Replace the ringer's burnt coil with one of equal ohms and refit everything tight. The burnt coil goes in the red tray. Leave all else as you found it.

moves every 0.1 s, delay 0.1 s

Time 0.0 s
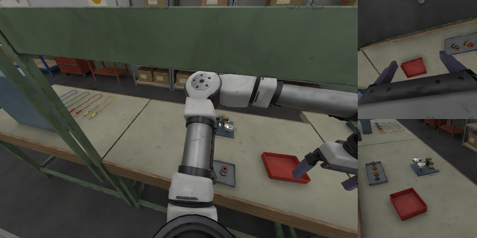C541 R597589289500600500404500528110e515540327

hold
R500502500
R500509500e500509500
R500518500e500518500
R500525500e500524500
R500528500e500525501
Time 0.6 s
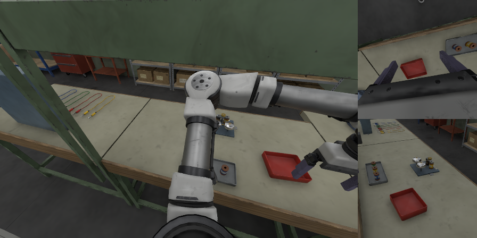C540 R596590288500600500404500528110e514541326

R500526500e500524501
R500522500e500522500
R500521500e500522500
R500520500e500521500
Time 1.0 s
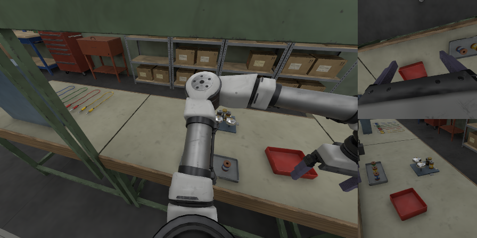C541 R601593291500600500403500526110e518544328

R500514500e500517499
hold
hold
hold
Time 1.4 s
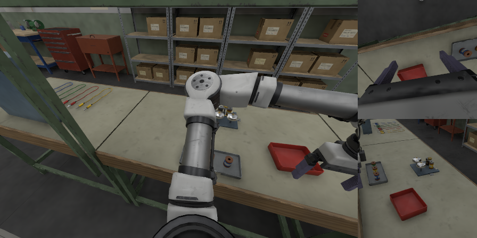C541 R596592292500600500404500527110e513544330

hold
hold
B500499500
B502495500
B505489500
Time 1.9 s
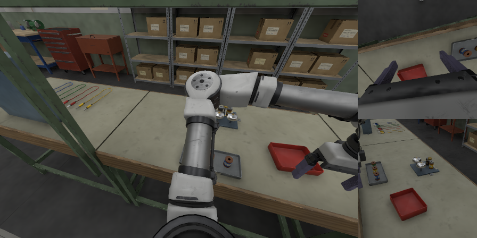C541 R596592292500600500404500527110e513544330

B508482500
B511475500
B514470500
B516465500
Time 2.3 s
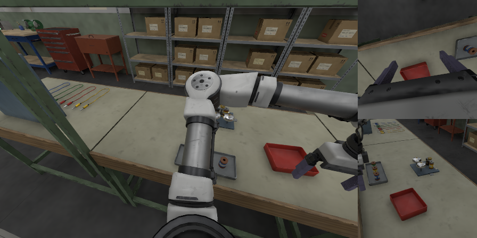C541 R600593288501600500404501527110e518544326

B517462500
B518459500
B519457500
B520456501
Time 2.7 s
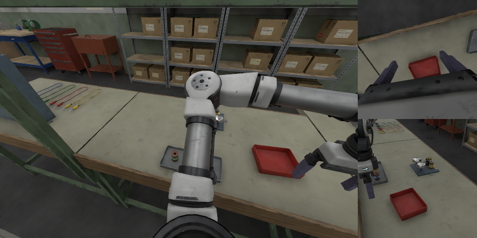C541 R603592290500600500404500527110e520543328

B519457501
B518459500
B517462500
B516466500
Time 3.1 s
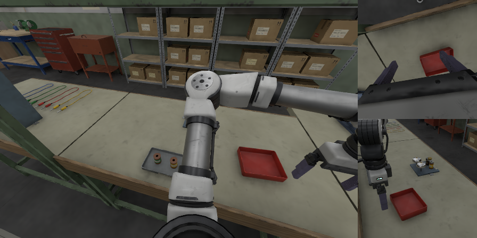C541 R601592291500600500404500527110e519544328

B513471500
B510476500
B508482500
B505489500
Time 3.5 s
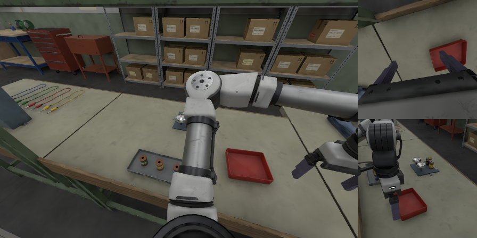C540 R598592291500600500404500526110e516543328

hold
hold
R498499501500500500460 B500500500
R494501509500500500460
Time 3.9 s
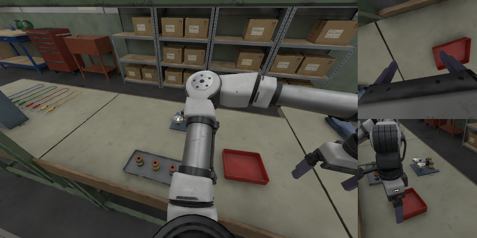C541 R600593291500600500404500528110e518545330

R487502518500499500460
R478502530
R471502539500499500460
R468503545500499500460
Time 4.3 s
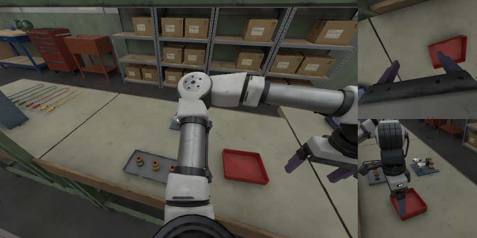C541 R595594298500600500404500527092e511546332

R466503546500498500465
R466503546
R466503546500498501500
R466503546
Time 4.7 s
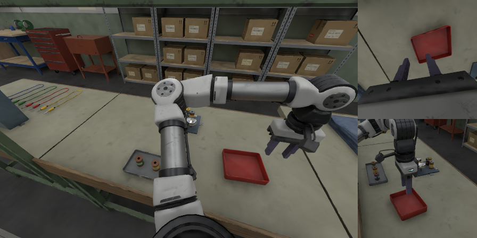C541 R582595317501600500403501525042e493552333

R466503546500498500500
R466503546
R466503547501498500500
R467503546501498501500
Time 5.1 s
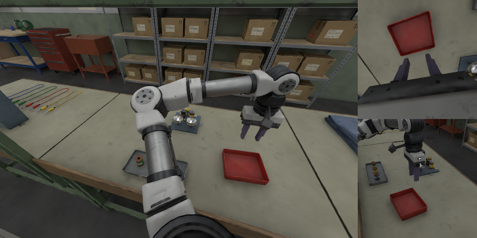C541 R568596336501600499403501523042e479557331

R467503546e478496490
R466503546500498501500e482489489
R466503546e484494491
R466503546501498500500
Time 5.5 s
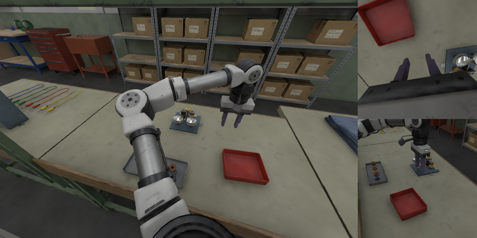C541 R554597355500600499402500520042e470556328

R466503547501498500500
R466503547501498500500
R467503546500498500500
R467504546
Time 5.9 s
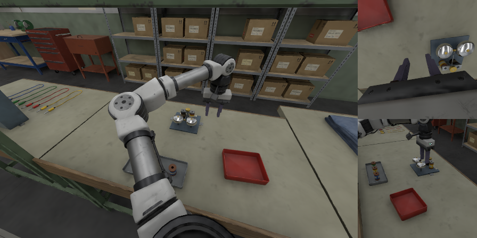C541 R541599375500600500402500518042e466558327

R467505546501498501500
R467506546501498501500
R467508545
R470512542500499500500
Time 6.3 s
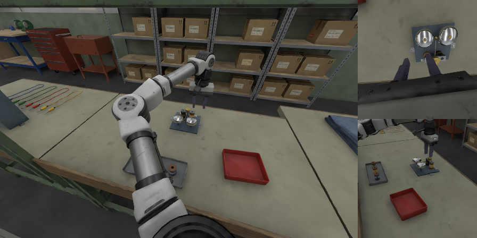C541 R527600394500600500401500515042e468561328

R475515536501499500500
R483517524
R492516513
R498511505
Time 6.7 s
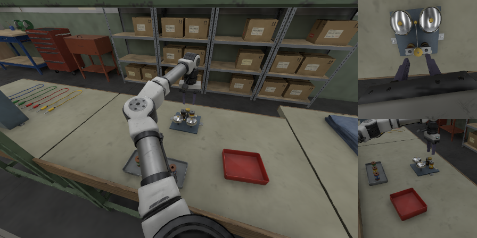C541 R516606408500600500401500514042e473564331

hold
R501500500500499500500
hold
hold
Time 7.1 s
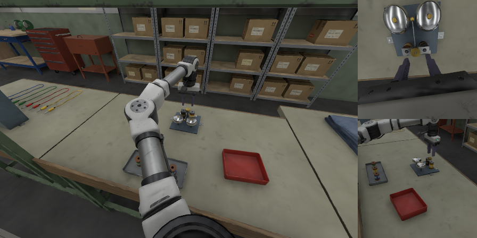C541 R516609410500600500401500514042e473565331

hold
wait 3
R500509496
R501518493
R500521493
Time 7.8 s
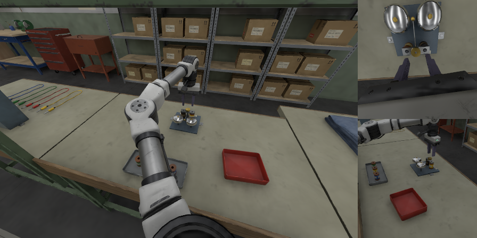C541 R516610409500600500401500513042e472566331

R501516495
R500509497
R500503499
hold
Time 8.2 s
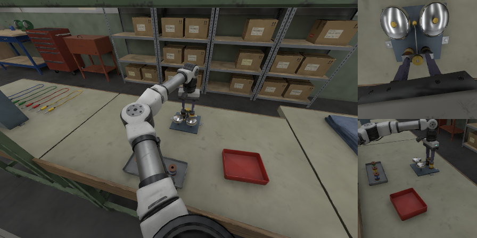C541 R516617407500600500401500513042e469569330

R500500500500500500474
hold
hold
hold
hold
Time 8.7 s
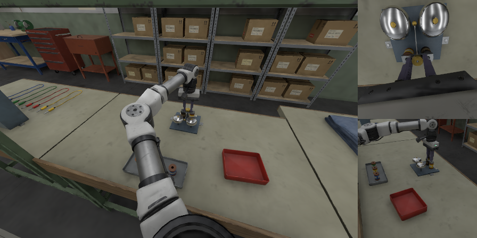C541 R516617407500600500401500513027e469569330

hold
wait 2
R500500500500476500500
R500500500500451500500
R500500500501438500500
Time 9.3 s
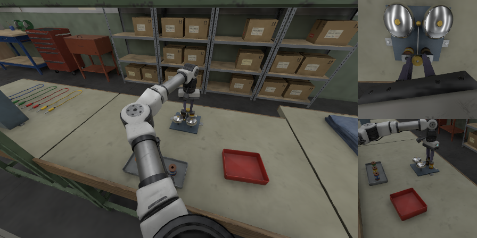C541 R516617407500600500400500492026e469569330

R500500500501437500500
R500500500500436500500
R500500500500436500500
R500500500500436500500
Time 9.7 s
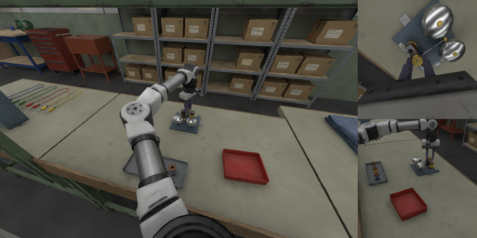C541 R516617407500600500444500417026e469568330

R500500500500437500500
R500500500501437500500
R499500500501436501500
R499499499501436501500
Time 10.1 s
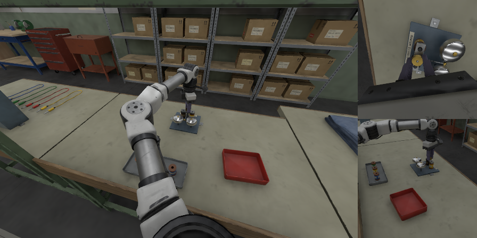C541 R516617407500600500529500404026e469566330

R499499499501436500500
R500499499501437500500
R500499499500437500500
R500499499500437500500
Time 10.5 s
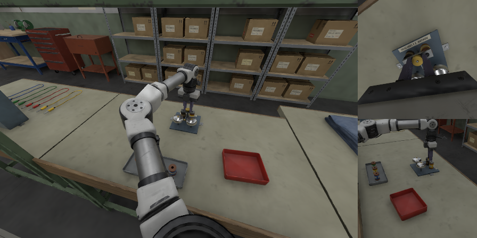C541 R516616407500600500593500463026e469564330

R500499499500436500500
R500499499500436500500
R500499499500437501500
R500499499500437501500
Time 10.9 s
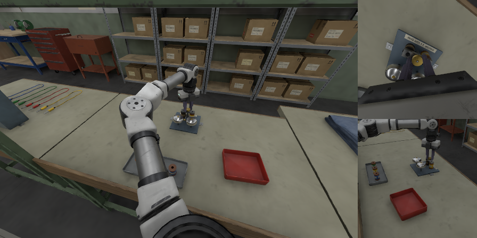C541 R516616407500600500587500550026e470562329

R500499499500437500500
R500499499500436500500
R500499499500436501500
R500499499501437501500
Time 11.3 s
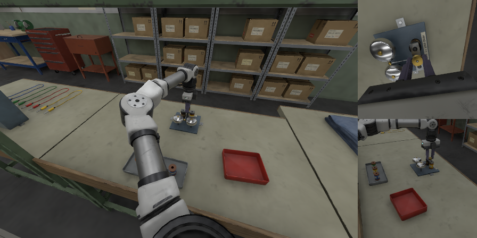C541 R516616407500600500516500599026e470560329

R500499499501441500500
R500499500500461500500
R500499500500484500500
hold
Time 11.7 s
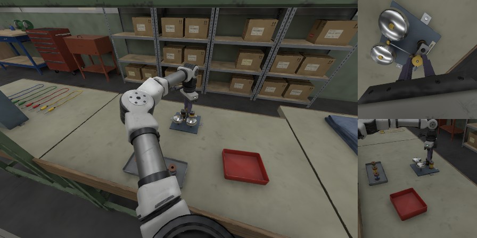C541 R516616407500600500451500587026e471557329

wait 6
R500499500500500500510
hold
hold
hold
hold
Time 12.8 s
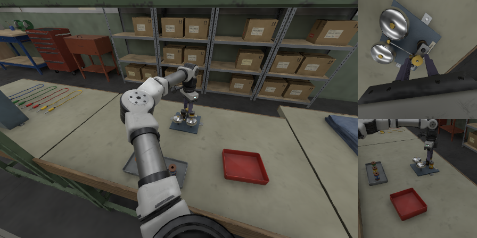C541 R516616407500600500450500587036e471557329

hold
R500500500500513500500
R500500500500537500500
R500500500500556500500
R500500500499563500500
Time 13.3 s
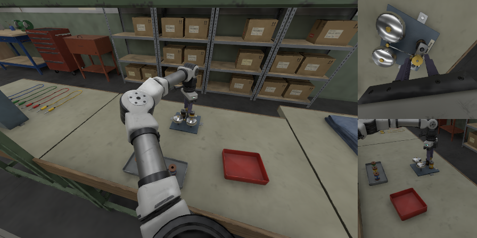C541 R516616407500600500471500596036e471558329

R500500500499564500500
R501500500499564500500
R500500499500564500500
R500500500500563500500
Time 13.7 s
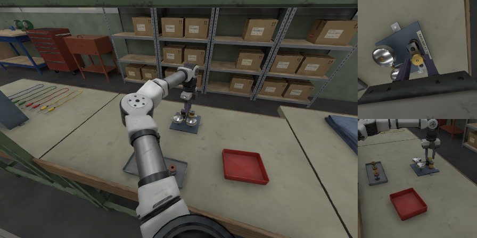C541 R516616407500600500556500583036e471560329

R500500500500563500500
R500501500499564500500
R500500500499564500500
R500500500499564500500
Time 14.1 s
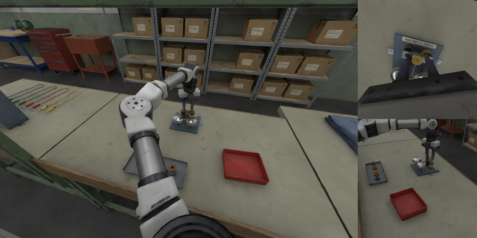C541 R516616407500600500600500508036e470563329

R501500500499564500500
R500500500499564499500
R500500500500563499500
R499500500500563500500
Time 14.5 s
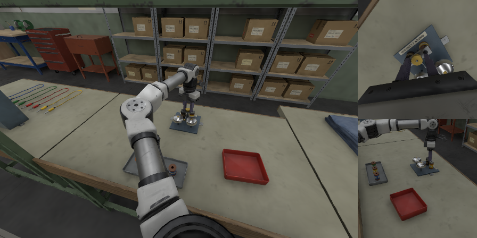C541 R516616407500600500568500427036e470565330

R501500500500564500500
R501500500499564500500
R500501500499564500500
R500500500500564500500
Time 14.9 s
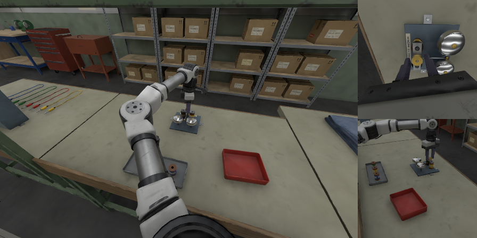C541 R516616407500600500485500401036e469566330

R500500500500564500500
R500500500499563500500
R500500500499563500500
R500500500500564500500
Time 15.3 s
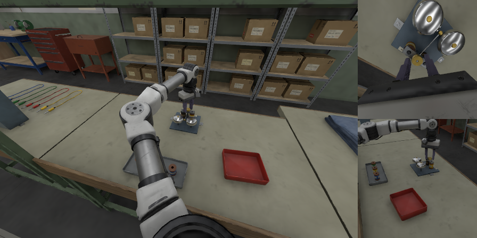C541 R516616407500600500413500450036e469568330

R500500500500551500485
R500500500500527500500
hold
hold
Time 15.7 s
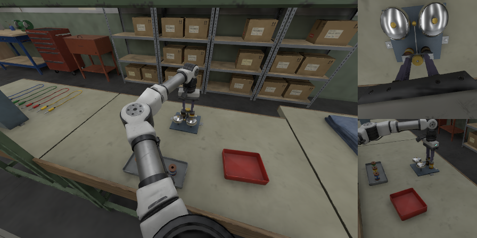C541 R516616407500600500401500516036e469568330

hold
hold
R500500500500486500500
R500500500500462500492
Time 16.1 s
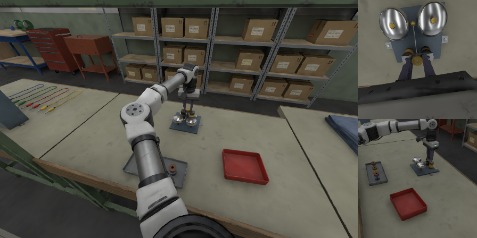C541 R516616407500600500401500516027e469568330

R500500500500444500500
R500500500500438500500
R500500500501437500500
R500500500501436501500
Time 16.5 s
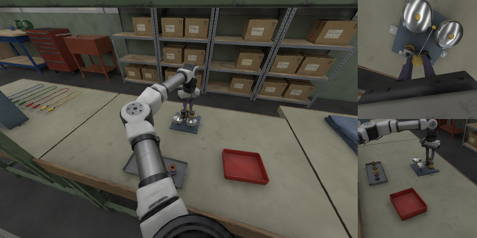C541 R516616407500600500412500452027e469567330

R500500500500436500500
R500500500500436500500e500500499
R500500500500436500500
R499500500501436500500
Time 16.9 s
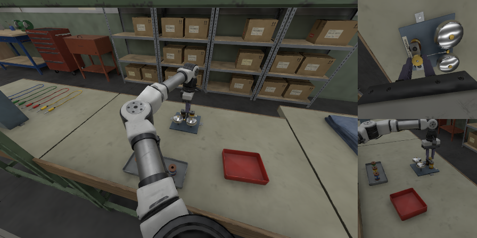C541 R516616407500600500483500401027e469566330

R499500499501436500500
R499500499501436501500
R499500499500436501500
R500500499500436501500
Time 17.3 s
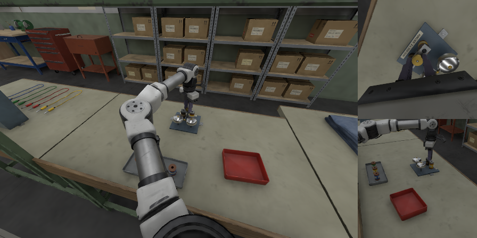C541 R516616407500600500567500426027e469565330

R500500499500436500500
R500500499500437500500
R500500499500437501500
R500500499500436501500
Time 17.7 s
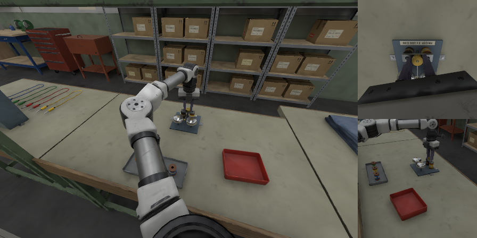C541 R516616407501600500600499506027e470563330

R500500499501436501500
R500500499501436501500
R500500499500436500500
R500500499500436500500
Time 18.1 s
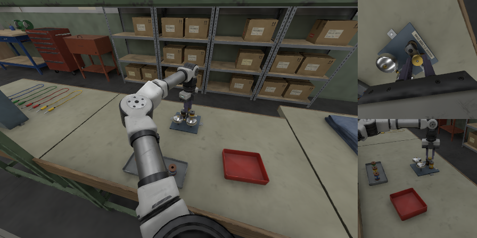C541 R516616407500600501558500582027e470561329

R500500499500436500500
R500500499500437500500
R500500499501450500500
R500500500501473500500
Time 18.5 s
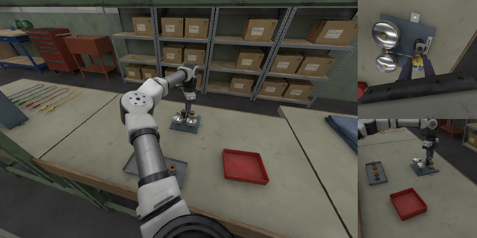C541 R516616407500600500472500596027e471558329

hold
hold
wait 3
R500501500
hold
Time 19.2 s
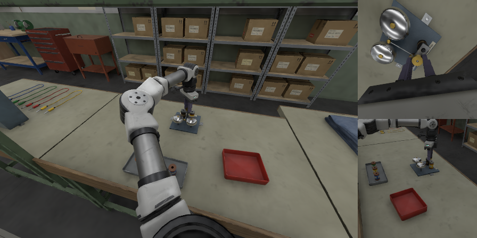C541 R516616407500600500450500587027e471557328

hold
R500501500500500500510
hold
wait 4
R500500500500514500500
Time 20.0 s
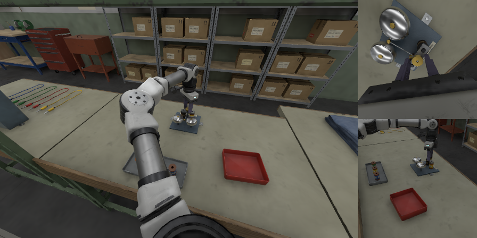C541 R516616407500600500450500587037e471557328

R500500500500537500500
R500500500499556500500
R500500500499563500500
R500500500500564500500
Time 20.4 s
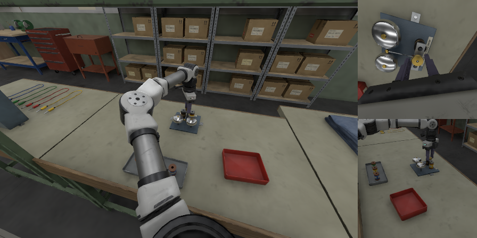C541 R516616407500600500492500600037e471558329

R501500500500564500500
R500500500500563500500
R501501500499563500500
R500500500499564500500
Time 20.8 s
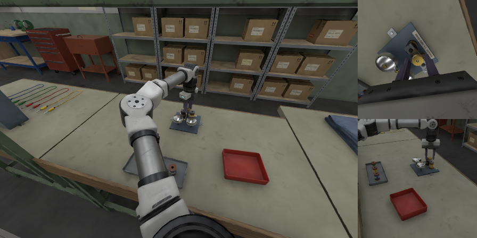C541 R516616407500600500573500568037e470561329

R500500500500564500500
R500500500500564500500
R500501500499564500500
R500500500499564500500
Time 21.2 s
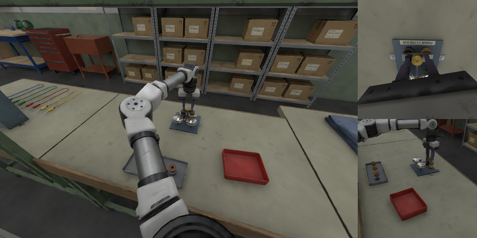C541 R516616407500600500599500485037e469563329

R500500500499563500500
R500500500500563500500
R500500500499564500500
R500500500499564500500
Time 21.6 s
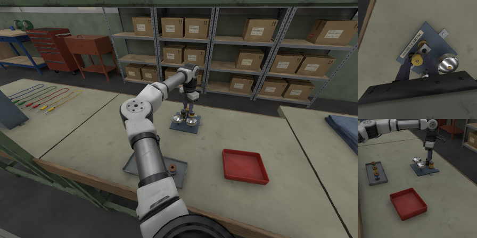C541 R516616407500600500550500414037e469565330

R500500500499564500500
R500500500500564500500
R500500500499564500500
R500500500499563500500
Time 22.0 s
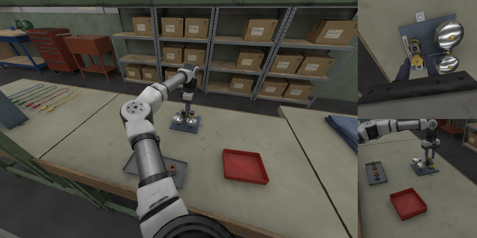C541 R516616407500600500463500407037e469567330

R501500500499563500500
R500500500499564500500
R500500500499564500500
R500500500500550500485
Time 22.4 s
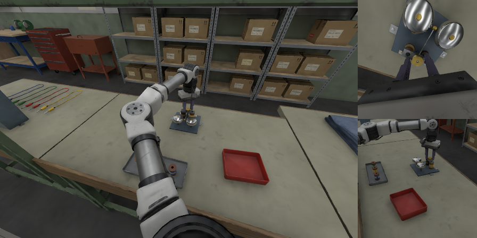C541 R516616407500600500404500471037e469568330

R500500500500527500500
hold
hold
hold
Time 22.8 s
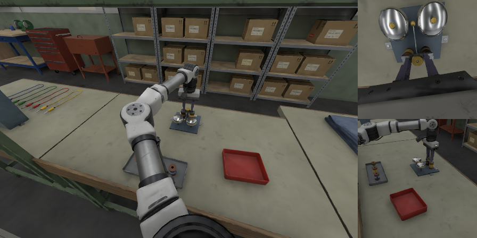C541 R516616407500600500401500517028e469568330

hold
R500500500500486500500
R500500500500462500492
R500500500501444500500
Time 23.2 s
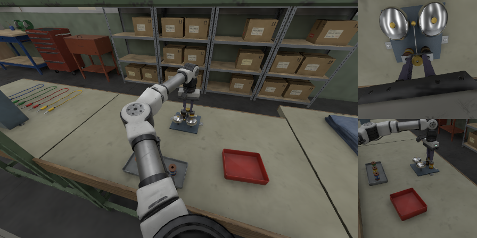C541 R516616407500600500401500510027e469568330

R500500500501438500500
R500500500501437500500
R500500500501436500500
R500500500501436500500
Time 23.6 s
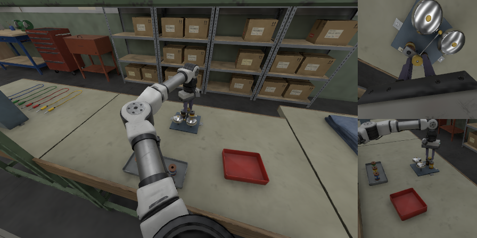C541 R516616407500600500425500434026e470567330

R500500500501436500500e499502500
R500500500501436500500
R500500500501436500500
R500500500501436500500
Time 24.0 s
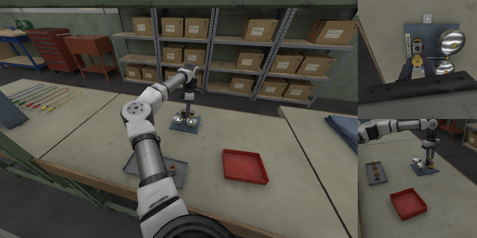C541 R516616407500600499506500400026e470567330

R499500500501436500500
R499500499501436500500
R499500499501436501500
R500500499501436501500
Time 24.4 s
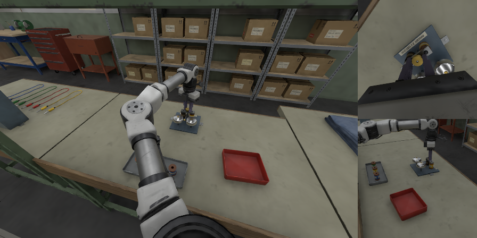C541 R516616407501600500582499442026e470566330

R500500499500436501500
R500500499500437501500
R500500499500437501500
R500500499500436500500
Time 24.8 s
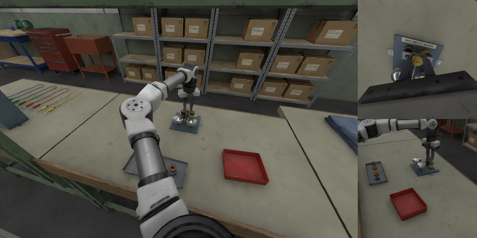C541 R516616407500600500596500528026e470564330

R500500499500436500500
R500500499500436501500
R500500499500436501500
R500500499500436500500
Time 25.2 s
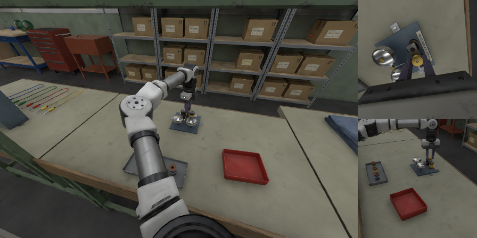C541 R516616407500600500538500593026e470561329

R500500499501437500500
R500500500501450500500
R500500500500473500500
hold
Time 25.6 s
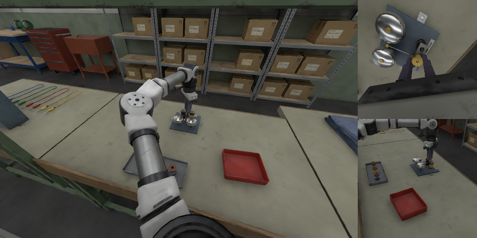C541 R516616407500600500457500590026e470559329

hold
hold
R500500500500500500510
hold
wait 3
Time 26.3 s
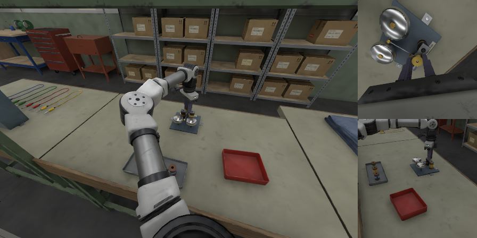C541 R516616407500600500450500587026e471559329

hold
R500500500500514500500
R500500500500538500500
R500501500500556500500
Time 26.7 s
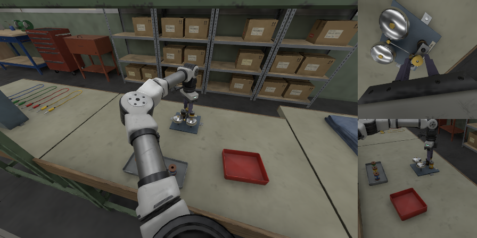C541 R516616407500600500456500590036e471559329

R500500500499562500500
R500500500499563500500
R501500500500564500500
R500501500500564500500
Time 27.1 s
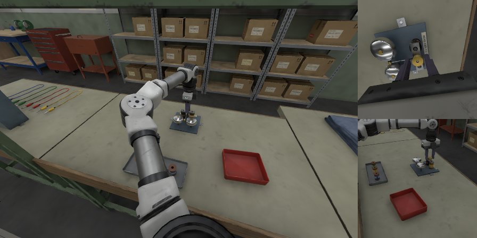C541 R516616407500600500536500593036e470561329

R500500500500564500500
R500500500499564500500
R500500500499564500500
R500501500500564500500
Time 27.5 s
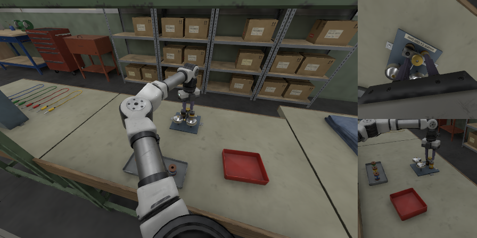C541 R516616407500600500595500530036e470563330

R501500500500564500500
R500500500500563500500
R500500500499563500500
R500500500499564500500
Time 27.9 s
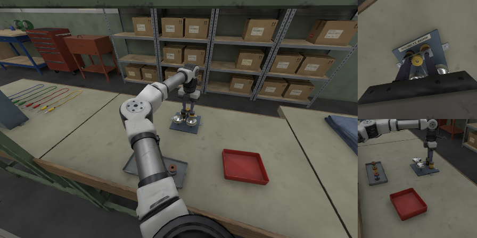C541 R516616407500600501583500444036e469565330

R500500500499564500500
R500500500499564500500
R500500500499564500500
R500500500500564500500
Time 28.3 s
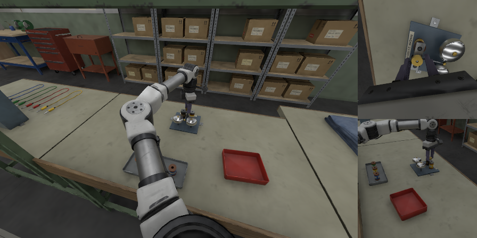C541 R516617407500600500507500400036e469567330

R500500500500563500500
R500500500499563500500
R500500500499564500500
R500500500499564500500
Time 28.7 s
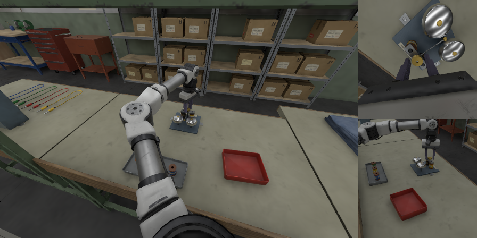C541 R516616407500600500427500432036e469568330

R500500500499564500500
R501500500500550500485
R500500500500526500500
R499500500500508500500
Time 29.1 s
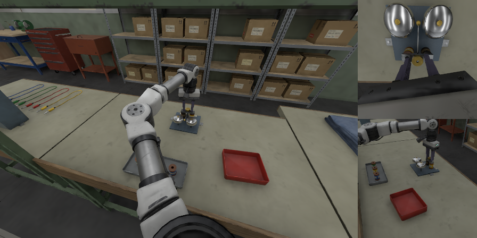C541 R516617407500600500400500509036e469569330

hold
hold
hold
R500500500500486500493
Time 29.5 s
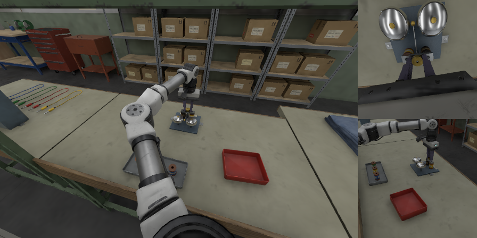C541 R516616407500600500401500516026e469569330

R500500500500462500504
R500500500501444500500
R500500500501438500500
R500500500501437500500
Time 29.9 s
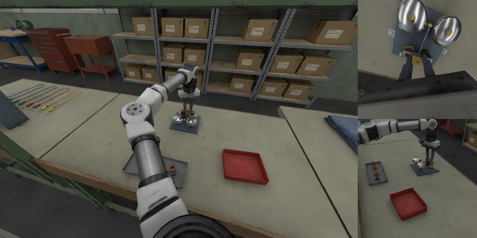C541 R516616407500600500408500462026e469568330

R500500500500436500500
R500500500500436500500
R500500500501436500500
R500500500501436500500
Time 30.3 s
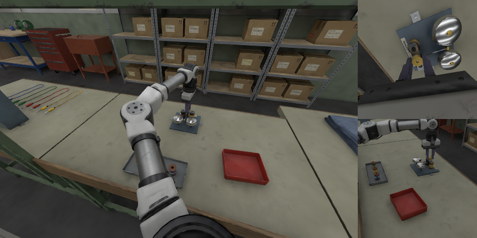C541 R516616407500600500472500404026e469567330

R500500500501436500500
R500500500501436500500
R500500500501436500500e500501501
R500500499501436500500
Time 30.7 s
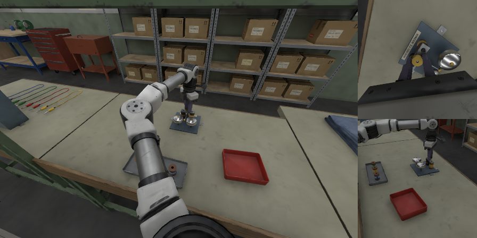C541 R516616407500600500558500419026e470565330

R500500499501436501500
R500500499500437501500
R500500499500437500500
R500500499500436500500
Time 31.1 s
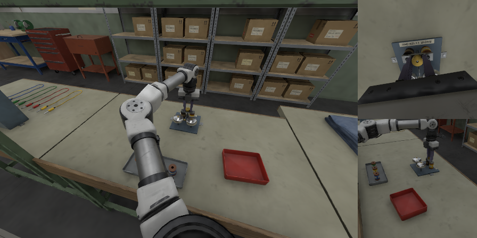C541 R516616407500600500600500494026e470565330

R500500499500436500500
R500500499500436500500
R500500499500436500500
R500500499500436501500
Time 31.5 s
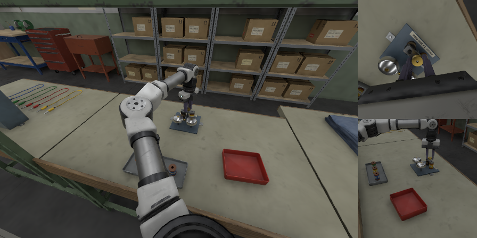C541 R516616407500600500566500575026e470563329

R500500499500436501500
R500500499501436500500
R500500500501437500500
R500500500500450500500
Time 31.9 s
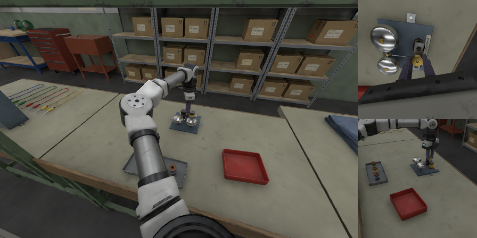C541 R516616407500600500482500598026e470560329

R500500500500473500500
hold
hold
hold
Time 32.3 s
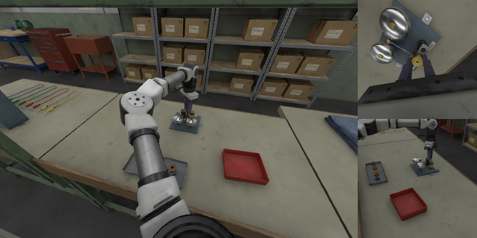C541 R516616407500600500450500587026e471559329

R500501500500500500510
hold
hold
R500500500
R500499500500514500500
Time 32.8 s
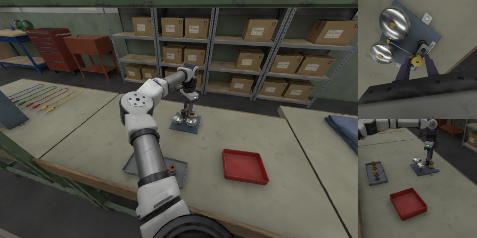C541 R516616407500600500450500587036e471559329

R500499500500538500500
R500500500500556500500
R500501500500562500500
R500501500499563500500
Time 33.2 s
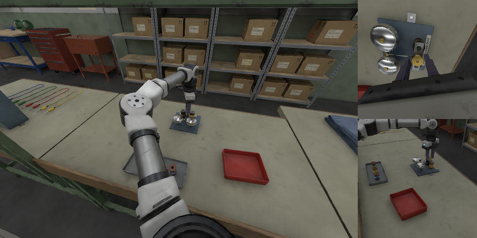C541 R516616407500600500503500600036e470560329

R500500500499564500500
R501500500500564500500
R500500500500564500500
R500500500500564500500
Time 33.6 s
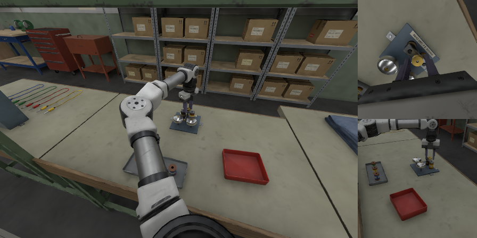C541 R516616407500600500580500560036e470562329

R500500500500564500500
R500500500499564500500
R500500500499564500500
R500500500500563500500
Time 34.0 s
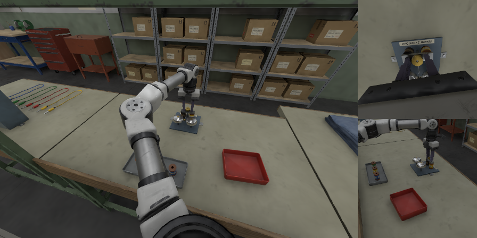C541 R516616407500600500597500474036e470564330

R500501500500563500500
R500500500499564500500
R500500500499564500500
R500500500499564500500
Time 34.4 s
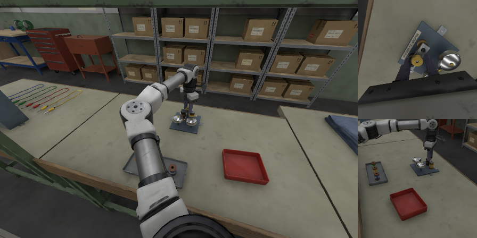C541 R516616407500600500540500408036e469566330

R500500500500564500500
R501500500500564500500
R500500500499563500500
R500500500499550500480
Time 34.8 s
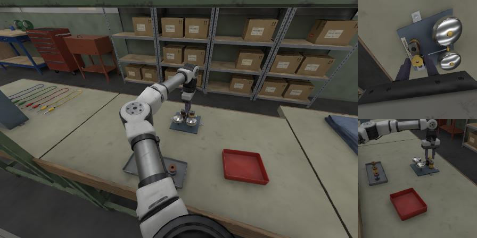C541 R516616407500600501453500412036e469567330

R500500500499526500500
R500500500500508500500
hold
hold
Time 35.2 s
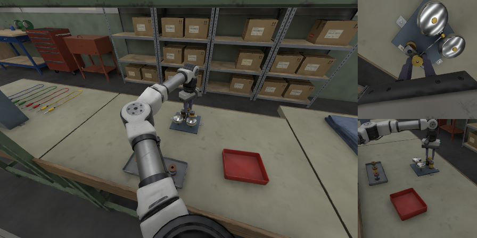C541 R516616407500600500426500433027e469568330

hold
R500500500500486500500
R500500500500463500500
R500499500501444500500
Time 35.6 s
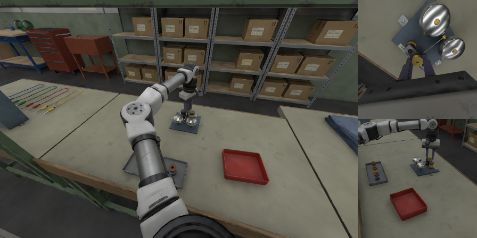C541 R516616407500600500435500424026e469568330

R500499500501437500500
R500499500501436500500
R500498500501436500500
R500498500501436500500
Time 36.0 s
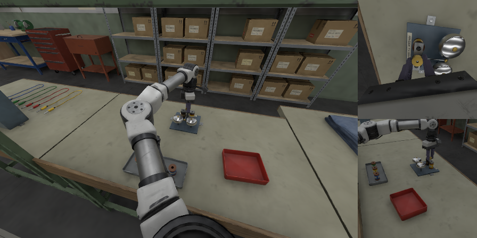C541 R516616407500600499517499401026e470566330

R500498500501437501500
R500497499501437501500
R500497499501436501500
R500497499501436501500
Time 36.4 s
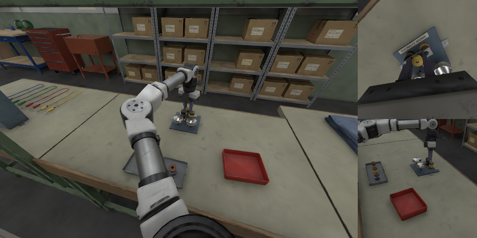C541 R516616407501600500587499452026e470565330

R500497499501436501500
R500497499501436501500
R500497499500436501500
R500497499500436501500e501498499
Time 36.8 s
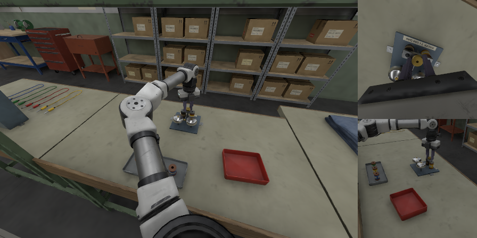C541 R516616407500600500592500539026e470562329

R500497499500437501500
R500497499500437500500
R500497499501436500500
R500497499500436501500
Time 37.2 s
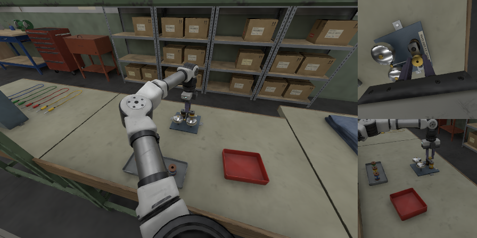C541 R516616407500600500528500596026e470561329

R500499500500436500500
R500501500500450500500
R500500500500473500500
hold
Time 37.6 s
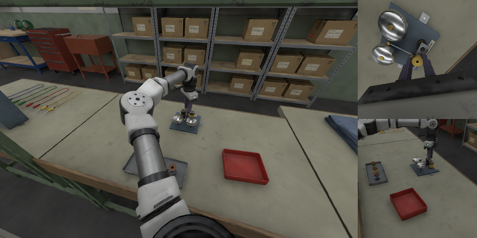C541 R516615407500600500453500588026e471558329

hold
hold
R499497500
R499492500
R500486500
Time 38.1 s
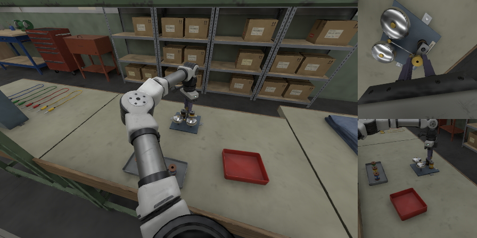C541 R516615407500600500450500587026e471558329

R498482499500501500500
R489483497500507500500
R477488495500515500500
R462494492500527500500
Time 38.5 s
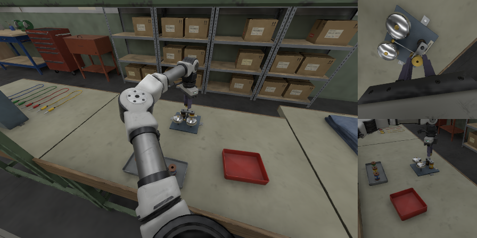C541 R515609407500600500453500589026e470555328

R451498490499537500500
R444502488499544500500
R444506488499546500500
R450515489500545500500
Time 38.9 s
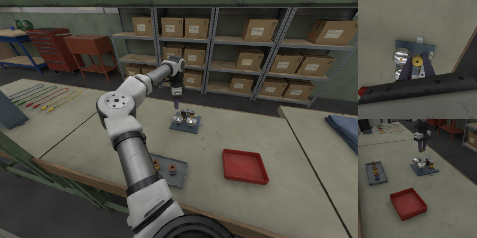C541 R496608403500600500499500600026e458555321

R458524491500542500500
R470537494499539500500
R481544496499534500500
R492542498500522500500
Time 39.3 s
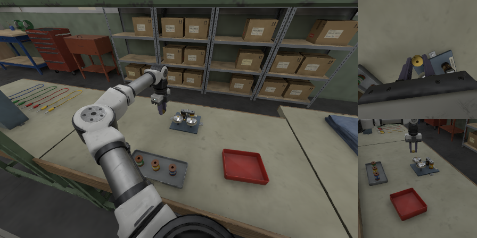C541 R478617400500600500556500583026e447561315

R497533499
R501522500
R501514500
R500506500
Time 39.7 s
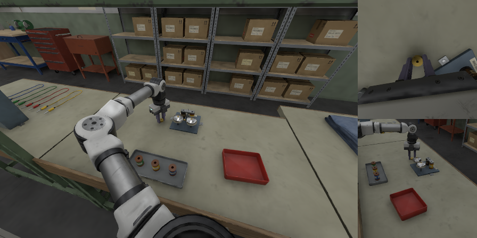C541 R476631399500600500571500571026e445569314

hold
hold
R500500500
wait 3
R500500500500500500516
hold
hold
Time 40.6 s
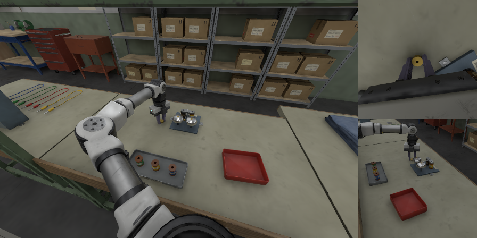C541 R476632399500600500571500571026e445569314

hold
hold
hold
R500496500
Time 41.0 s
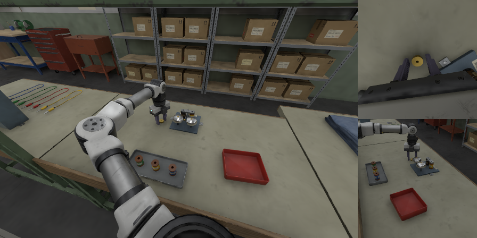C541 R476632399500600500571500571042e445569314

R500487500
R502474500500505500540
R506461501500514500540
R514456504500523500540
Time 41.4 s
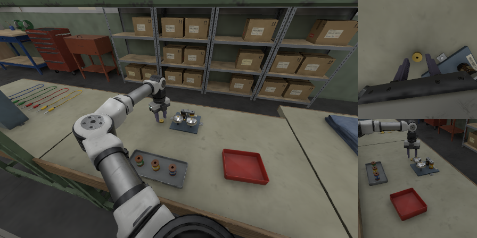C541 R477625399500600500574500567042e445567314

R525460506500528500540
R535470508499531500540
R546481510499534500537
R553490511500536500500
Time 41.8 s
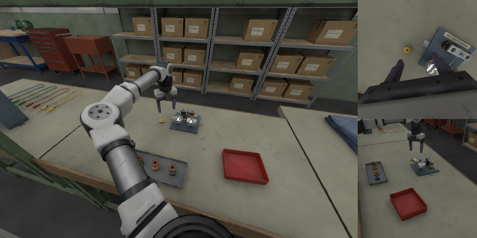C541 R488610402500600500594500533081e451560318

R556497512500536500500
R552502511500533500500
R544507509500526500500
R531512507500518500500
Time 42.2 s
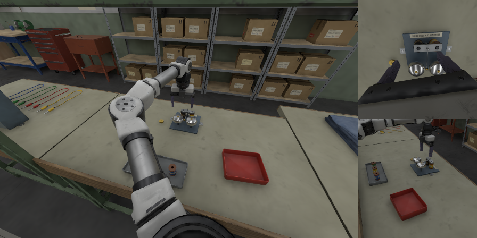C541 R510609406500600500599500485096e465561326

R517518504500510500500
R507522501
R501521500
R499515500500500500481
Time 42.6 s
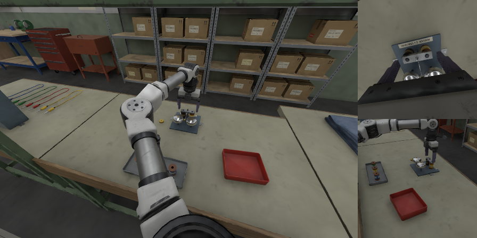C541 R517617407500600500596500472096e470564330

R499508500
hold
hold
hold
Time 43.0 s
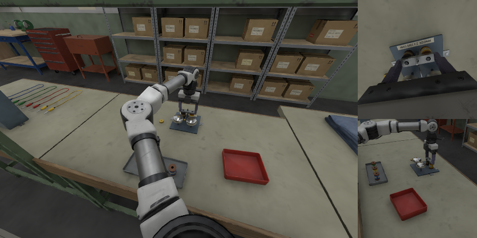C541 R516620407500600500596500472082e469566330

hold
R500500500500500500494
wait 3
R500495500
R500489500
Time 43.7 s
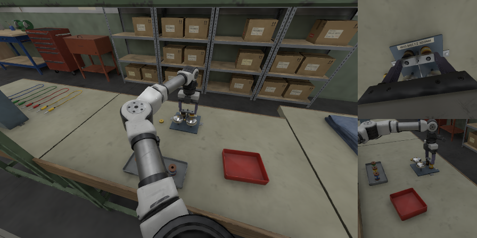C541 R516620407500600500596500472081e469566330

R500481500
R501477500
R506477498
R513480495
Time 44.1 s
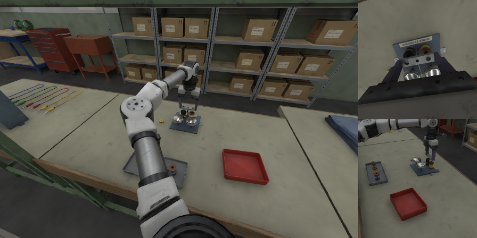C541 R517612407500600500596500472081e470563330

R526487489
R539493484
R548497481
R551500480
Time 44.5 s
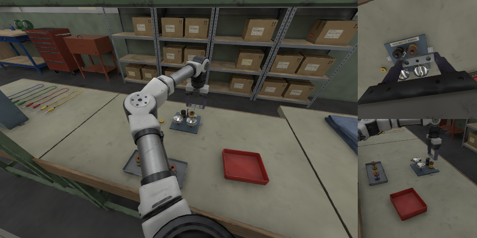C541 R529607402500600500596500472081e474560330

R552505479
R550510479
R542519483
R532527487
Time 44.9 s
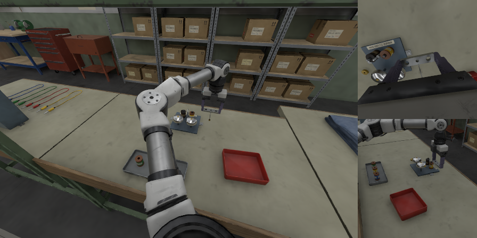C541 R549610393500600500596500472081e481559333

R519537492
R509541496
R503539498
R501530499
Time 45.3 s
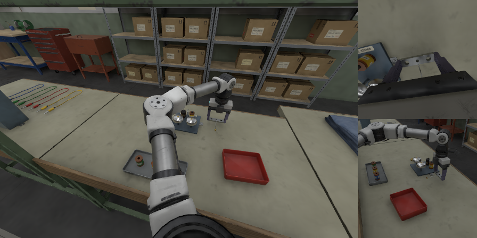C541 R556625390500600499596500472081e485566335

R500520500
R500512500
R500505500
hold
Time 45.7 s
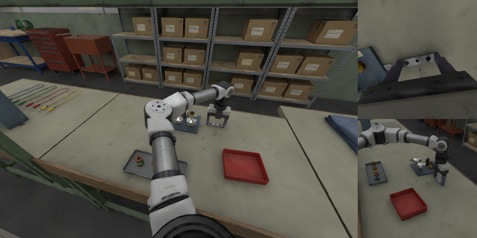C541 R556633390500600499596500472081e484570336

hold
R500500500500500500500
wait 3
R500500500500500500515
hold
hold
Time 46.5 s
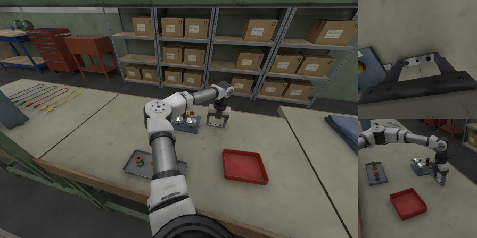C541 R556633390500600500596499472082e484570336

hold
R500497500
R500488500
R499475501501503500460
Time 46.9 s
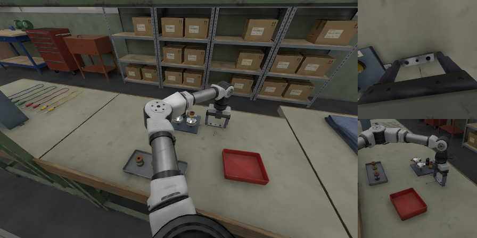C541 R556632390500600499596499472096e484570336

R496463502501511500460
R490458504500520500460
R480461508499528501460
R468469512499535501473
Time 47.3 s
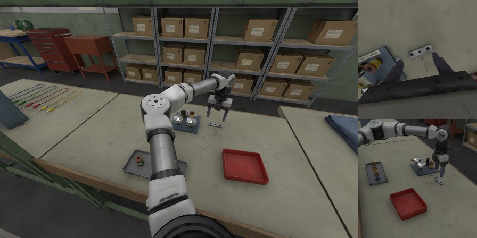C541 R554617392500600500589500454068e483564334

R458478516500542500500
R451487519500546500500
R448494521499548500500
R448498521499548500500
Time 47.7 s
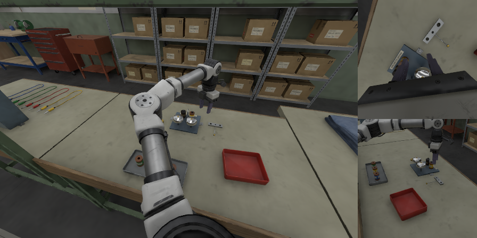C541 R536609398500600500548500412048e477561332

R448500520500546500500
R451502518500541500500
R459506515500533501500
R471512512500523501500
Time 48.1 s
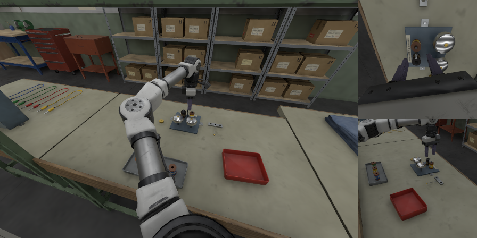C541 R516609407501600500489500401048e470563330

R485519507500513500500
R494526502500506500500
R499533500
R500534500
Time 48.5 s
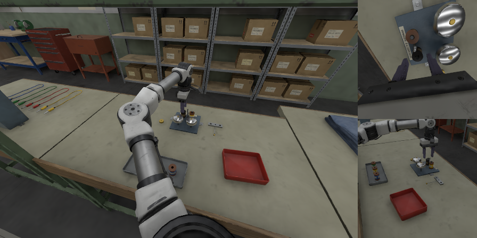C541 R510618409500600500472500404048e468568329

R500527500
R500516500500500500478
R500507500
hold
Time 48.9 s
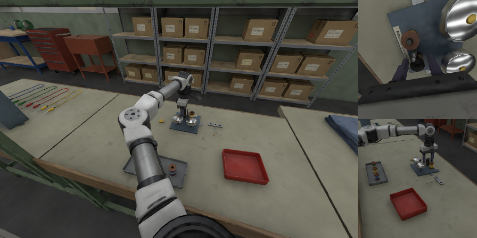C541 R510627409500600500472500404048e466573330

hold
hold
hold
hold
R500499500500500500493
R500499500500500500504
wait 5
R500493500
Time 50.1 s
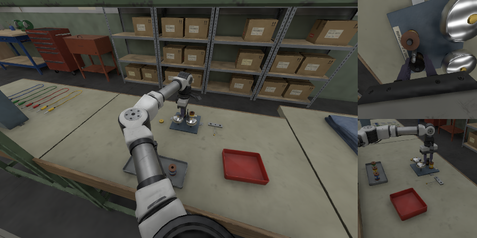C541 R510627409500600500472500404031e466573330

R500485500
R500473500
R500465500
R501462499
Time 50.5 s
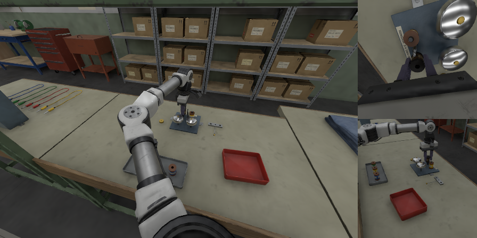C541 R510620409500600500472500404031e467570329

R502465497
R508472490
R515479481
R523487469
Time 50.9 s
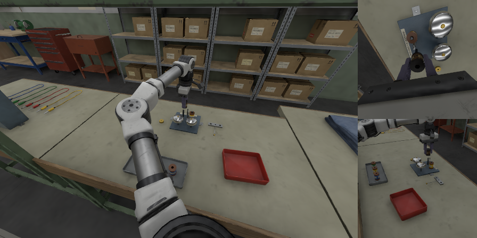C541 R512607406500600500472500404031e468563329

R529493461
R534497456
R535499455
R534500455
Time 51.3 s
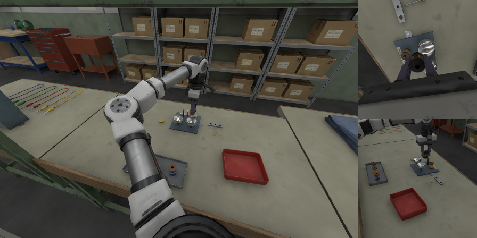C541 R524604390500600501472501404031e463560325

R534500455
R534500455
R535500455
R535499455e506499503
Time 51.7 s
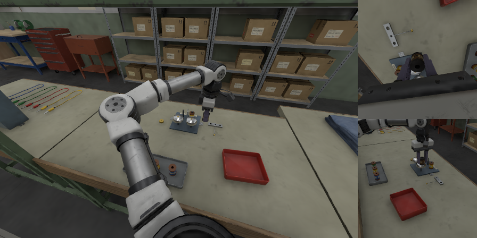C541 R537604372499600501472500404031e461558324

R535499455
R534500455
R534500456
R534500455
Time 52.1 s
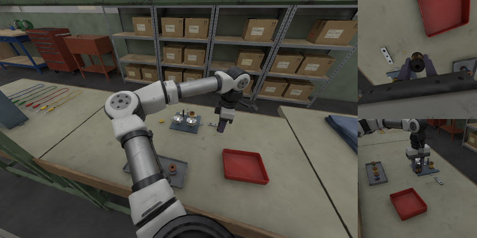C541 R551604353499600501472500404031e465556325

R534501455
R534504456
R532509458
R526516466
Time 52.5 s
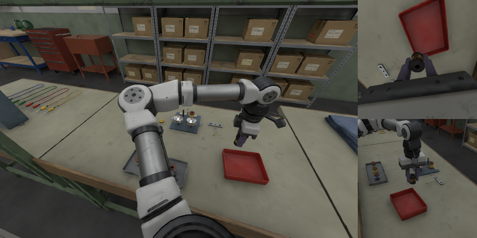C541 R565605335499600500472500404031e473553328

R518521475
R510521487
R504518494
R502510499
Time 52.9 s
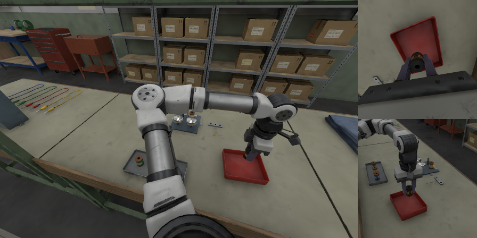C541 R571614326499600500472500404031e481555331

R500504500
hold
hold
R500511500
R500522500
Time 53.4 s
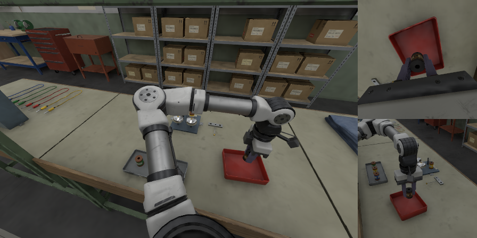C541 R571616326500600500472500404031e481556332

R500528500500500499500
R500526499
R500520499
R500513500
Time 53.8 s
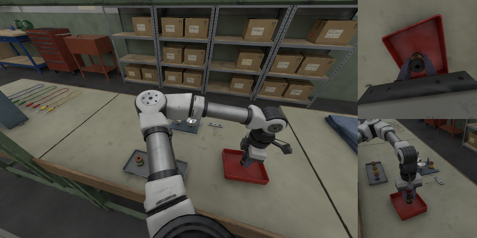C541 R571626326500600500472500404031e481561333

R500506500
hold
hold
R500501500
R500502500
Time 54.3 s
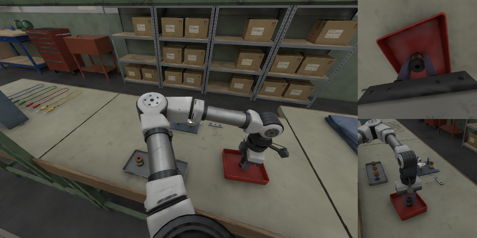C541 R571629326500600500472500404031e481562333

R500503500
hold
hold
R500500500
hold
hold
hold
R500500500500500500517
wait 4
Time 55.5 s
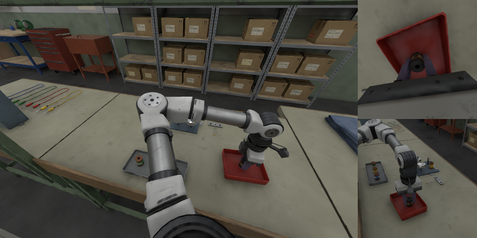C541 R571629326500600500472500404031e481562333

hold
R500497500
R500487500
R499476501
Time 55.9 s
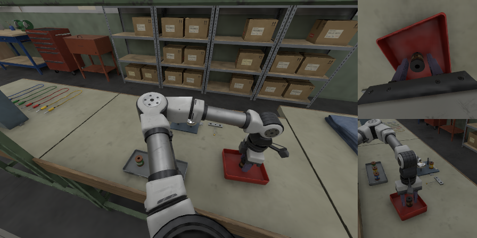C541 R571629326500600500472500404048e481562333

R498465501
R492462500
R481465500
R467472499
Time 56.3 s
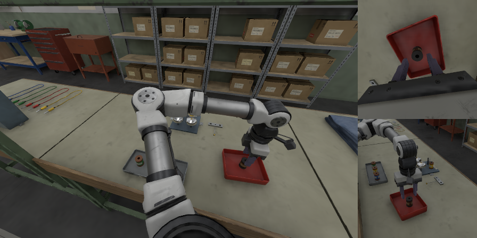C541 R570616326501600500472500404048e479556331

R454480499
R446487499
R442494499
R441498498
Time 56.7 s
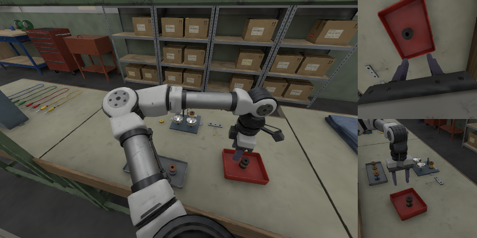C541 R553607325501600501472501404048e462554323

R441500498
R441500498
R441500499
R441500499
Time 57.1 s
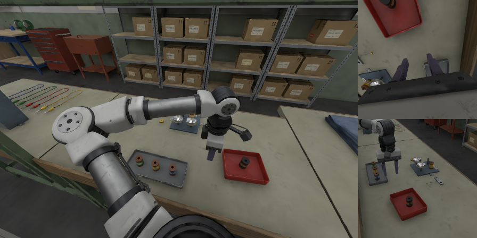C541 R529607325501600501472501404048e440559307

R441500499e464506444
R441501498e469503441
R441500498e475500440
R443503499e481498441
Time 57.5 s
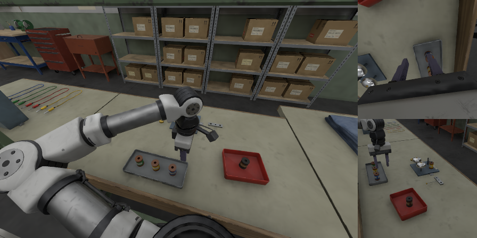C541 R504607325501600500472501404048e424563284

R445508499e485504446
R452513499
R466519499
R481522500
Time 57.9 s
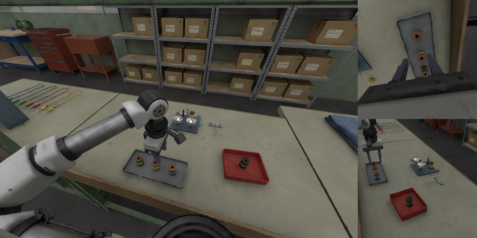C541 R482609325501600500472501404048e417566263

R493519500
R498512500
R500506500
hold
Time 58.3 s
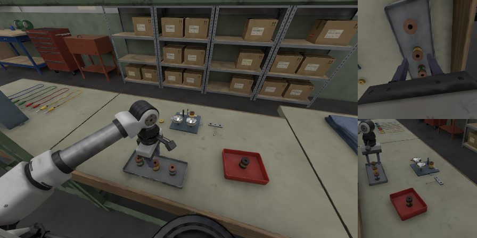C541 R477617324500600500472500404048e416571259

R501500500
hold
R500503500
R499510500
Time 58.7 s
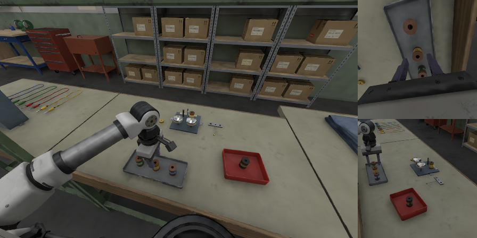C541 R477617325500600500472500404048e416571259

R498517500
R499522500
R500522500
R500518500
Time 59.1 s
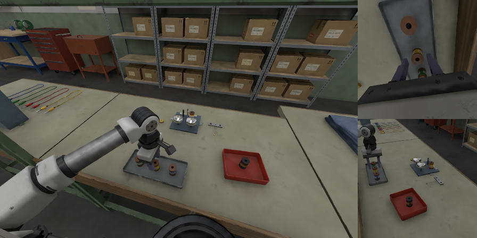C541 R477623325500600500472500404048e415574258

R500511500
R500505500
R500501500
hold
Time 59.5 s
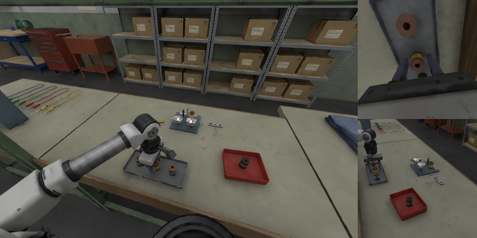C541 R477629325500600500472500404048e415577258

R500500500500500500478
R500500500
hold
hold
hold
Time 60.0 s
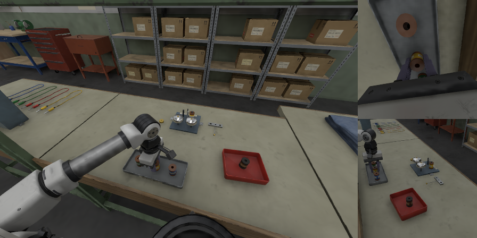C541 R477629325500600500472500404031e415577258

hold
R500500500500500500493
R500500500500500500504
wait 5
R500489500
R500477500
R500465501
R501459503
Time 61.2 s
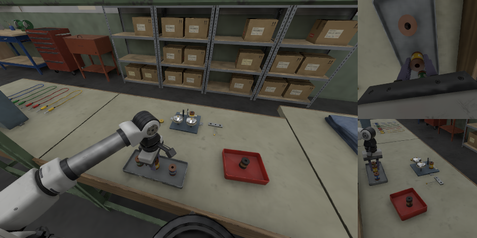C541 R477624325500600500472500404031e415575258

R503461511
R507468522
R513477536499499500500
R517484546
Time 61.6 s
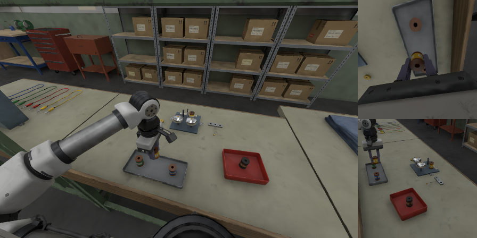C541 R478609329500600500472500404031e417566264

R520491552
R520496554
R520499555
R520501555
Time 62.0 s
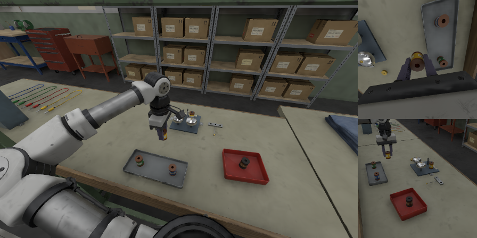C541 R486604349500600499473499404031e425561284

R520501555
R520501555
R520501555
R520501555501500501500
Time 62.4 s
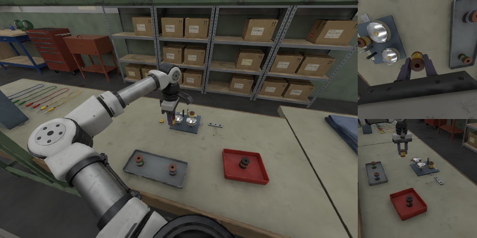C541 R495604371501600499472499404031e437560303

R519501555
R519501554
R519503553
R517506549
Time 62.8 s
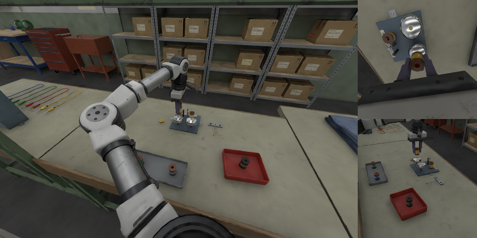C541 R504604393500600499473499404031e453561319

R513513536
R507518523
R502519511
R500516504
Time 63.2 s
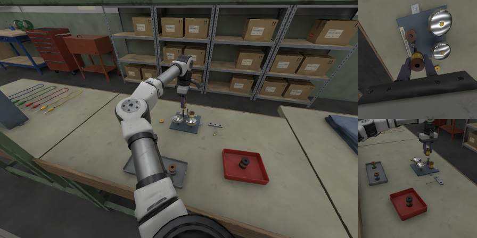C541 R510609408500600499473499404031e468564329

R500510500
hold
hold
hold
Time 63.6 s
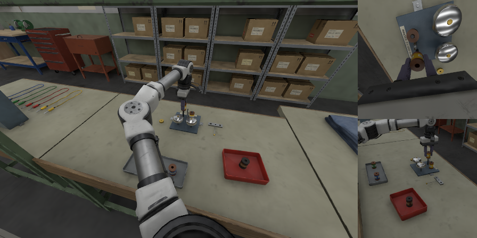C541 R510613409500600500473500404031e468566329

R500502500
R500505500
R500506500
R500506500
R500509500
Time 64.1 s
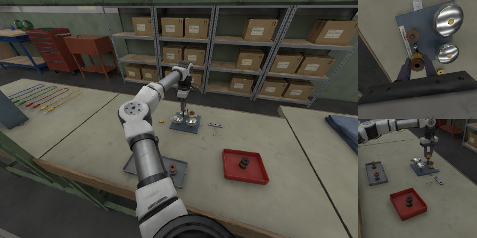C541 R510615409500600500473500404031e468567330

R500512500
R500515500
R500517500
R500517500
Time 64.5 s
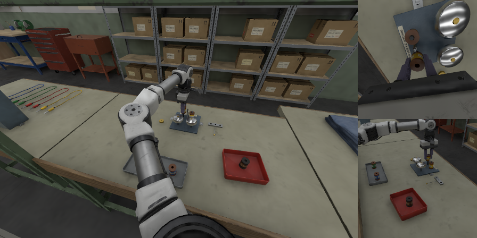C541 R510619409500600499473500404031e468569330

R501517500501500500500
R501513500
R500509500
hold
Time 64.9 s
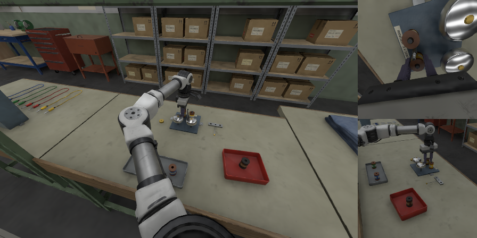C541 R510626409500600500473500404031e466572330

hold
hold
R501501500500500500513
hold
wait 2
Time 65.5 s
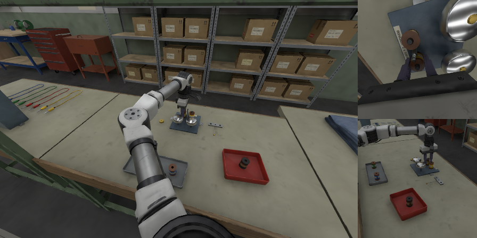C541 R510627409500600500473501404032e466573330

hold
hold
R499494500
R499483500
R500470500
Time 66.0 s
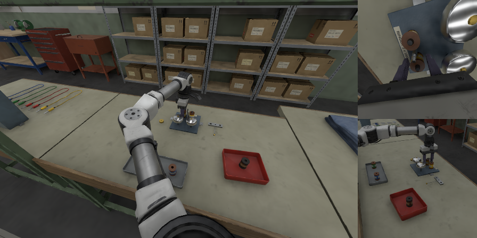C541 R510627409500600500473500404044e466572330

R500462500
R503464499499497500500
R509471497500492500500
R522482492500483500540
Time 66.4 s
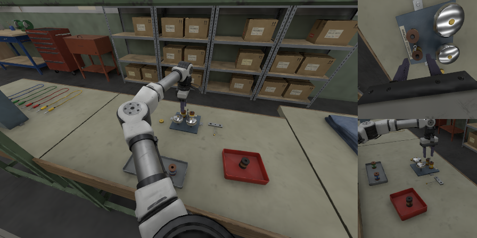C541 R510613409500600500474500403044e468566329

R536490486500471500540
R547496482500461500540
R553499480500454500540
R555502479500450500540
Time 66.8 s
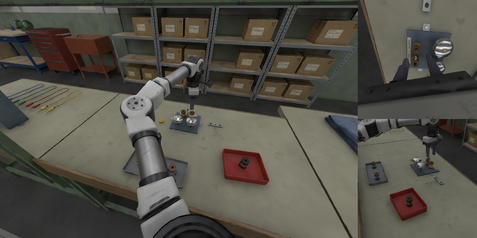C541 R523608404500600500511500401044e472562330

R555505479500448500539
R552510480501450500500
R547518482501454500500
R537526486500461500500
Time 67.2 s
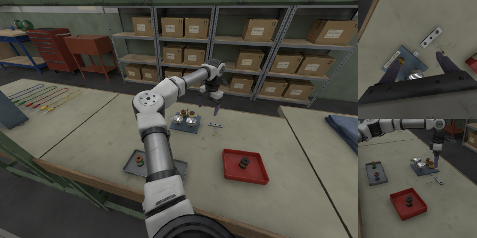C541 R545610395500600500572500431096e480560333

R523531490500469499500
R511528495500479499500
R504520498500490499500
R502512500500497500500
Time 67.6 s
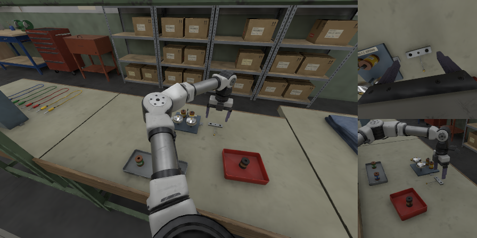C541 R556621391500600500595500470096e484563334

hold
hold
R499499500
hold
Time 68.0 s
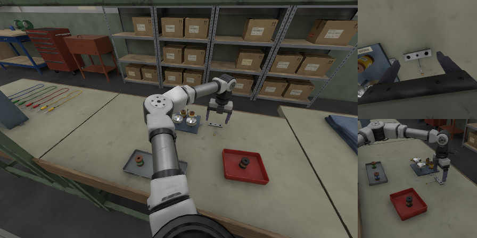C541 R556624391500600500596500472096e485565335

hold
R500509500
R500519499500501500500
R499522499
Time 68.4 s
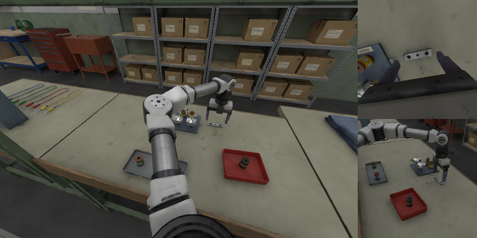C541 R556625391500600500596500472096e485565335

R499517499
R499509499
hold
hold
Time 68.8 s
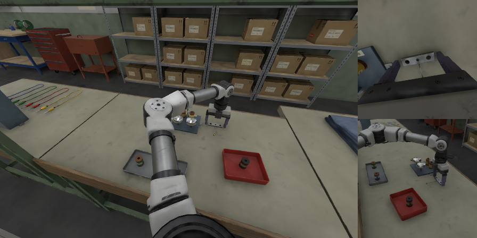C541 R556632390500600500596500472096e484568335

R500500501500500500481
hold
R501500500
hold
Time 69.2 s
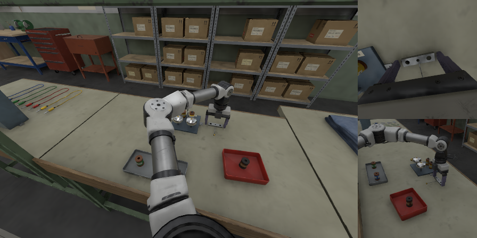C541 R556632390500600500596500472096e484568335

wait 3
R500500500500500500494
hold
hold
R500489500
R499478500
R498464501
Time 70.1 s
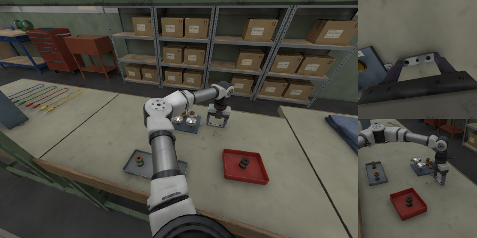C541 R556631390500600500596500472081e484568335

R495457502
R488457505
R479463509
R468473514
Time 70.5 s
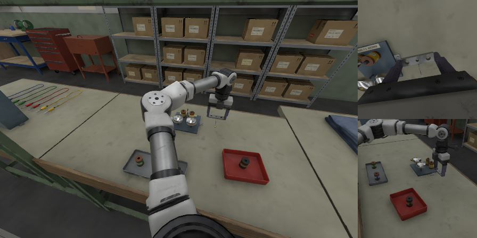C541 R554615391500600500596500471081e484560334

R459481518
R453489520500499500500
R450495520
R450500520
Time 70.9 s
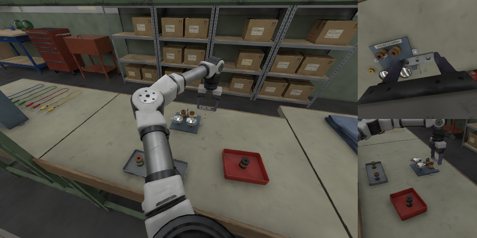C541 R539606398500600500596500472081e478557331

R453503519
R463507516
R474511511
R487513506
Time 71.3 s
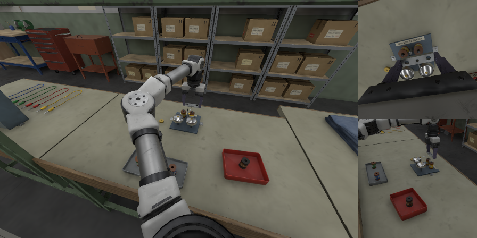C541 R520608406500600500596500472081e472559329

R494513502
R499508500
hold
hold
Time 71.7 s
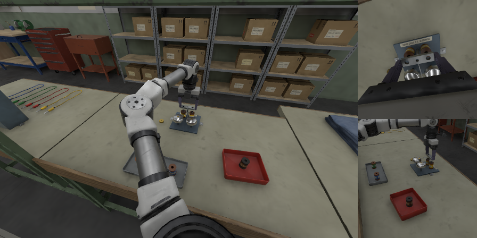C541 R516612407500600500596500472081e470561329

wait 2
R500500500
R500502499
R500505499
R499506500
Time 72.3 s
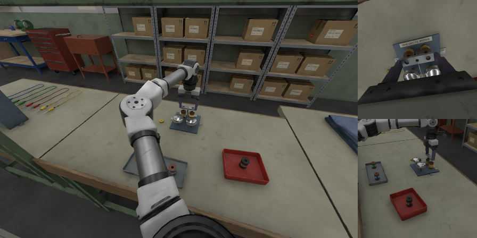C541 R516613407500600500596500472081e470561329

R500506500
R500505500
R500505500
R500505500
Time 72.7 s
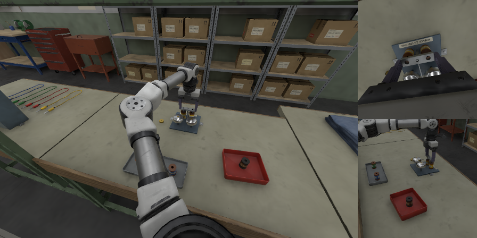C541 R516615407500600500596500472081e470562329

R500506500
R500506500
R500506500
R500506500
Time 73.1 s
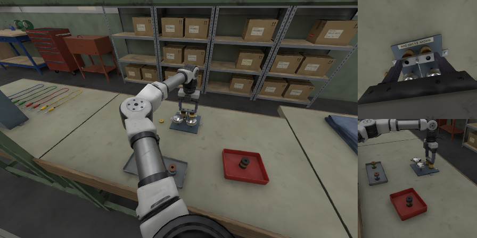C541 R516618407500600500596500472081e470564330

R500504500
hold
hold
R500501500500501500513
hold
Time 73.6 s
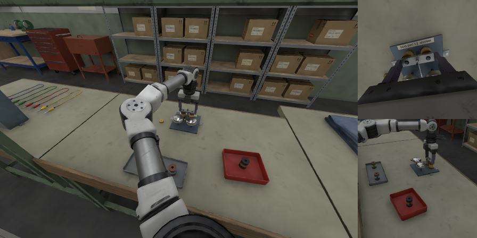C541 R516619407500600500596500472081e469564330

hold
hold
hold
hold
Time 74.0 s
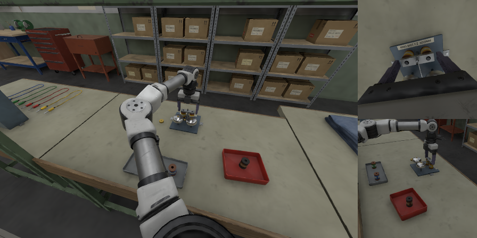C541 R516619407500600500596500471094e469564330

R500494500
R500485500
R498478500500498500500
R495478499500495500500
R485483497500488500500
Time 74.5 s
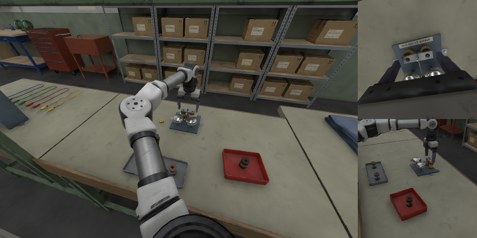C541 R516614407500600500596500472094e470562329

R472488494500480500500
R460493491500471500460
R451497490500464500460
R448501489500459500460
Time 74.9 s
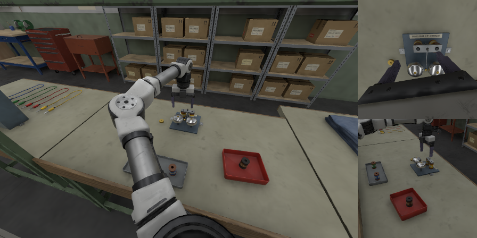C541 R506609405500600500600500498094e463558325

R447505489500457500500
R452512489500460500460
R460519491500465500465
R472525494500471500500
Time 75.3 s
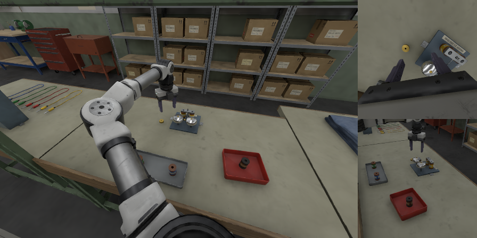C541 R485611401500600500584500554063e451557317

R483528496500478500500
R492526498500486500500
R497518499
R500510500
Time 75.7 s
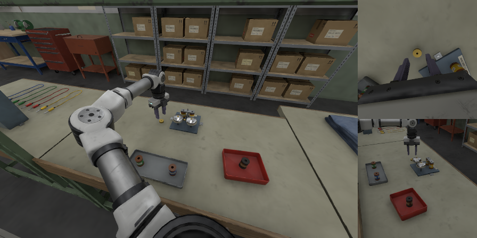C541 R476621399500600500562500578042e446561314

hold
R501501500500500500500
hold
hold
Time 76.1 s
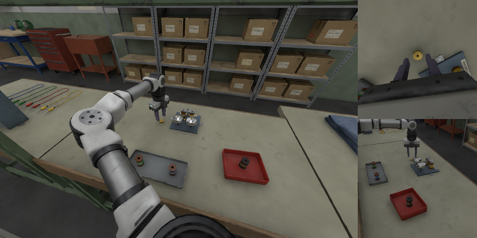C541 R476624399500600500561500579042e446562314

R500509500
R500518500e498512502
R500521500
R501516500
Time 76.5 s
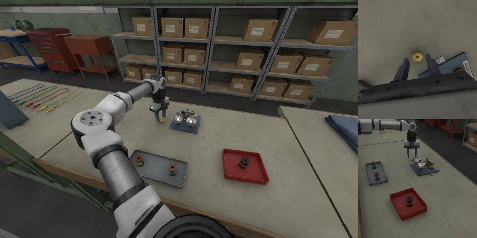C541 R476628399500600500561500579042e445564314

R500509500
hold
hold
R500500500499500500474
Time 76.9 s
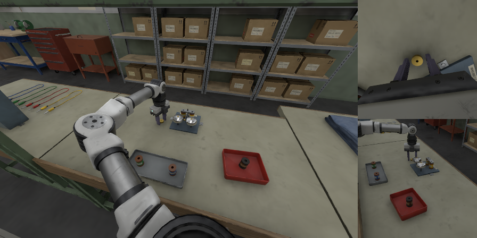C541 R477632399500600500561500579042e445567314

hold
hold
hold
hold
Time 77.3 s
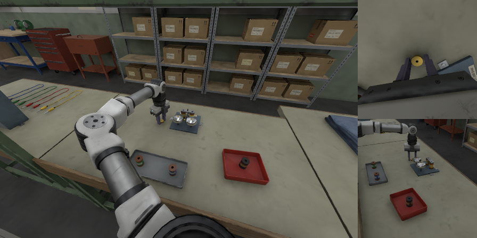C541 R477632399500600499561500579027e445567315

hold
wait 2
R500488500
R501475500500498501500
R504461501501489501500
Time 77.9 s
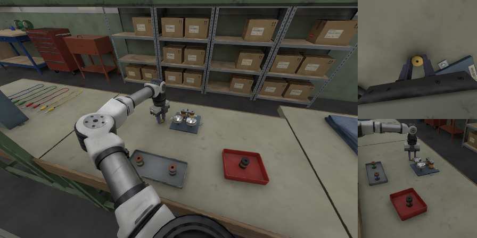C541 R477631399500600499561500579026e445566315

R510455502501480500500
R519457505500472500500
R530465507500467500500
R543477510500461500500
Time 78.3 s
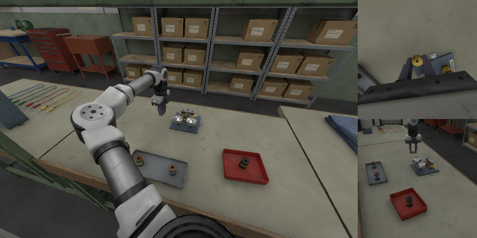C541 R480614400500600500540500592026e449557315

R551487512500457500500
R556495512500456500500
R555499512501459501500
R548504510501466500500
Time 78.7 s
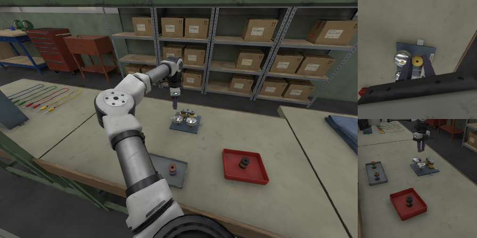C541 R500608404500600499484501599026e462553322

R537508508501475500500
R521511505500485500500
R509512502
R502508501
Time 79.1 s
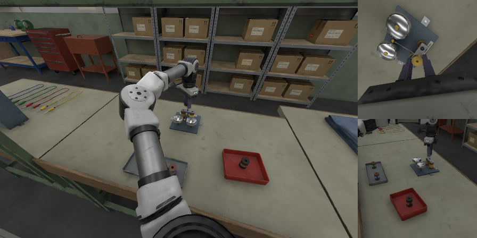C541 R516610407499600500449500586026e473553328

R500503500
hold
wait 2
R500500500
R500502500
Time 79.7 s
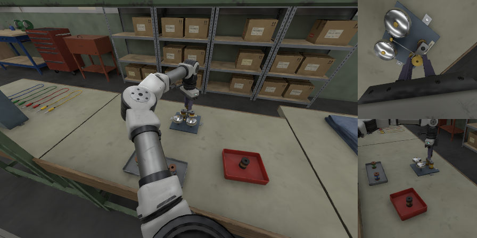C541 R516612407500600500448500585026e473554328

R500504500
R500505500
R500505500
R500505500
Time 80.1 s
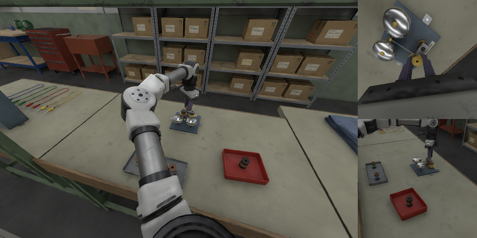C541 R516614407500600500448500585026e473555328

R500505500
R500505500
R500504500
R500503500
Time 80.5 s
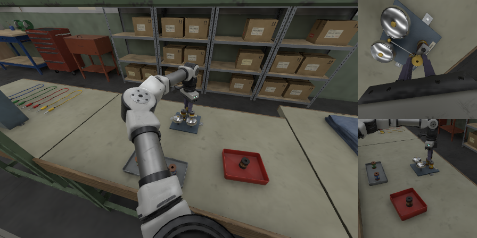C541 R516616407500600500448500585026e472555329

hold
R500501500500499500500
hold
hold
R500502500500525500500
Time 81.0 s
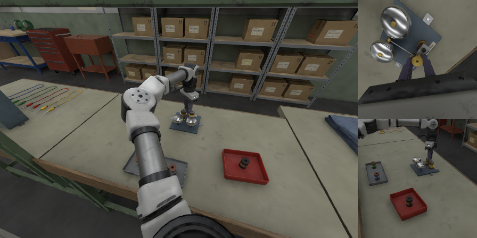C541 R517616407500600500447500585026e472556329

R500502500500550500500
R500502500500563499500
R500502500499564499500
R500502500499564500500
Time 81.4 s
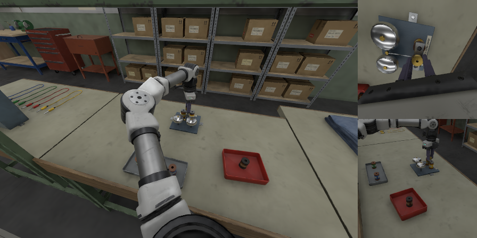C541 R516616407500600500499500600026e471557329

R500502500499564500500
R500502500499564500500
R500502500499564500500
R500502500499565500500
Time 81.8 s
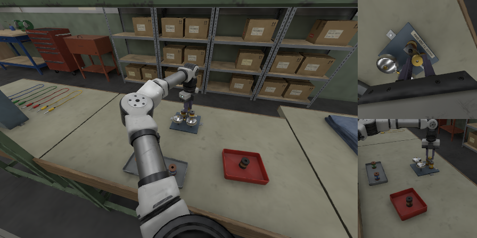C541 R516616407500600500577500563026e470560329

R500502500499565500500
R500502500499564500500
R500502500499564500500
R500502500499564500500
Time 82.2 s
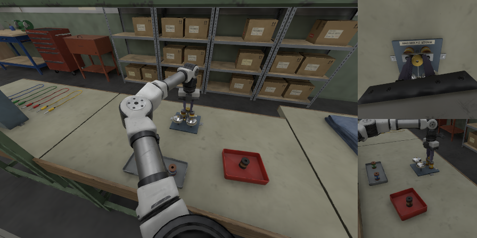C541 R516616407500600500598500479026e470563329

R500502501499564500500
R501502501499564500500
R501502500499565500500
R501502500499565500500
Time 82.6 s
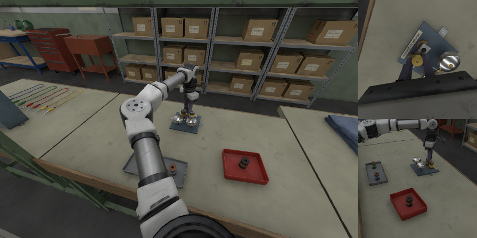C541 R516616407500600500545500411026e470564330

R501502500499564500500
R501502500499564500500
R501502500498564500500
R501502500498565500500
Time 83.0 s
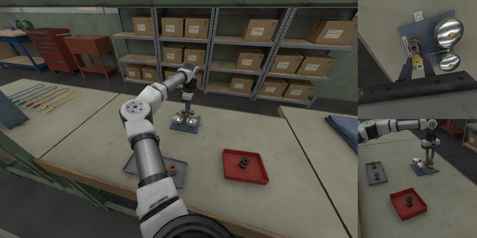C541 R516616407500600501458501409026e469566330

R501502500499565500500
R501502500499564500500
R501502500499560500500
R501502500499539500500
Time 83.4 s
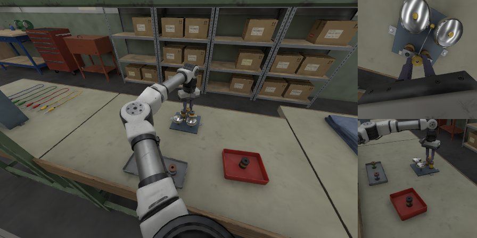C541 R516616407500600500403500476026e469567330

R501502500499517500500
hold
hold
R500500500500500500500
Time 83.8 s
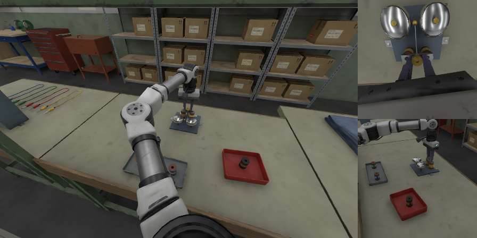C541 R516616408500600500401500511026e470568331

hold
hold
hold
R500500500500500500510
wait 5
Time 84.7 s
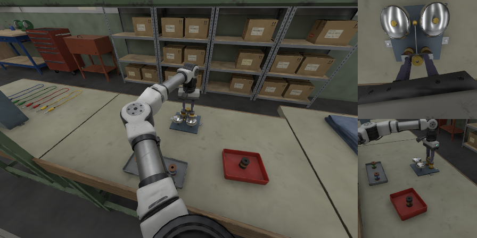C541 R516616407500600500401500511036e469568330

R500500500500498500500
R500501500500480500500
R501501500500456500500
R500501500500441500500
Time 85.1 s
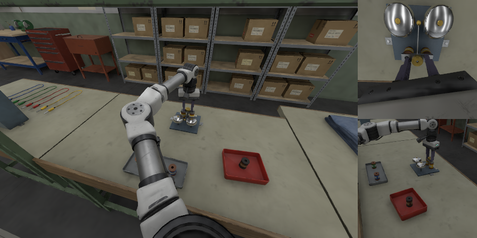C541 R516617407500600500400500493036e469568330

R500500500501437501500
R500500500501436501500
R501499500501436500500
R500500500500436499500
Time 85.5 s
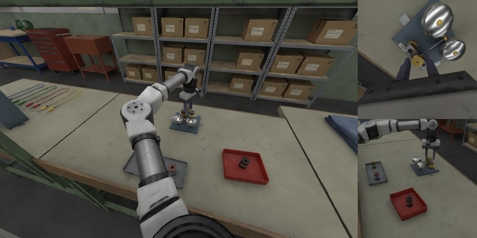C541 R516617407499600500443500418036e470566330

R499500500500436500500
R499500500501436500500
R500499500501437500500
R500499500501437500500
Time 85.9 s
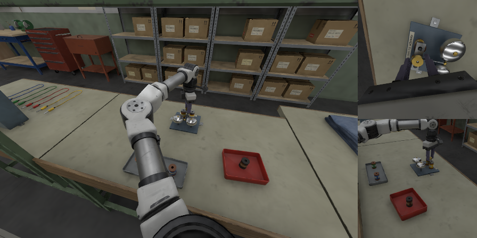C541 R516616407500600500529500404036e470565330

R500500500500436500500
R500500500500436500500
R500500500500436500500
R500500500501436501500
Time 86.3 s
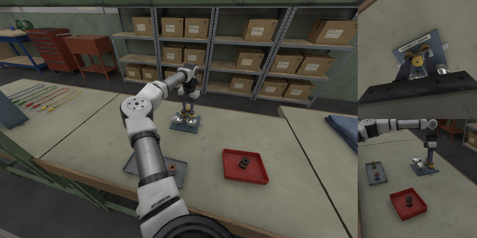C541 R516616407500600500593500462036e470563330

R500500500501436501500
R500500500501437500500
R500500500501437500500
R500500500500436500500
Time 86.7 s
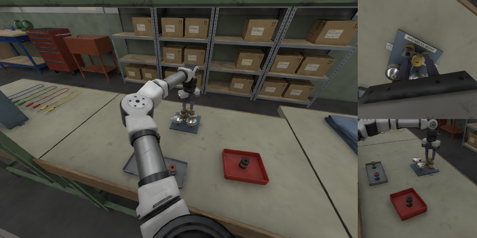C541 R516616407500600500587500549036e471561329

R500500500500436500500
R500500500501436500500
R500500500501436500500
R500500500500436500500
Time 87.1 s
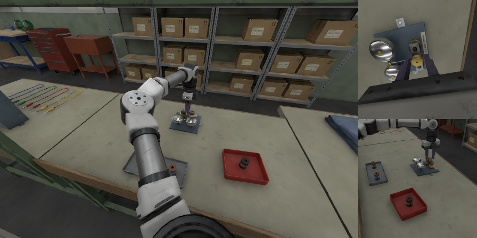C541 R516616407500600500516500599036e471558329

R500500500500438500485
R500499500500457500500
R500500500500481500500
R500500500500496500500
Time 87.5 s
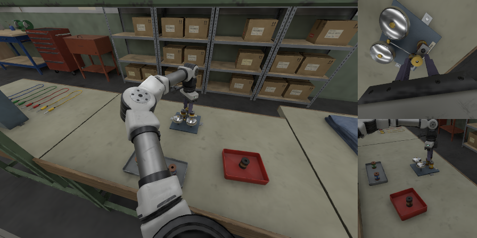C541 R516616407500600500447500585036e472555328

hold
hold
R500500500500502500500
R500500500500520500493
R500500500500544500504
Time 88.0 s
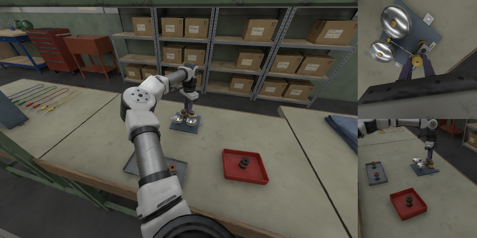C541 R516616407500600500447501585026e472555328

R500500500500559500500
R500500500500563500500
R500500500500564500500
R500500500499564500500
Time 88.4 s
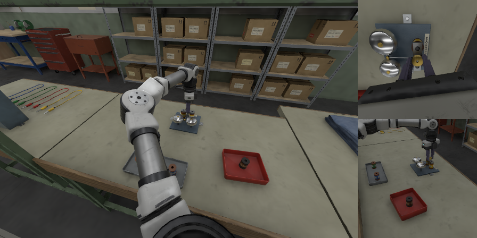C541 R516616407500600500516500599026e471557329

R500500500499564500500
R500500501499564500500
R500500501499564500500
R500500501499564500500
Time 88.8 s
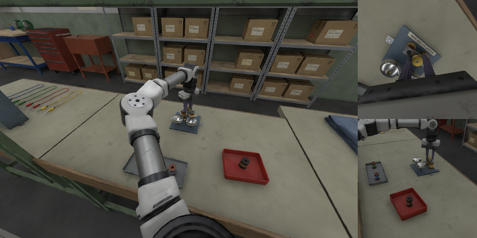C541 R516616407500600500587500549026e471560329

R500500501500564500500
R500500501500563500500
R500500501500563499500
R500500501499564499500
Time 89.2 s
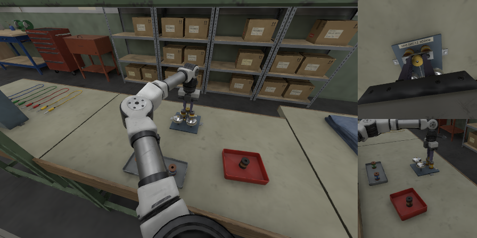C541 R516616407500600500593500462026e470563330

R500500501499564500500
R501500501499564500500
R501500501500564499500
R501500500499564499500
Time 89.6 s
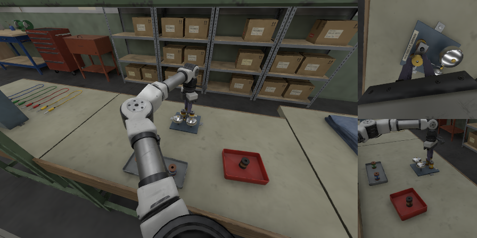C541 R516616407500600500528500404026e470565330

R500500500499564500500
R500500500499564500500
R500500500499564500500
R501500500499563500500
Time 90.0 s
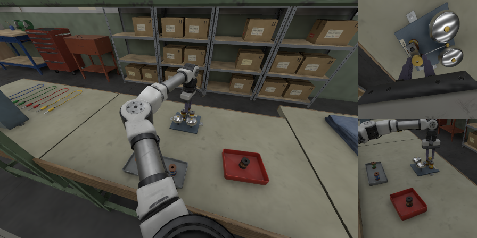C541 R516616407500600500442500419026e469566330

R501500500499563500500
R501500500499562500500
R500500500499544500500
R500500500500520500500
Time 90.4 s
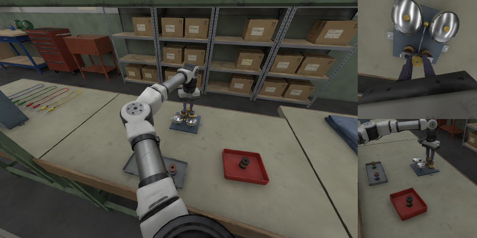C541 R516616407500600500400500493026e469568330

R500500500500505500500
hold
hold
R501500500500500500510
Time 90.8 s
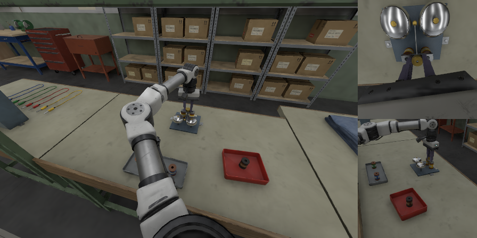C541 R516617407500600500401500511026e469568330

hold
hold
hold
R499500500500498500500
R499500500500479500500
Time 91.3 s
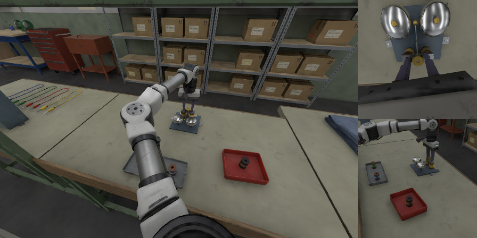C541 R517616407500600500401500512036e469568330

R499500500500456500500
R500500500500441500500
R500500500500437500500
R500500500501436500500
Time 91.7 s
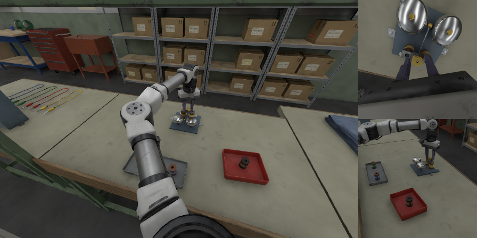C541 R516616407500600500408500462036e469567330

R500500500501436501500
R500500500500436500500
R500500501500436500500
R500500500501436500500
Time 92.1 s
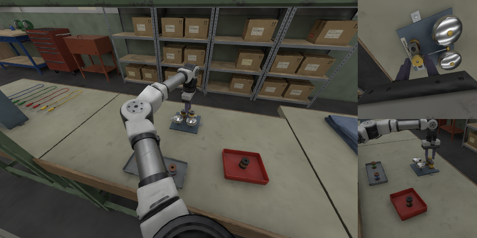C541 R516617407500600500473500404036e470565330

R500499500501437500500
R500500500501437500500
R500500500500436500500
R501500500500436500500
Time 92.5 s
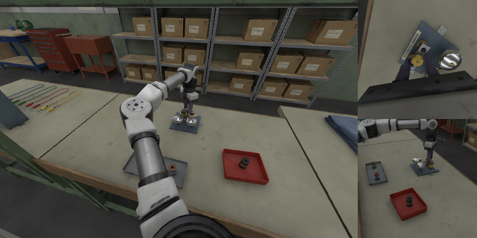C541 R516616407500600500558500419036e470564330

R500500500501436500500
R499500500501436500500
R499500500500436500500
R500500500500436500500
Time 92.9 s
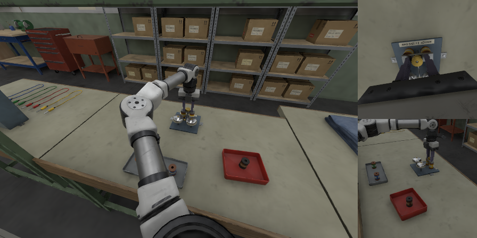C541 R516617407500600500600500495036e470562329

R501500500500437500500
R500500500501437501500
R499500500501436501500
R500499500501436500500
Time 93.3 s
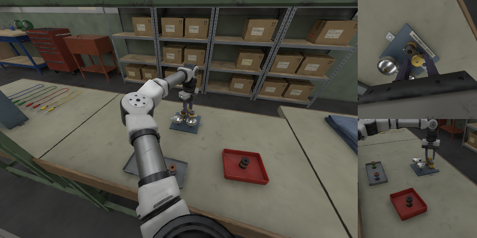C541 R516617407500600500566500575036e471559329

R500500500500436500500
R500500500500436500500
R500500500500438500485
R500500500501457500500
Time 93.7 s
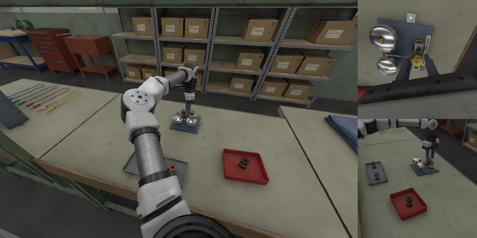C541 R516617408500600500482500598036e472556329

R500500500500481500500
R500500500500496500500
R500500500500501500500
R500500500500520500500
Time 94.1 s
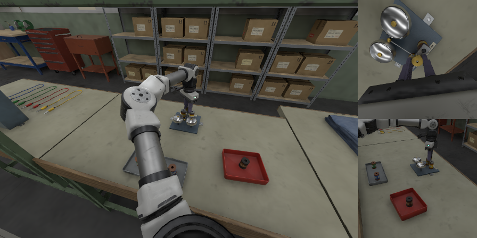C541 R516616407500600500446500584026e472555328

R500500500500544500493
R500500500500560500500
R500500500499564500500
R500500500499564500500
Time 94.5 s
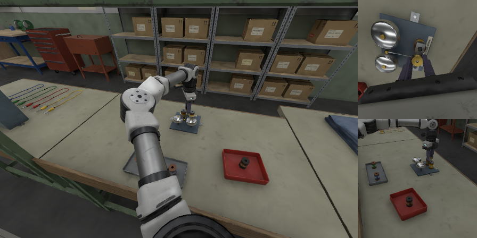C541 R516616407500600500494500600026e472556328

R500500500499563500500
R500500500499563500500
R500500500499564500500
R500500500499564500500
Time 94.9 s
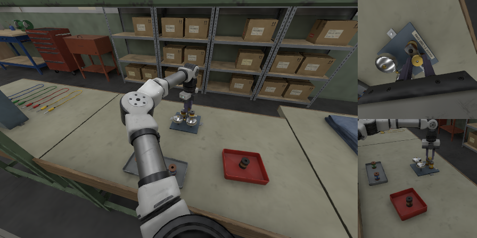C541 R516616407500600500574500567026e471559329

R500500500499564500500
R500500500499564500500
R500500500499564500500
R500500500499564500500
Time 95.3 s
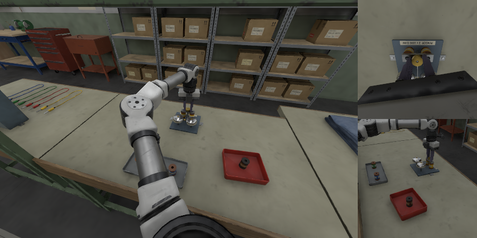C541 R516617407500600500599500484026e470562329

R500500500499564500500
R500500500499564499500
R500500500499564499500
R500500500499563499500
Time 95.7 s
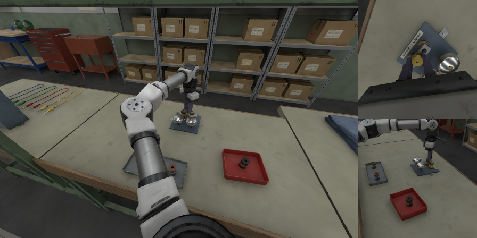C541 R516617407500600500548500412026e470564330

R500500500499563500500
R500500500499564500500
R501500500499564500500
R500500500499564500500
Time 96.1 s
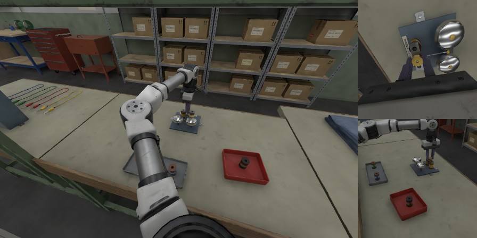C541 R516617407500600500462500407026e469566330

R500500501499564500500
R500500501499564500500
R501500501499562500500
R501500500500544500500
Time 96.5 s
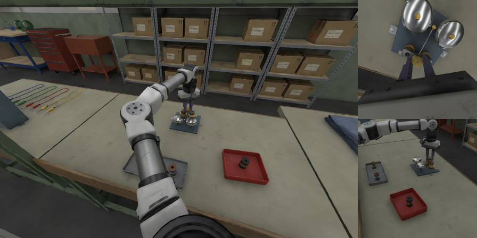C541 R516617407500600500404500472026e469567330

R501500500500520500500
hold
hold
R500500501500500500510
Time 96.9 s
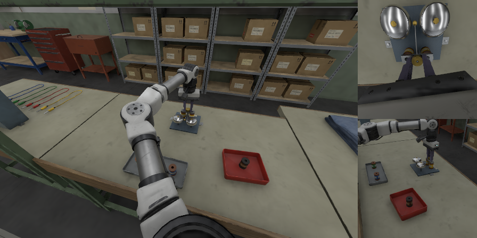C541 R516617407500600500401500512026e469568330

hold
hold
hold
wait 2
R500500499500498500500
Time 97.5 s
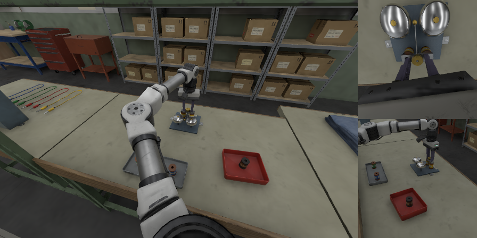C541 R516617408500600500401500512036e470568330

R500500499500479500500
R500500500500456500500
R500500500501441500500
R500500500501437501500
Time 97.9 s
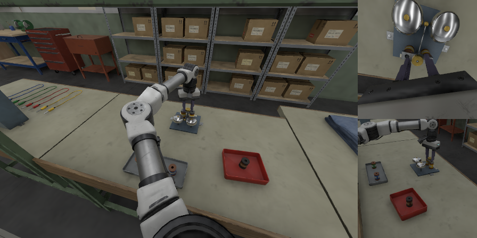C541 R516617407500600500404500472036e470567330

R500500500500436500500
R501500500500436500500
R500500500501436500500
R500500500501436500500
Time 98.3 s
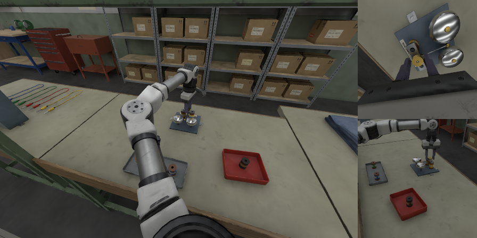C541 R516617407500600500462500407036e470566330

R499500500501436500500
R500500500500436500500
R500500500500436500500
R500499500501437500500
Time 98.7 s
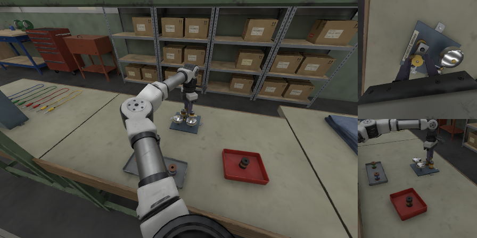C541 R516617407500600500549500413036e470564330

R500499500501437500500
R500500500501436500500
R500501500500436500500
R500500500500436500500
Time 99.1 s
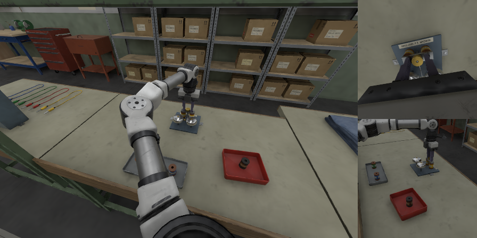C541 R516617407500600500599500484036e470562329

R500499500500436500500
R500499500501436501500e501497500
R499500500501437501500
R500501500500437500500
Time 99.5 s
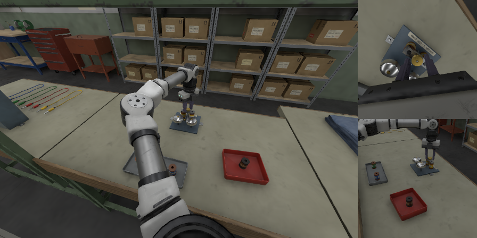C541 R516616407500600500574500567036e471560329

R500501500500436500500
R500500500501436500500
R500500500501436501500
R500499500500438500485
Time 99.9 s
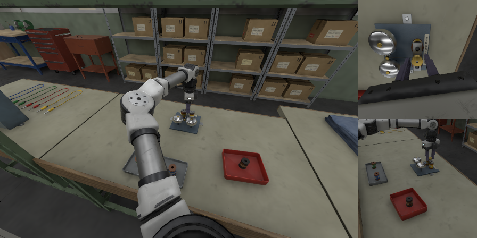C541 R516617407500600500493500600036e471558329

R500500500500457500500
R500500500500480500500
hold
hold
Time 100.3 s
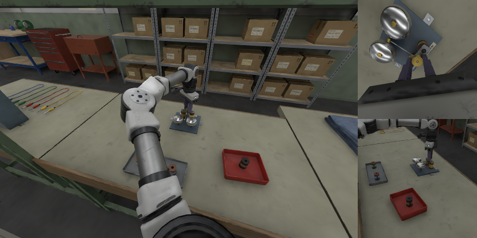C541 R516617407500600500446500584027e472556329

hold
R500500500500502500492
R500500500500521500500
R500500501500545500500
R500500501500559500500
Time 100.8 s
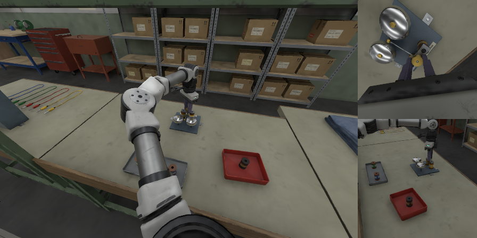C541 R516617407500600500454500589027e472556329

R500500500499563500500
R500500500499564500500
R500500500499564499500
R500500500499563499500
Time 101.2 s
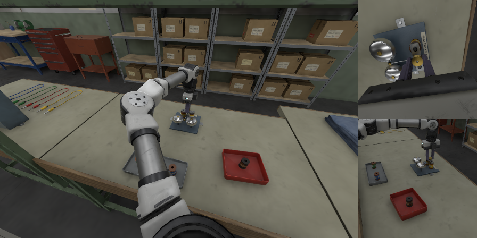C541 R516617407500600500538500593027e471559329

R500500500499563500500
R500500500499564500500
R500500500499564500500
R500500500499564500500
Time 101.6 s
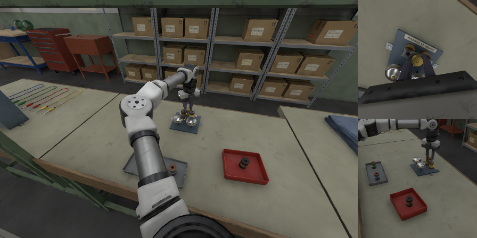C541 R516617407500600500596500528027e470562329

R500500500500564500500
R500500500500564500500
R500500500499564500500
R500500500499564500500
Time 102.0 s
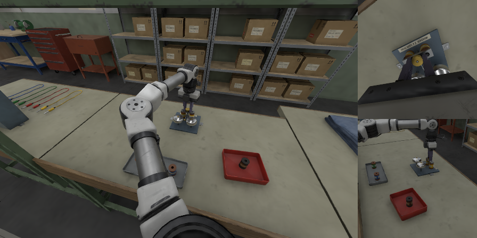C541 R516617407500600500582500442027e470564330

R500500500499564500500
R500500500499564500500
R500500500499563500500
R500500500499563500500
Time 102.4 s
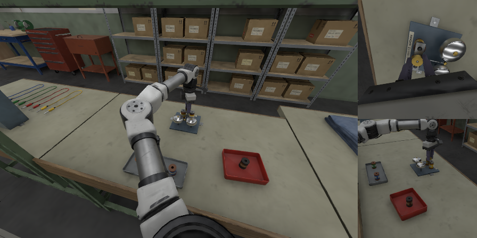C541 R516617407500600500506500400027e469566330

R500500500499564500500
R500500500499564500500
R500500501498564500500
R500500501499564500500
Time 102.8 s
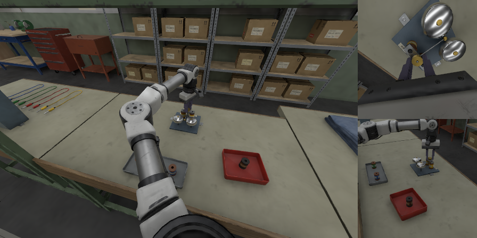C541 R516617407500600501426501433027e469567330

R501500501499562500500
R500500501500544500500
R501500501500520500500
hold
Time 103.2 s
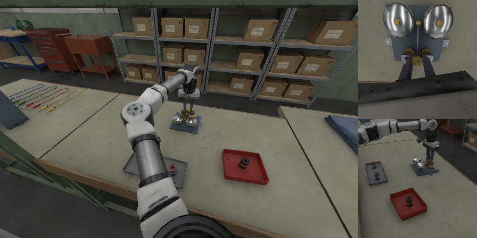C541 R516617407500600500400500507027e469568330

hold
R500500500500500500500
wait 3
R500500500500500500510
hold
hold
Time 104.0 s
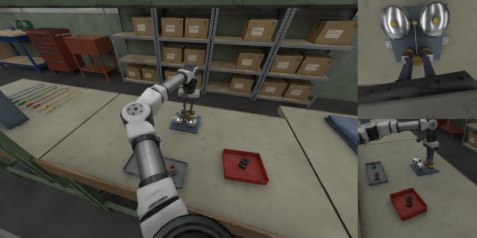C541 R516617407500600500401500512027e469568330

hold
R500500500500499500500
R500500500500484500500
R501500501501462500500
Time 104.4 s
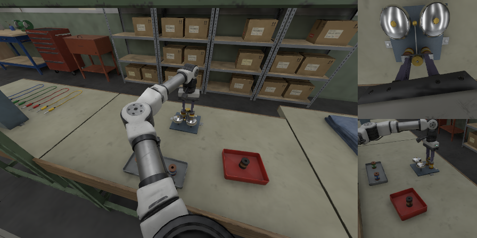C541 R516617407500600499400500510037e469568330

R501500501501445501500
R500500500501440501500
R500500500500439500500
R500500500501439499500
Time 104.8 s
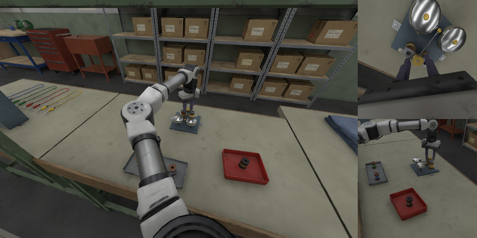C541 R516617407499600500421500439037e470567330

R500500500501439500500
R499500500500439500500
R500500500500439500500
R500500500501439500500
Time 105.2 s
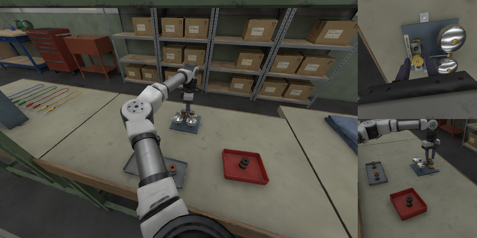C541 R516617408500600500495500400037e470566330

R500500499501439500500
R499500500500439500500
R500500500500439500500
R501500500501439500500
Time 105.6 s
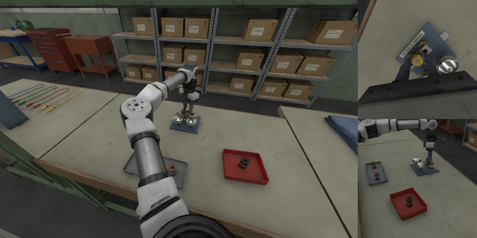C541 R516617407500600500572500431037e470564330

R500500500501439500500
R499500500500439500500
R500500500500439500500
R500500500500439501500
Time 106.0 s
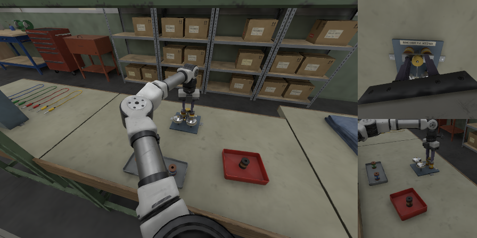C541 R516617407500600500600500510037e470562329

R500500500501439501500
R500500500501439500480
R500500500500454500500
R500500500500477500500
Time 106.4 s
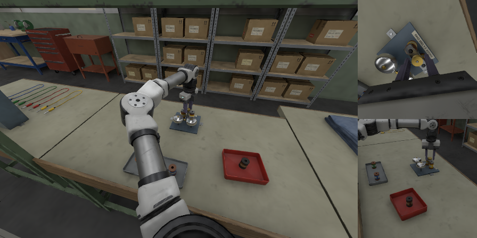C541 R516617407500600500559500581037e471560329

hold
hold
R500500500500500500500
hold
R500500500500515500500
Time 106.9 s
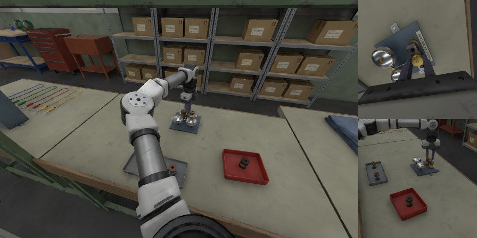C541 R516617407500600500549500587026e471559329

R500500500500539500500
R500500500500556500500
R500500500499562500500
R500500500499563500500
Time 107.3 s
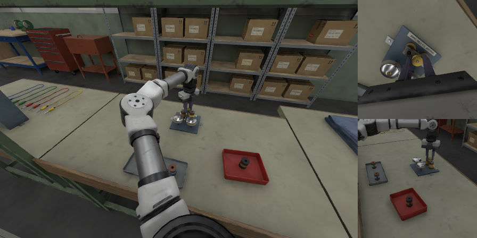C541 R516617407500600500588500547026e470560329

R500500500499563500500
R500500500499562500500
R500500500499562500500
R500500500499563500500
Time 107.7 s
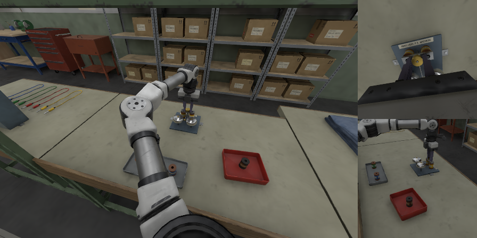C541 R516617407500600500593500462026e470563329

R500500500499563500500
R500500500499562500500
R501500500499562500500
R501500500499563500500
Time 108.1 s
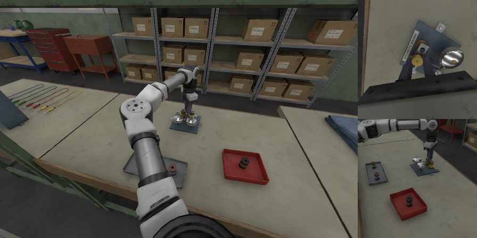C541 R516617407500600501530501405026e469565330

R501500500498563500500
R500500500498556500500
R500500500499547500500
R500500500499540500500
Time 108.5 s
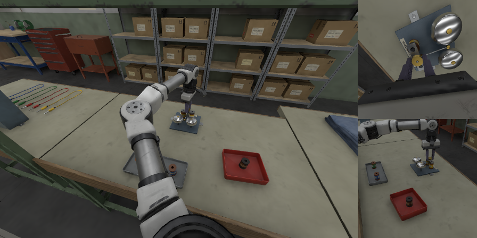C541 R516617407500600501450500413026e469566330

R501500500499537500500
R501500500499537500500
R501500500499537500500
R501500500499528500500
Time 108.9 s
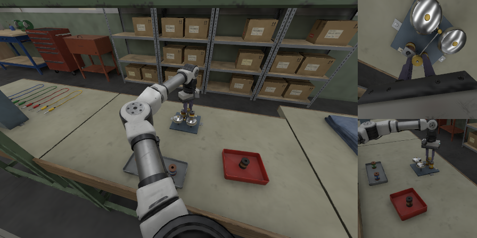C541 R516617407500600500413500451026e469567330

R500500501500515500500
R500500501500505500500
hold
hold
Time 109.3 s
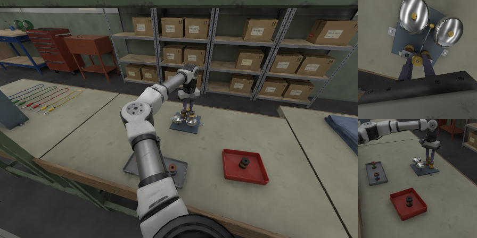C541 R516617407500600500405500468026e469568330

R501500500500505500500
R501500500500512500500
R501500500500513500500
hold
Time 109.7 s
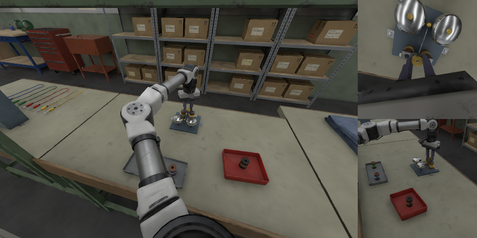C541 R516617407500600500402500478026e469568330

hold
R501500500500502500500
R501500500500509500500
R501500500500514500500
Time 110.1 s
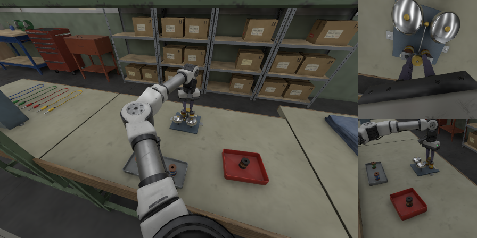C541 R516617407500600500402500483026e469568330

R501500500500512500500
hold
hold
hold
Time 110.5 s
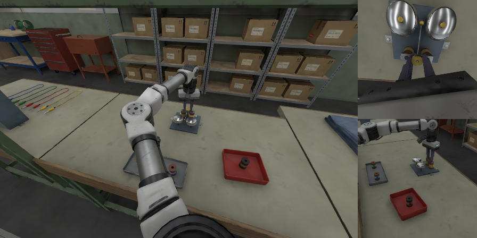C541 R516617407500600500400500494026e469568330

R501500500500501500524
hold
hold
hold
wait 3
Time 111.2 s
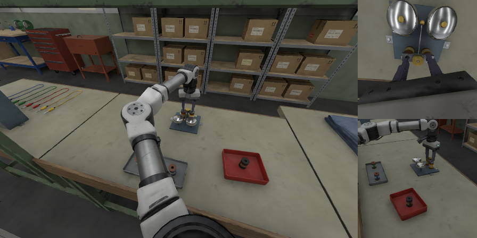C541 R517617407500600500400500495050e470568330

hold
R499494500
R499483500
R500470498500500500540
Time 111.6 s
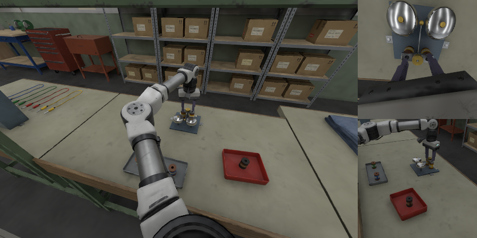C541 R516616407500600500400500495050e470567330

R500460493500500500540
R499457484500500500540
R496462473500500500540
R497472468500500500540
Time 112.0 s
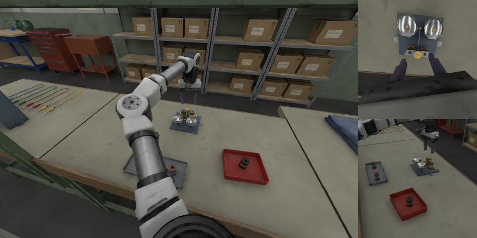C541 R516600403500600500400500495064e469560329

R497483470500500500539
R498492479
hold
R500500498
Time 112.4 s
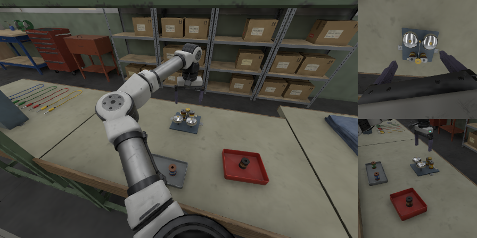C541 R514593392500600501400500496110e461555323

hold
hold
hold
hold
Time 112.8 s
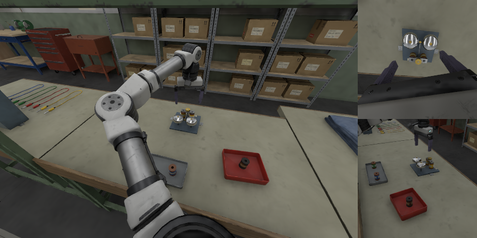C541 R515594392500600500400500496110e460555322

R500500500
hold
hold
hold
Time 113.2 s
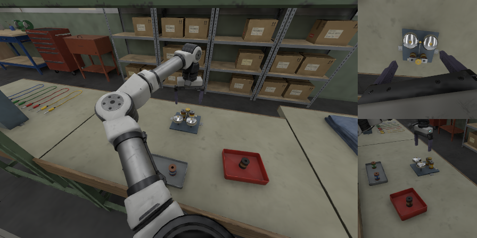C541 R515594392500600500400500496110e460555322

done
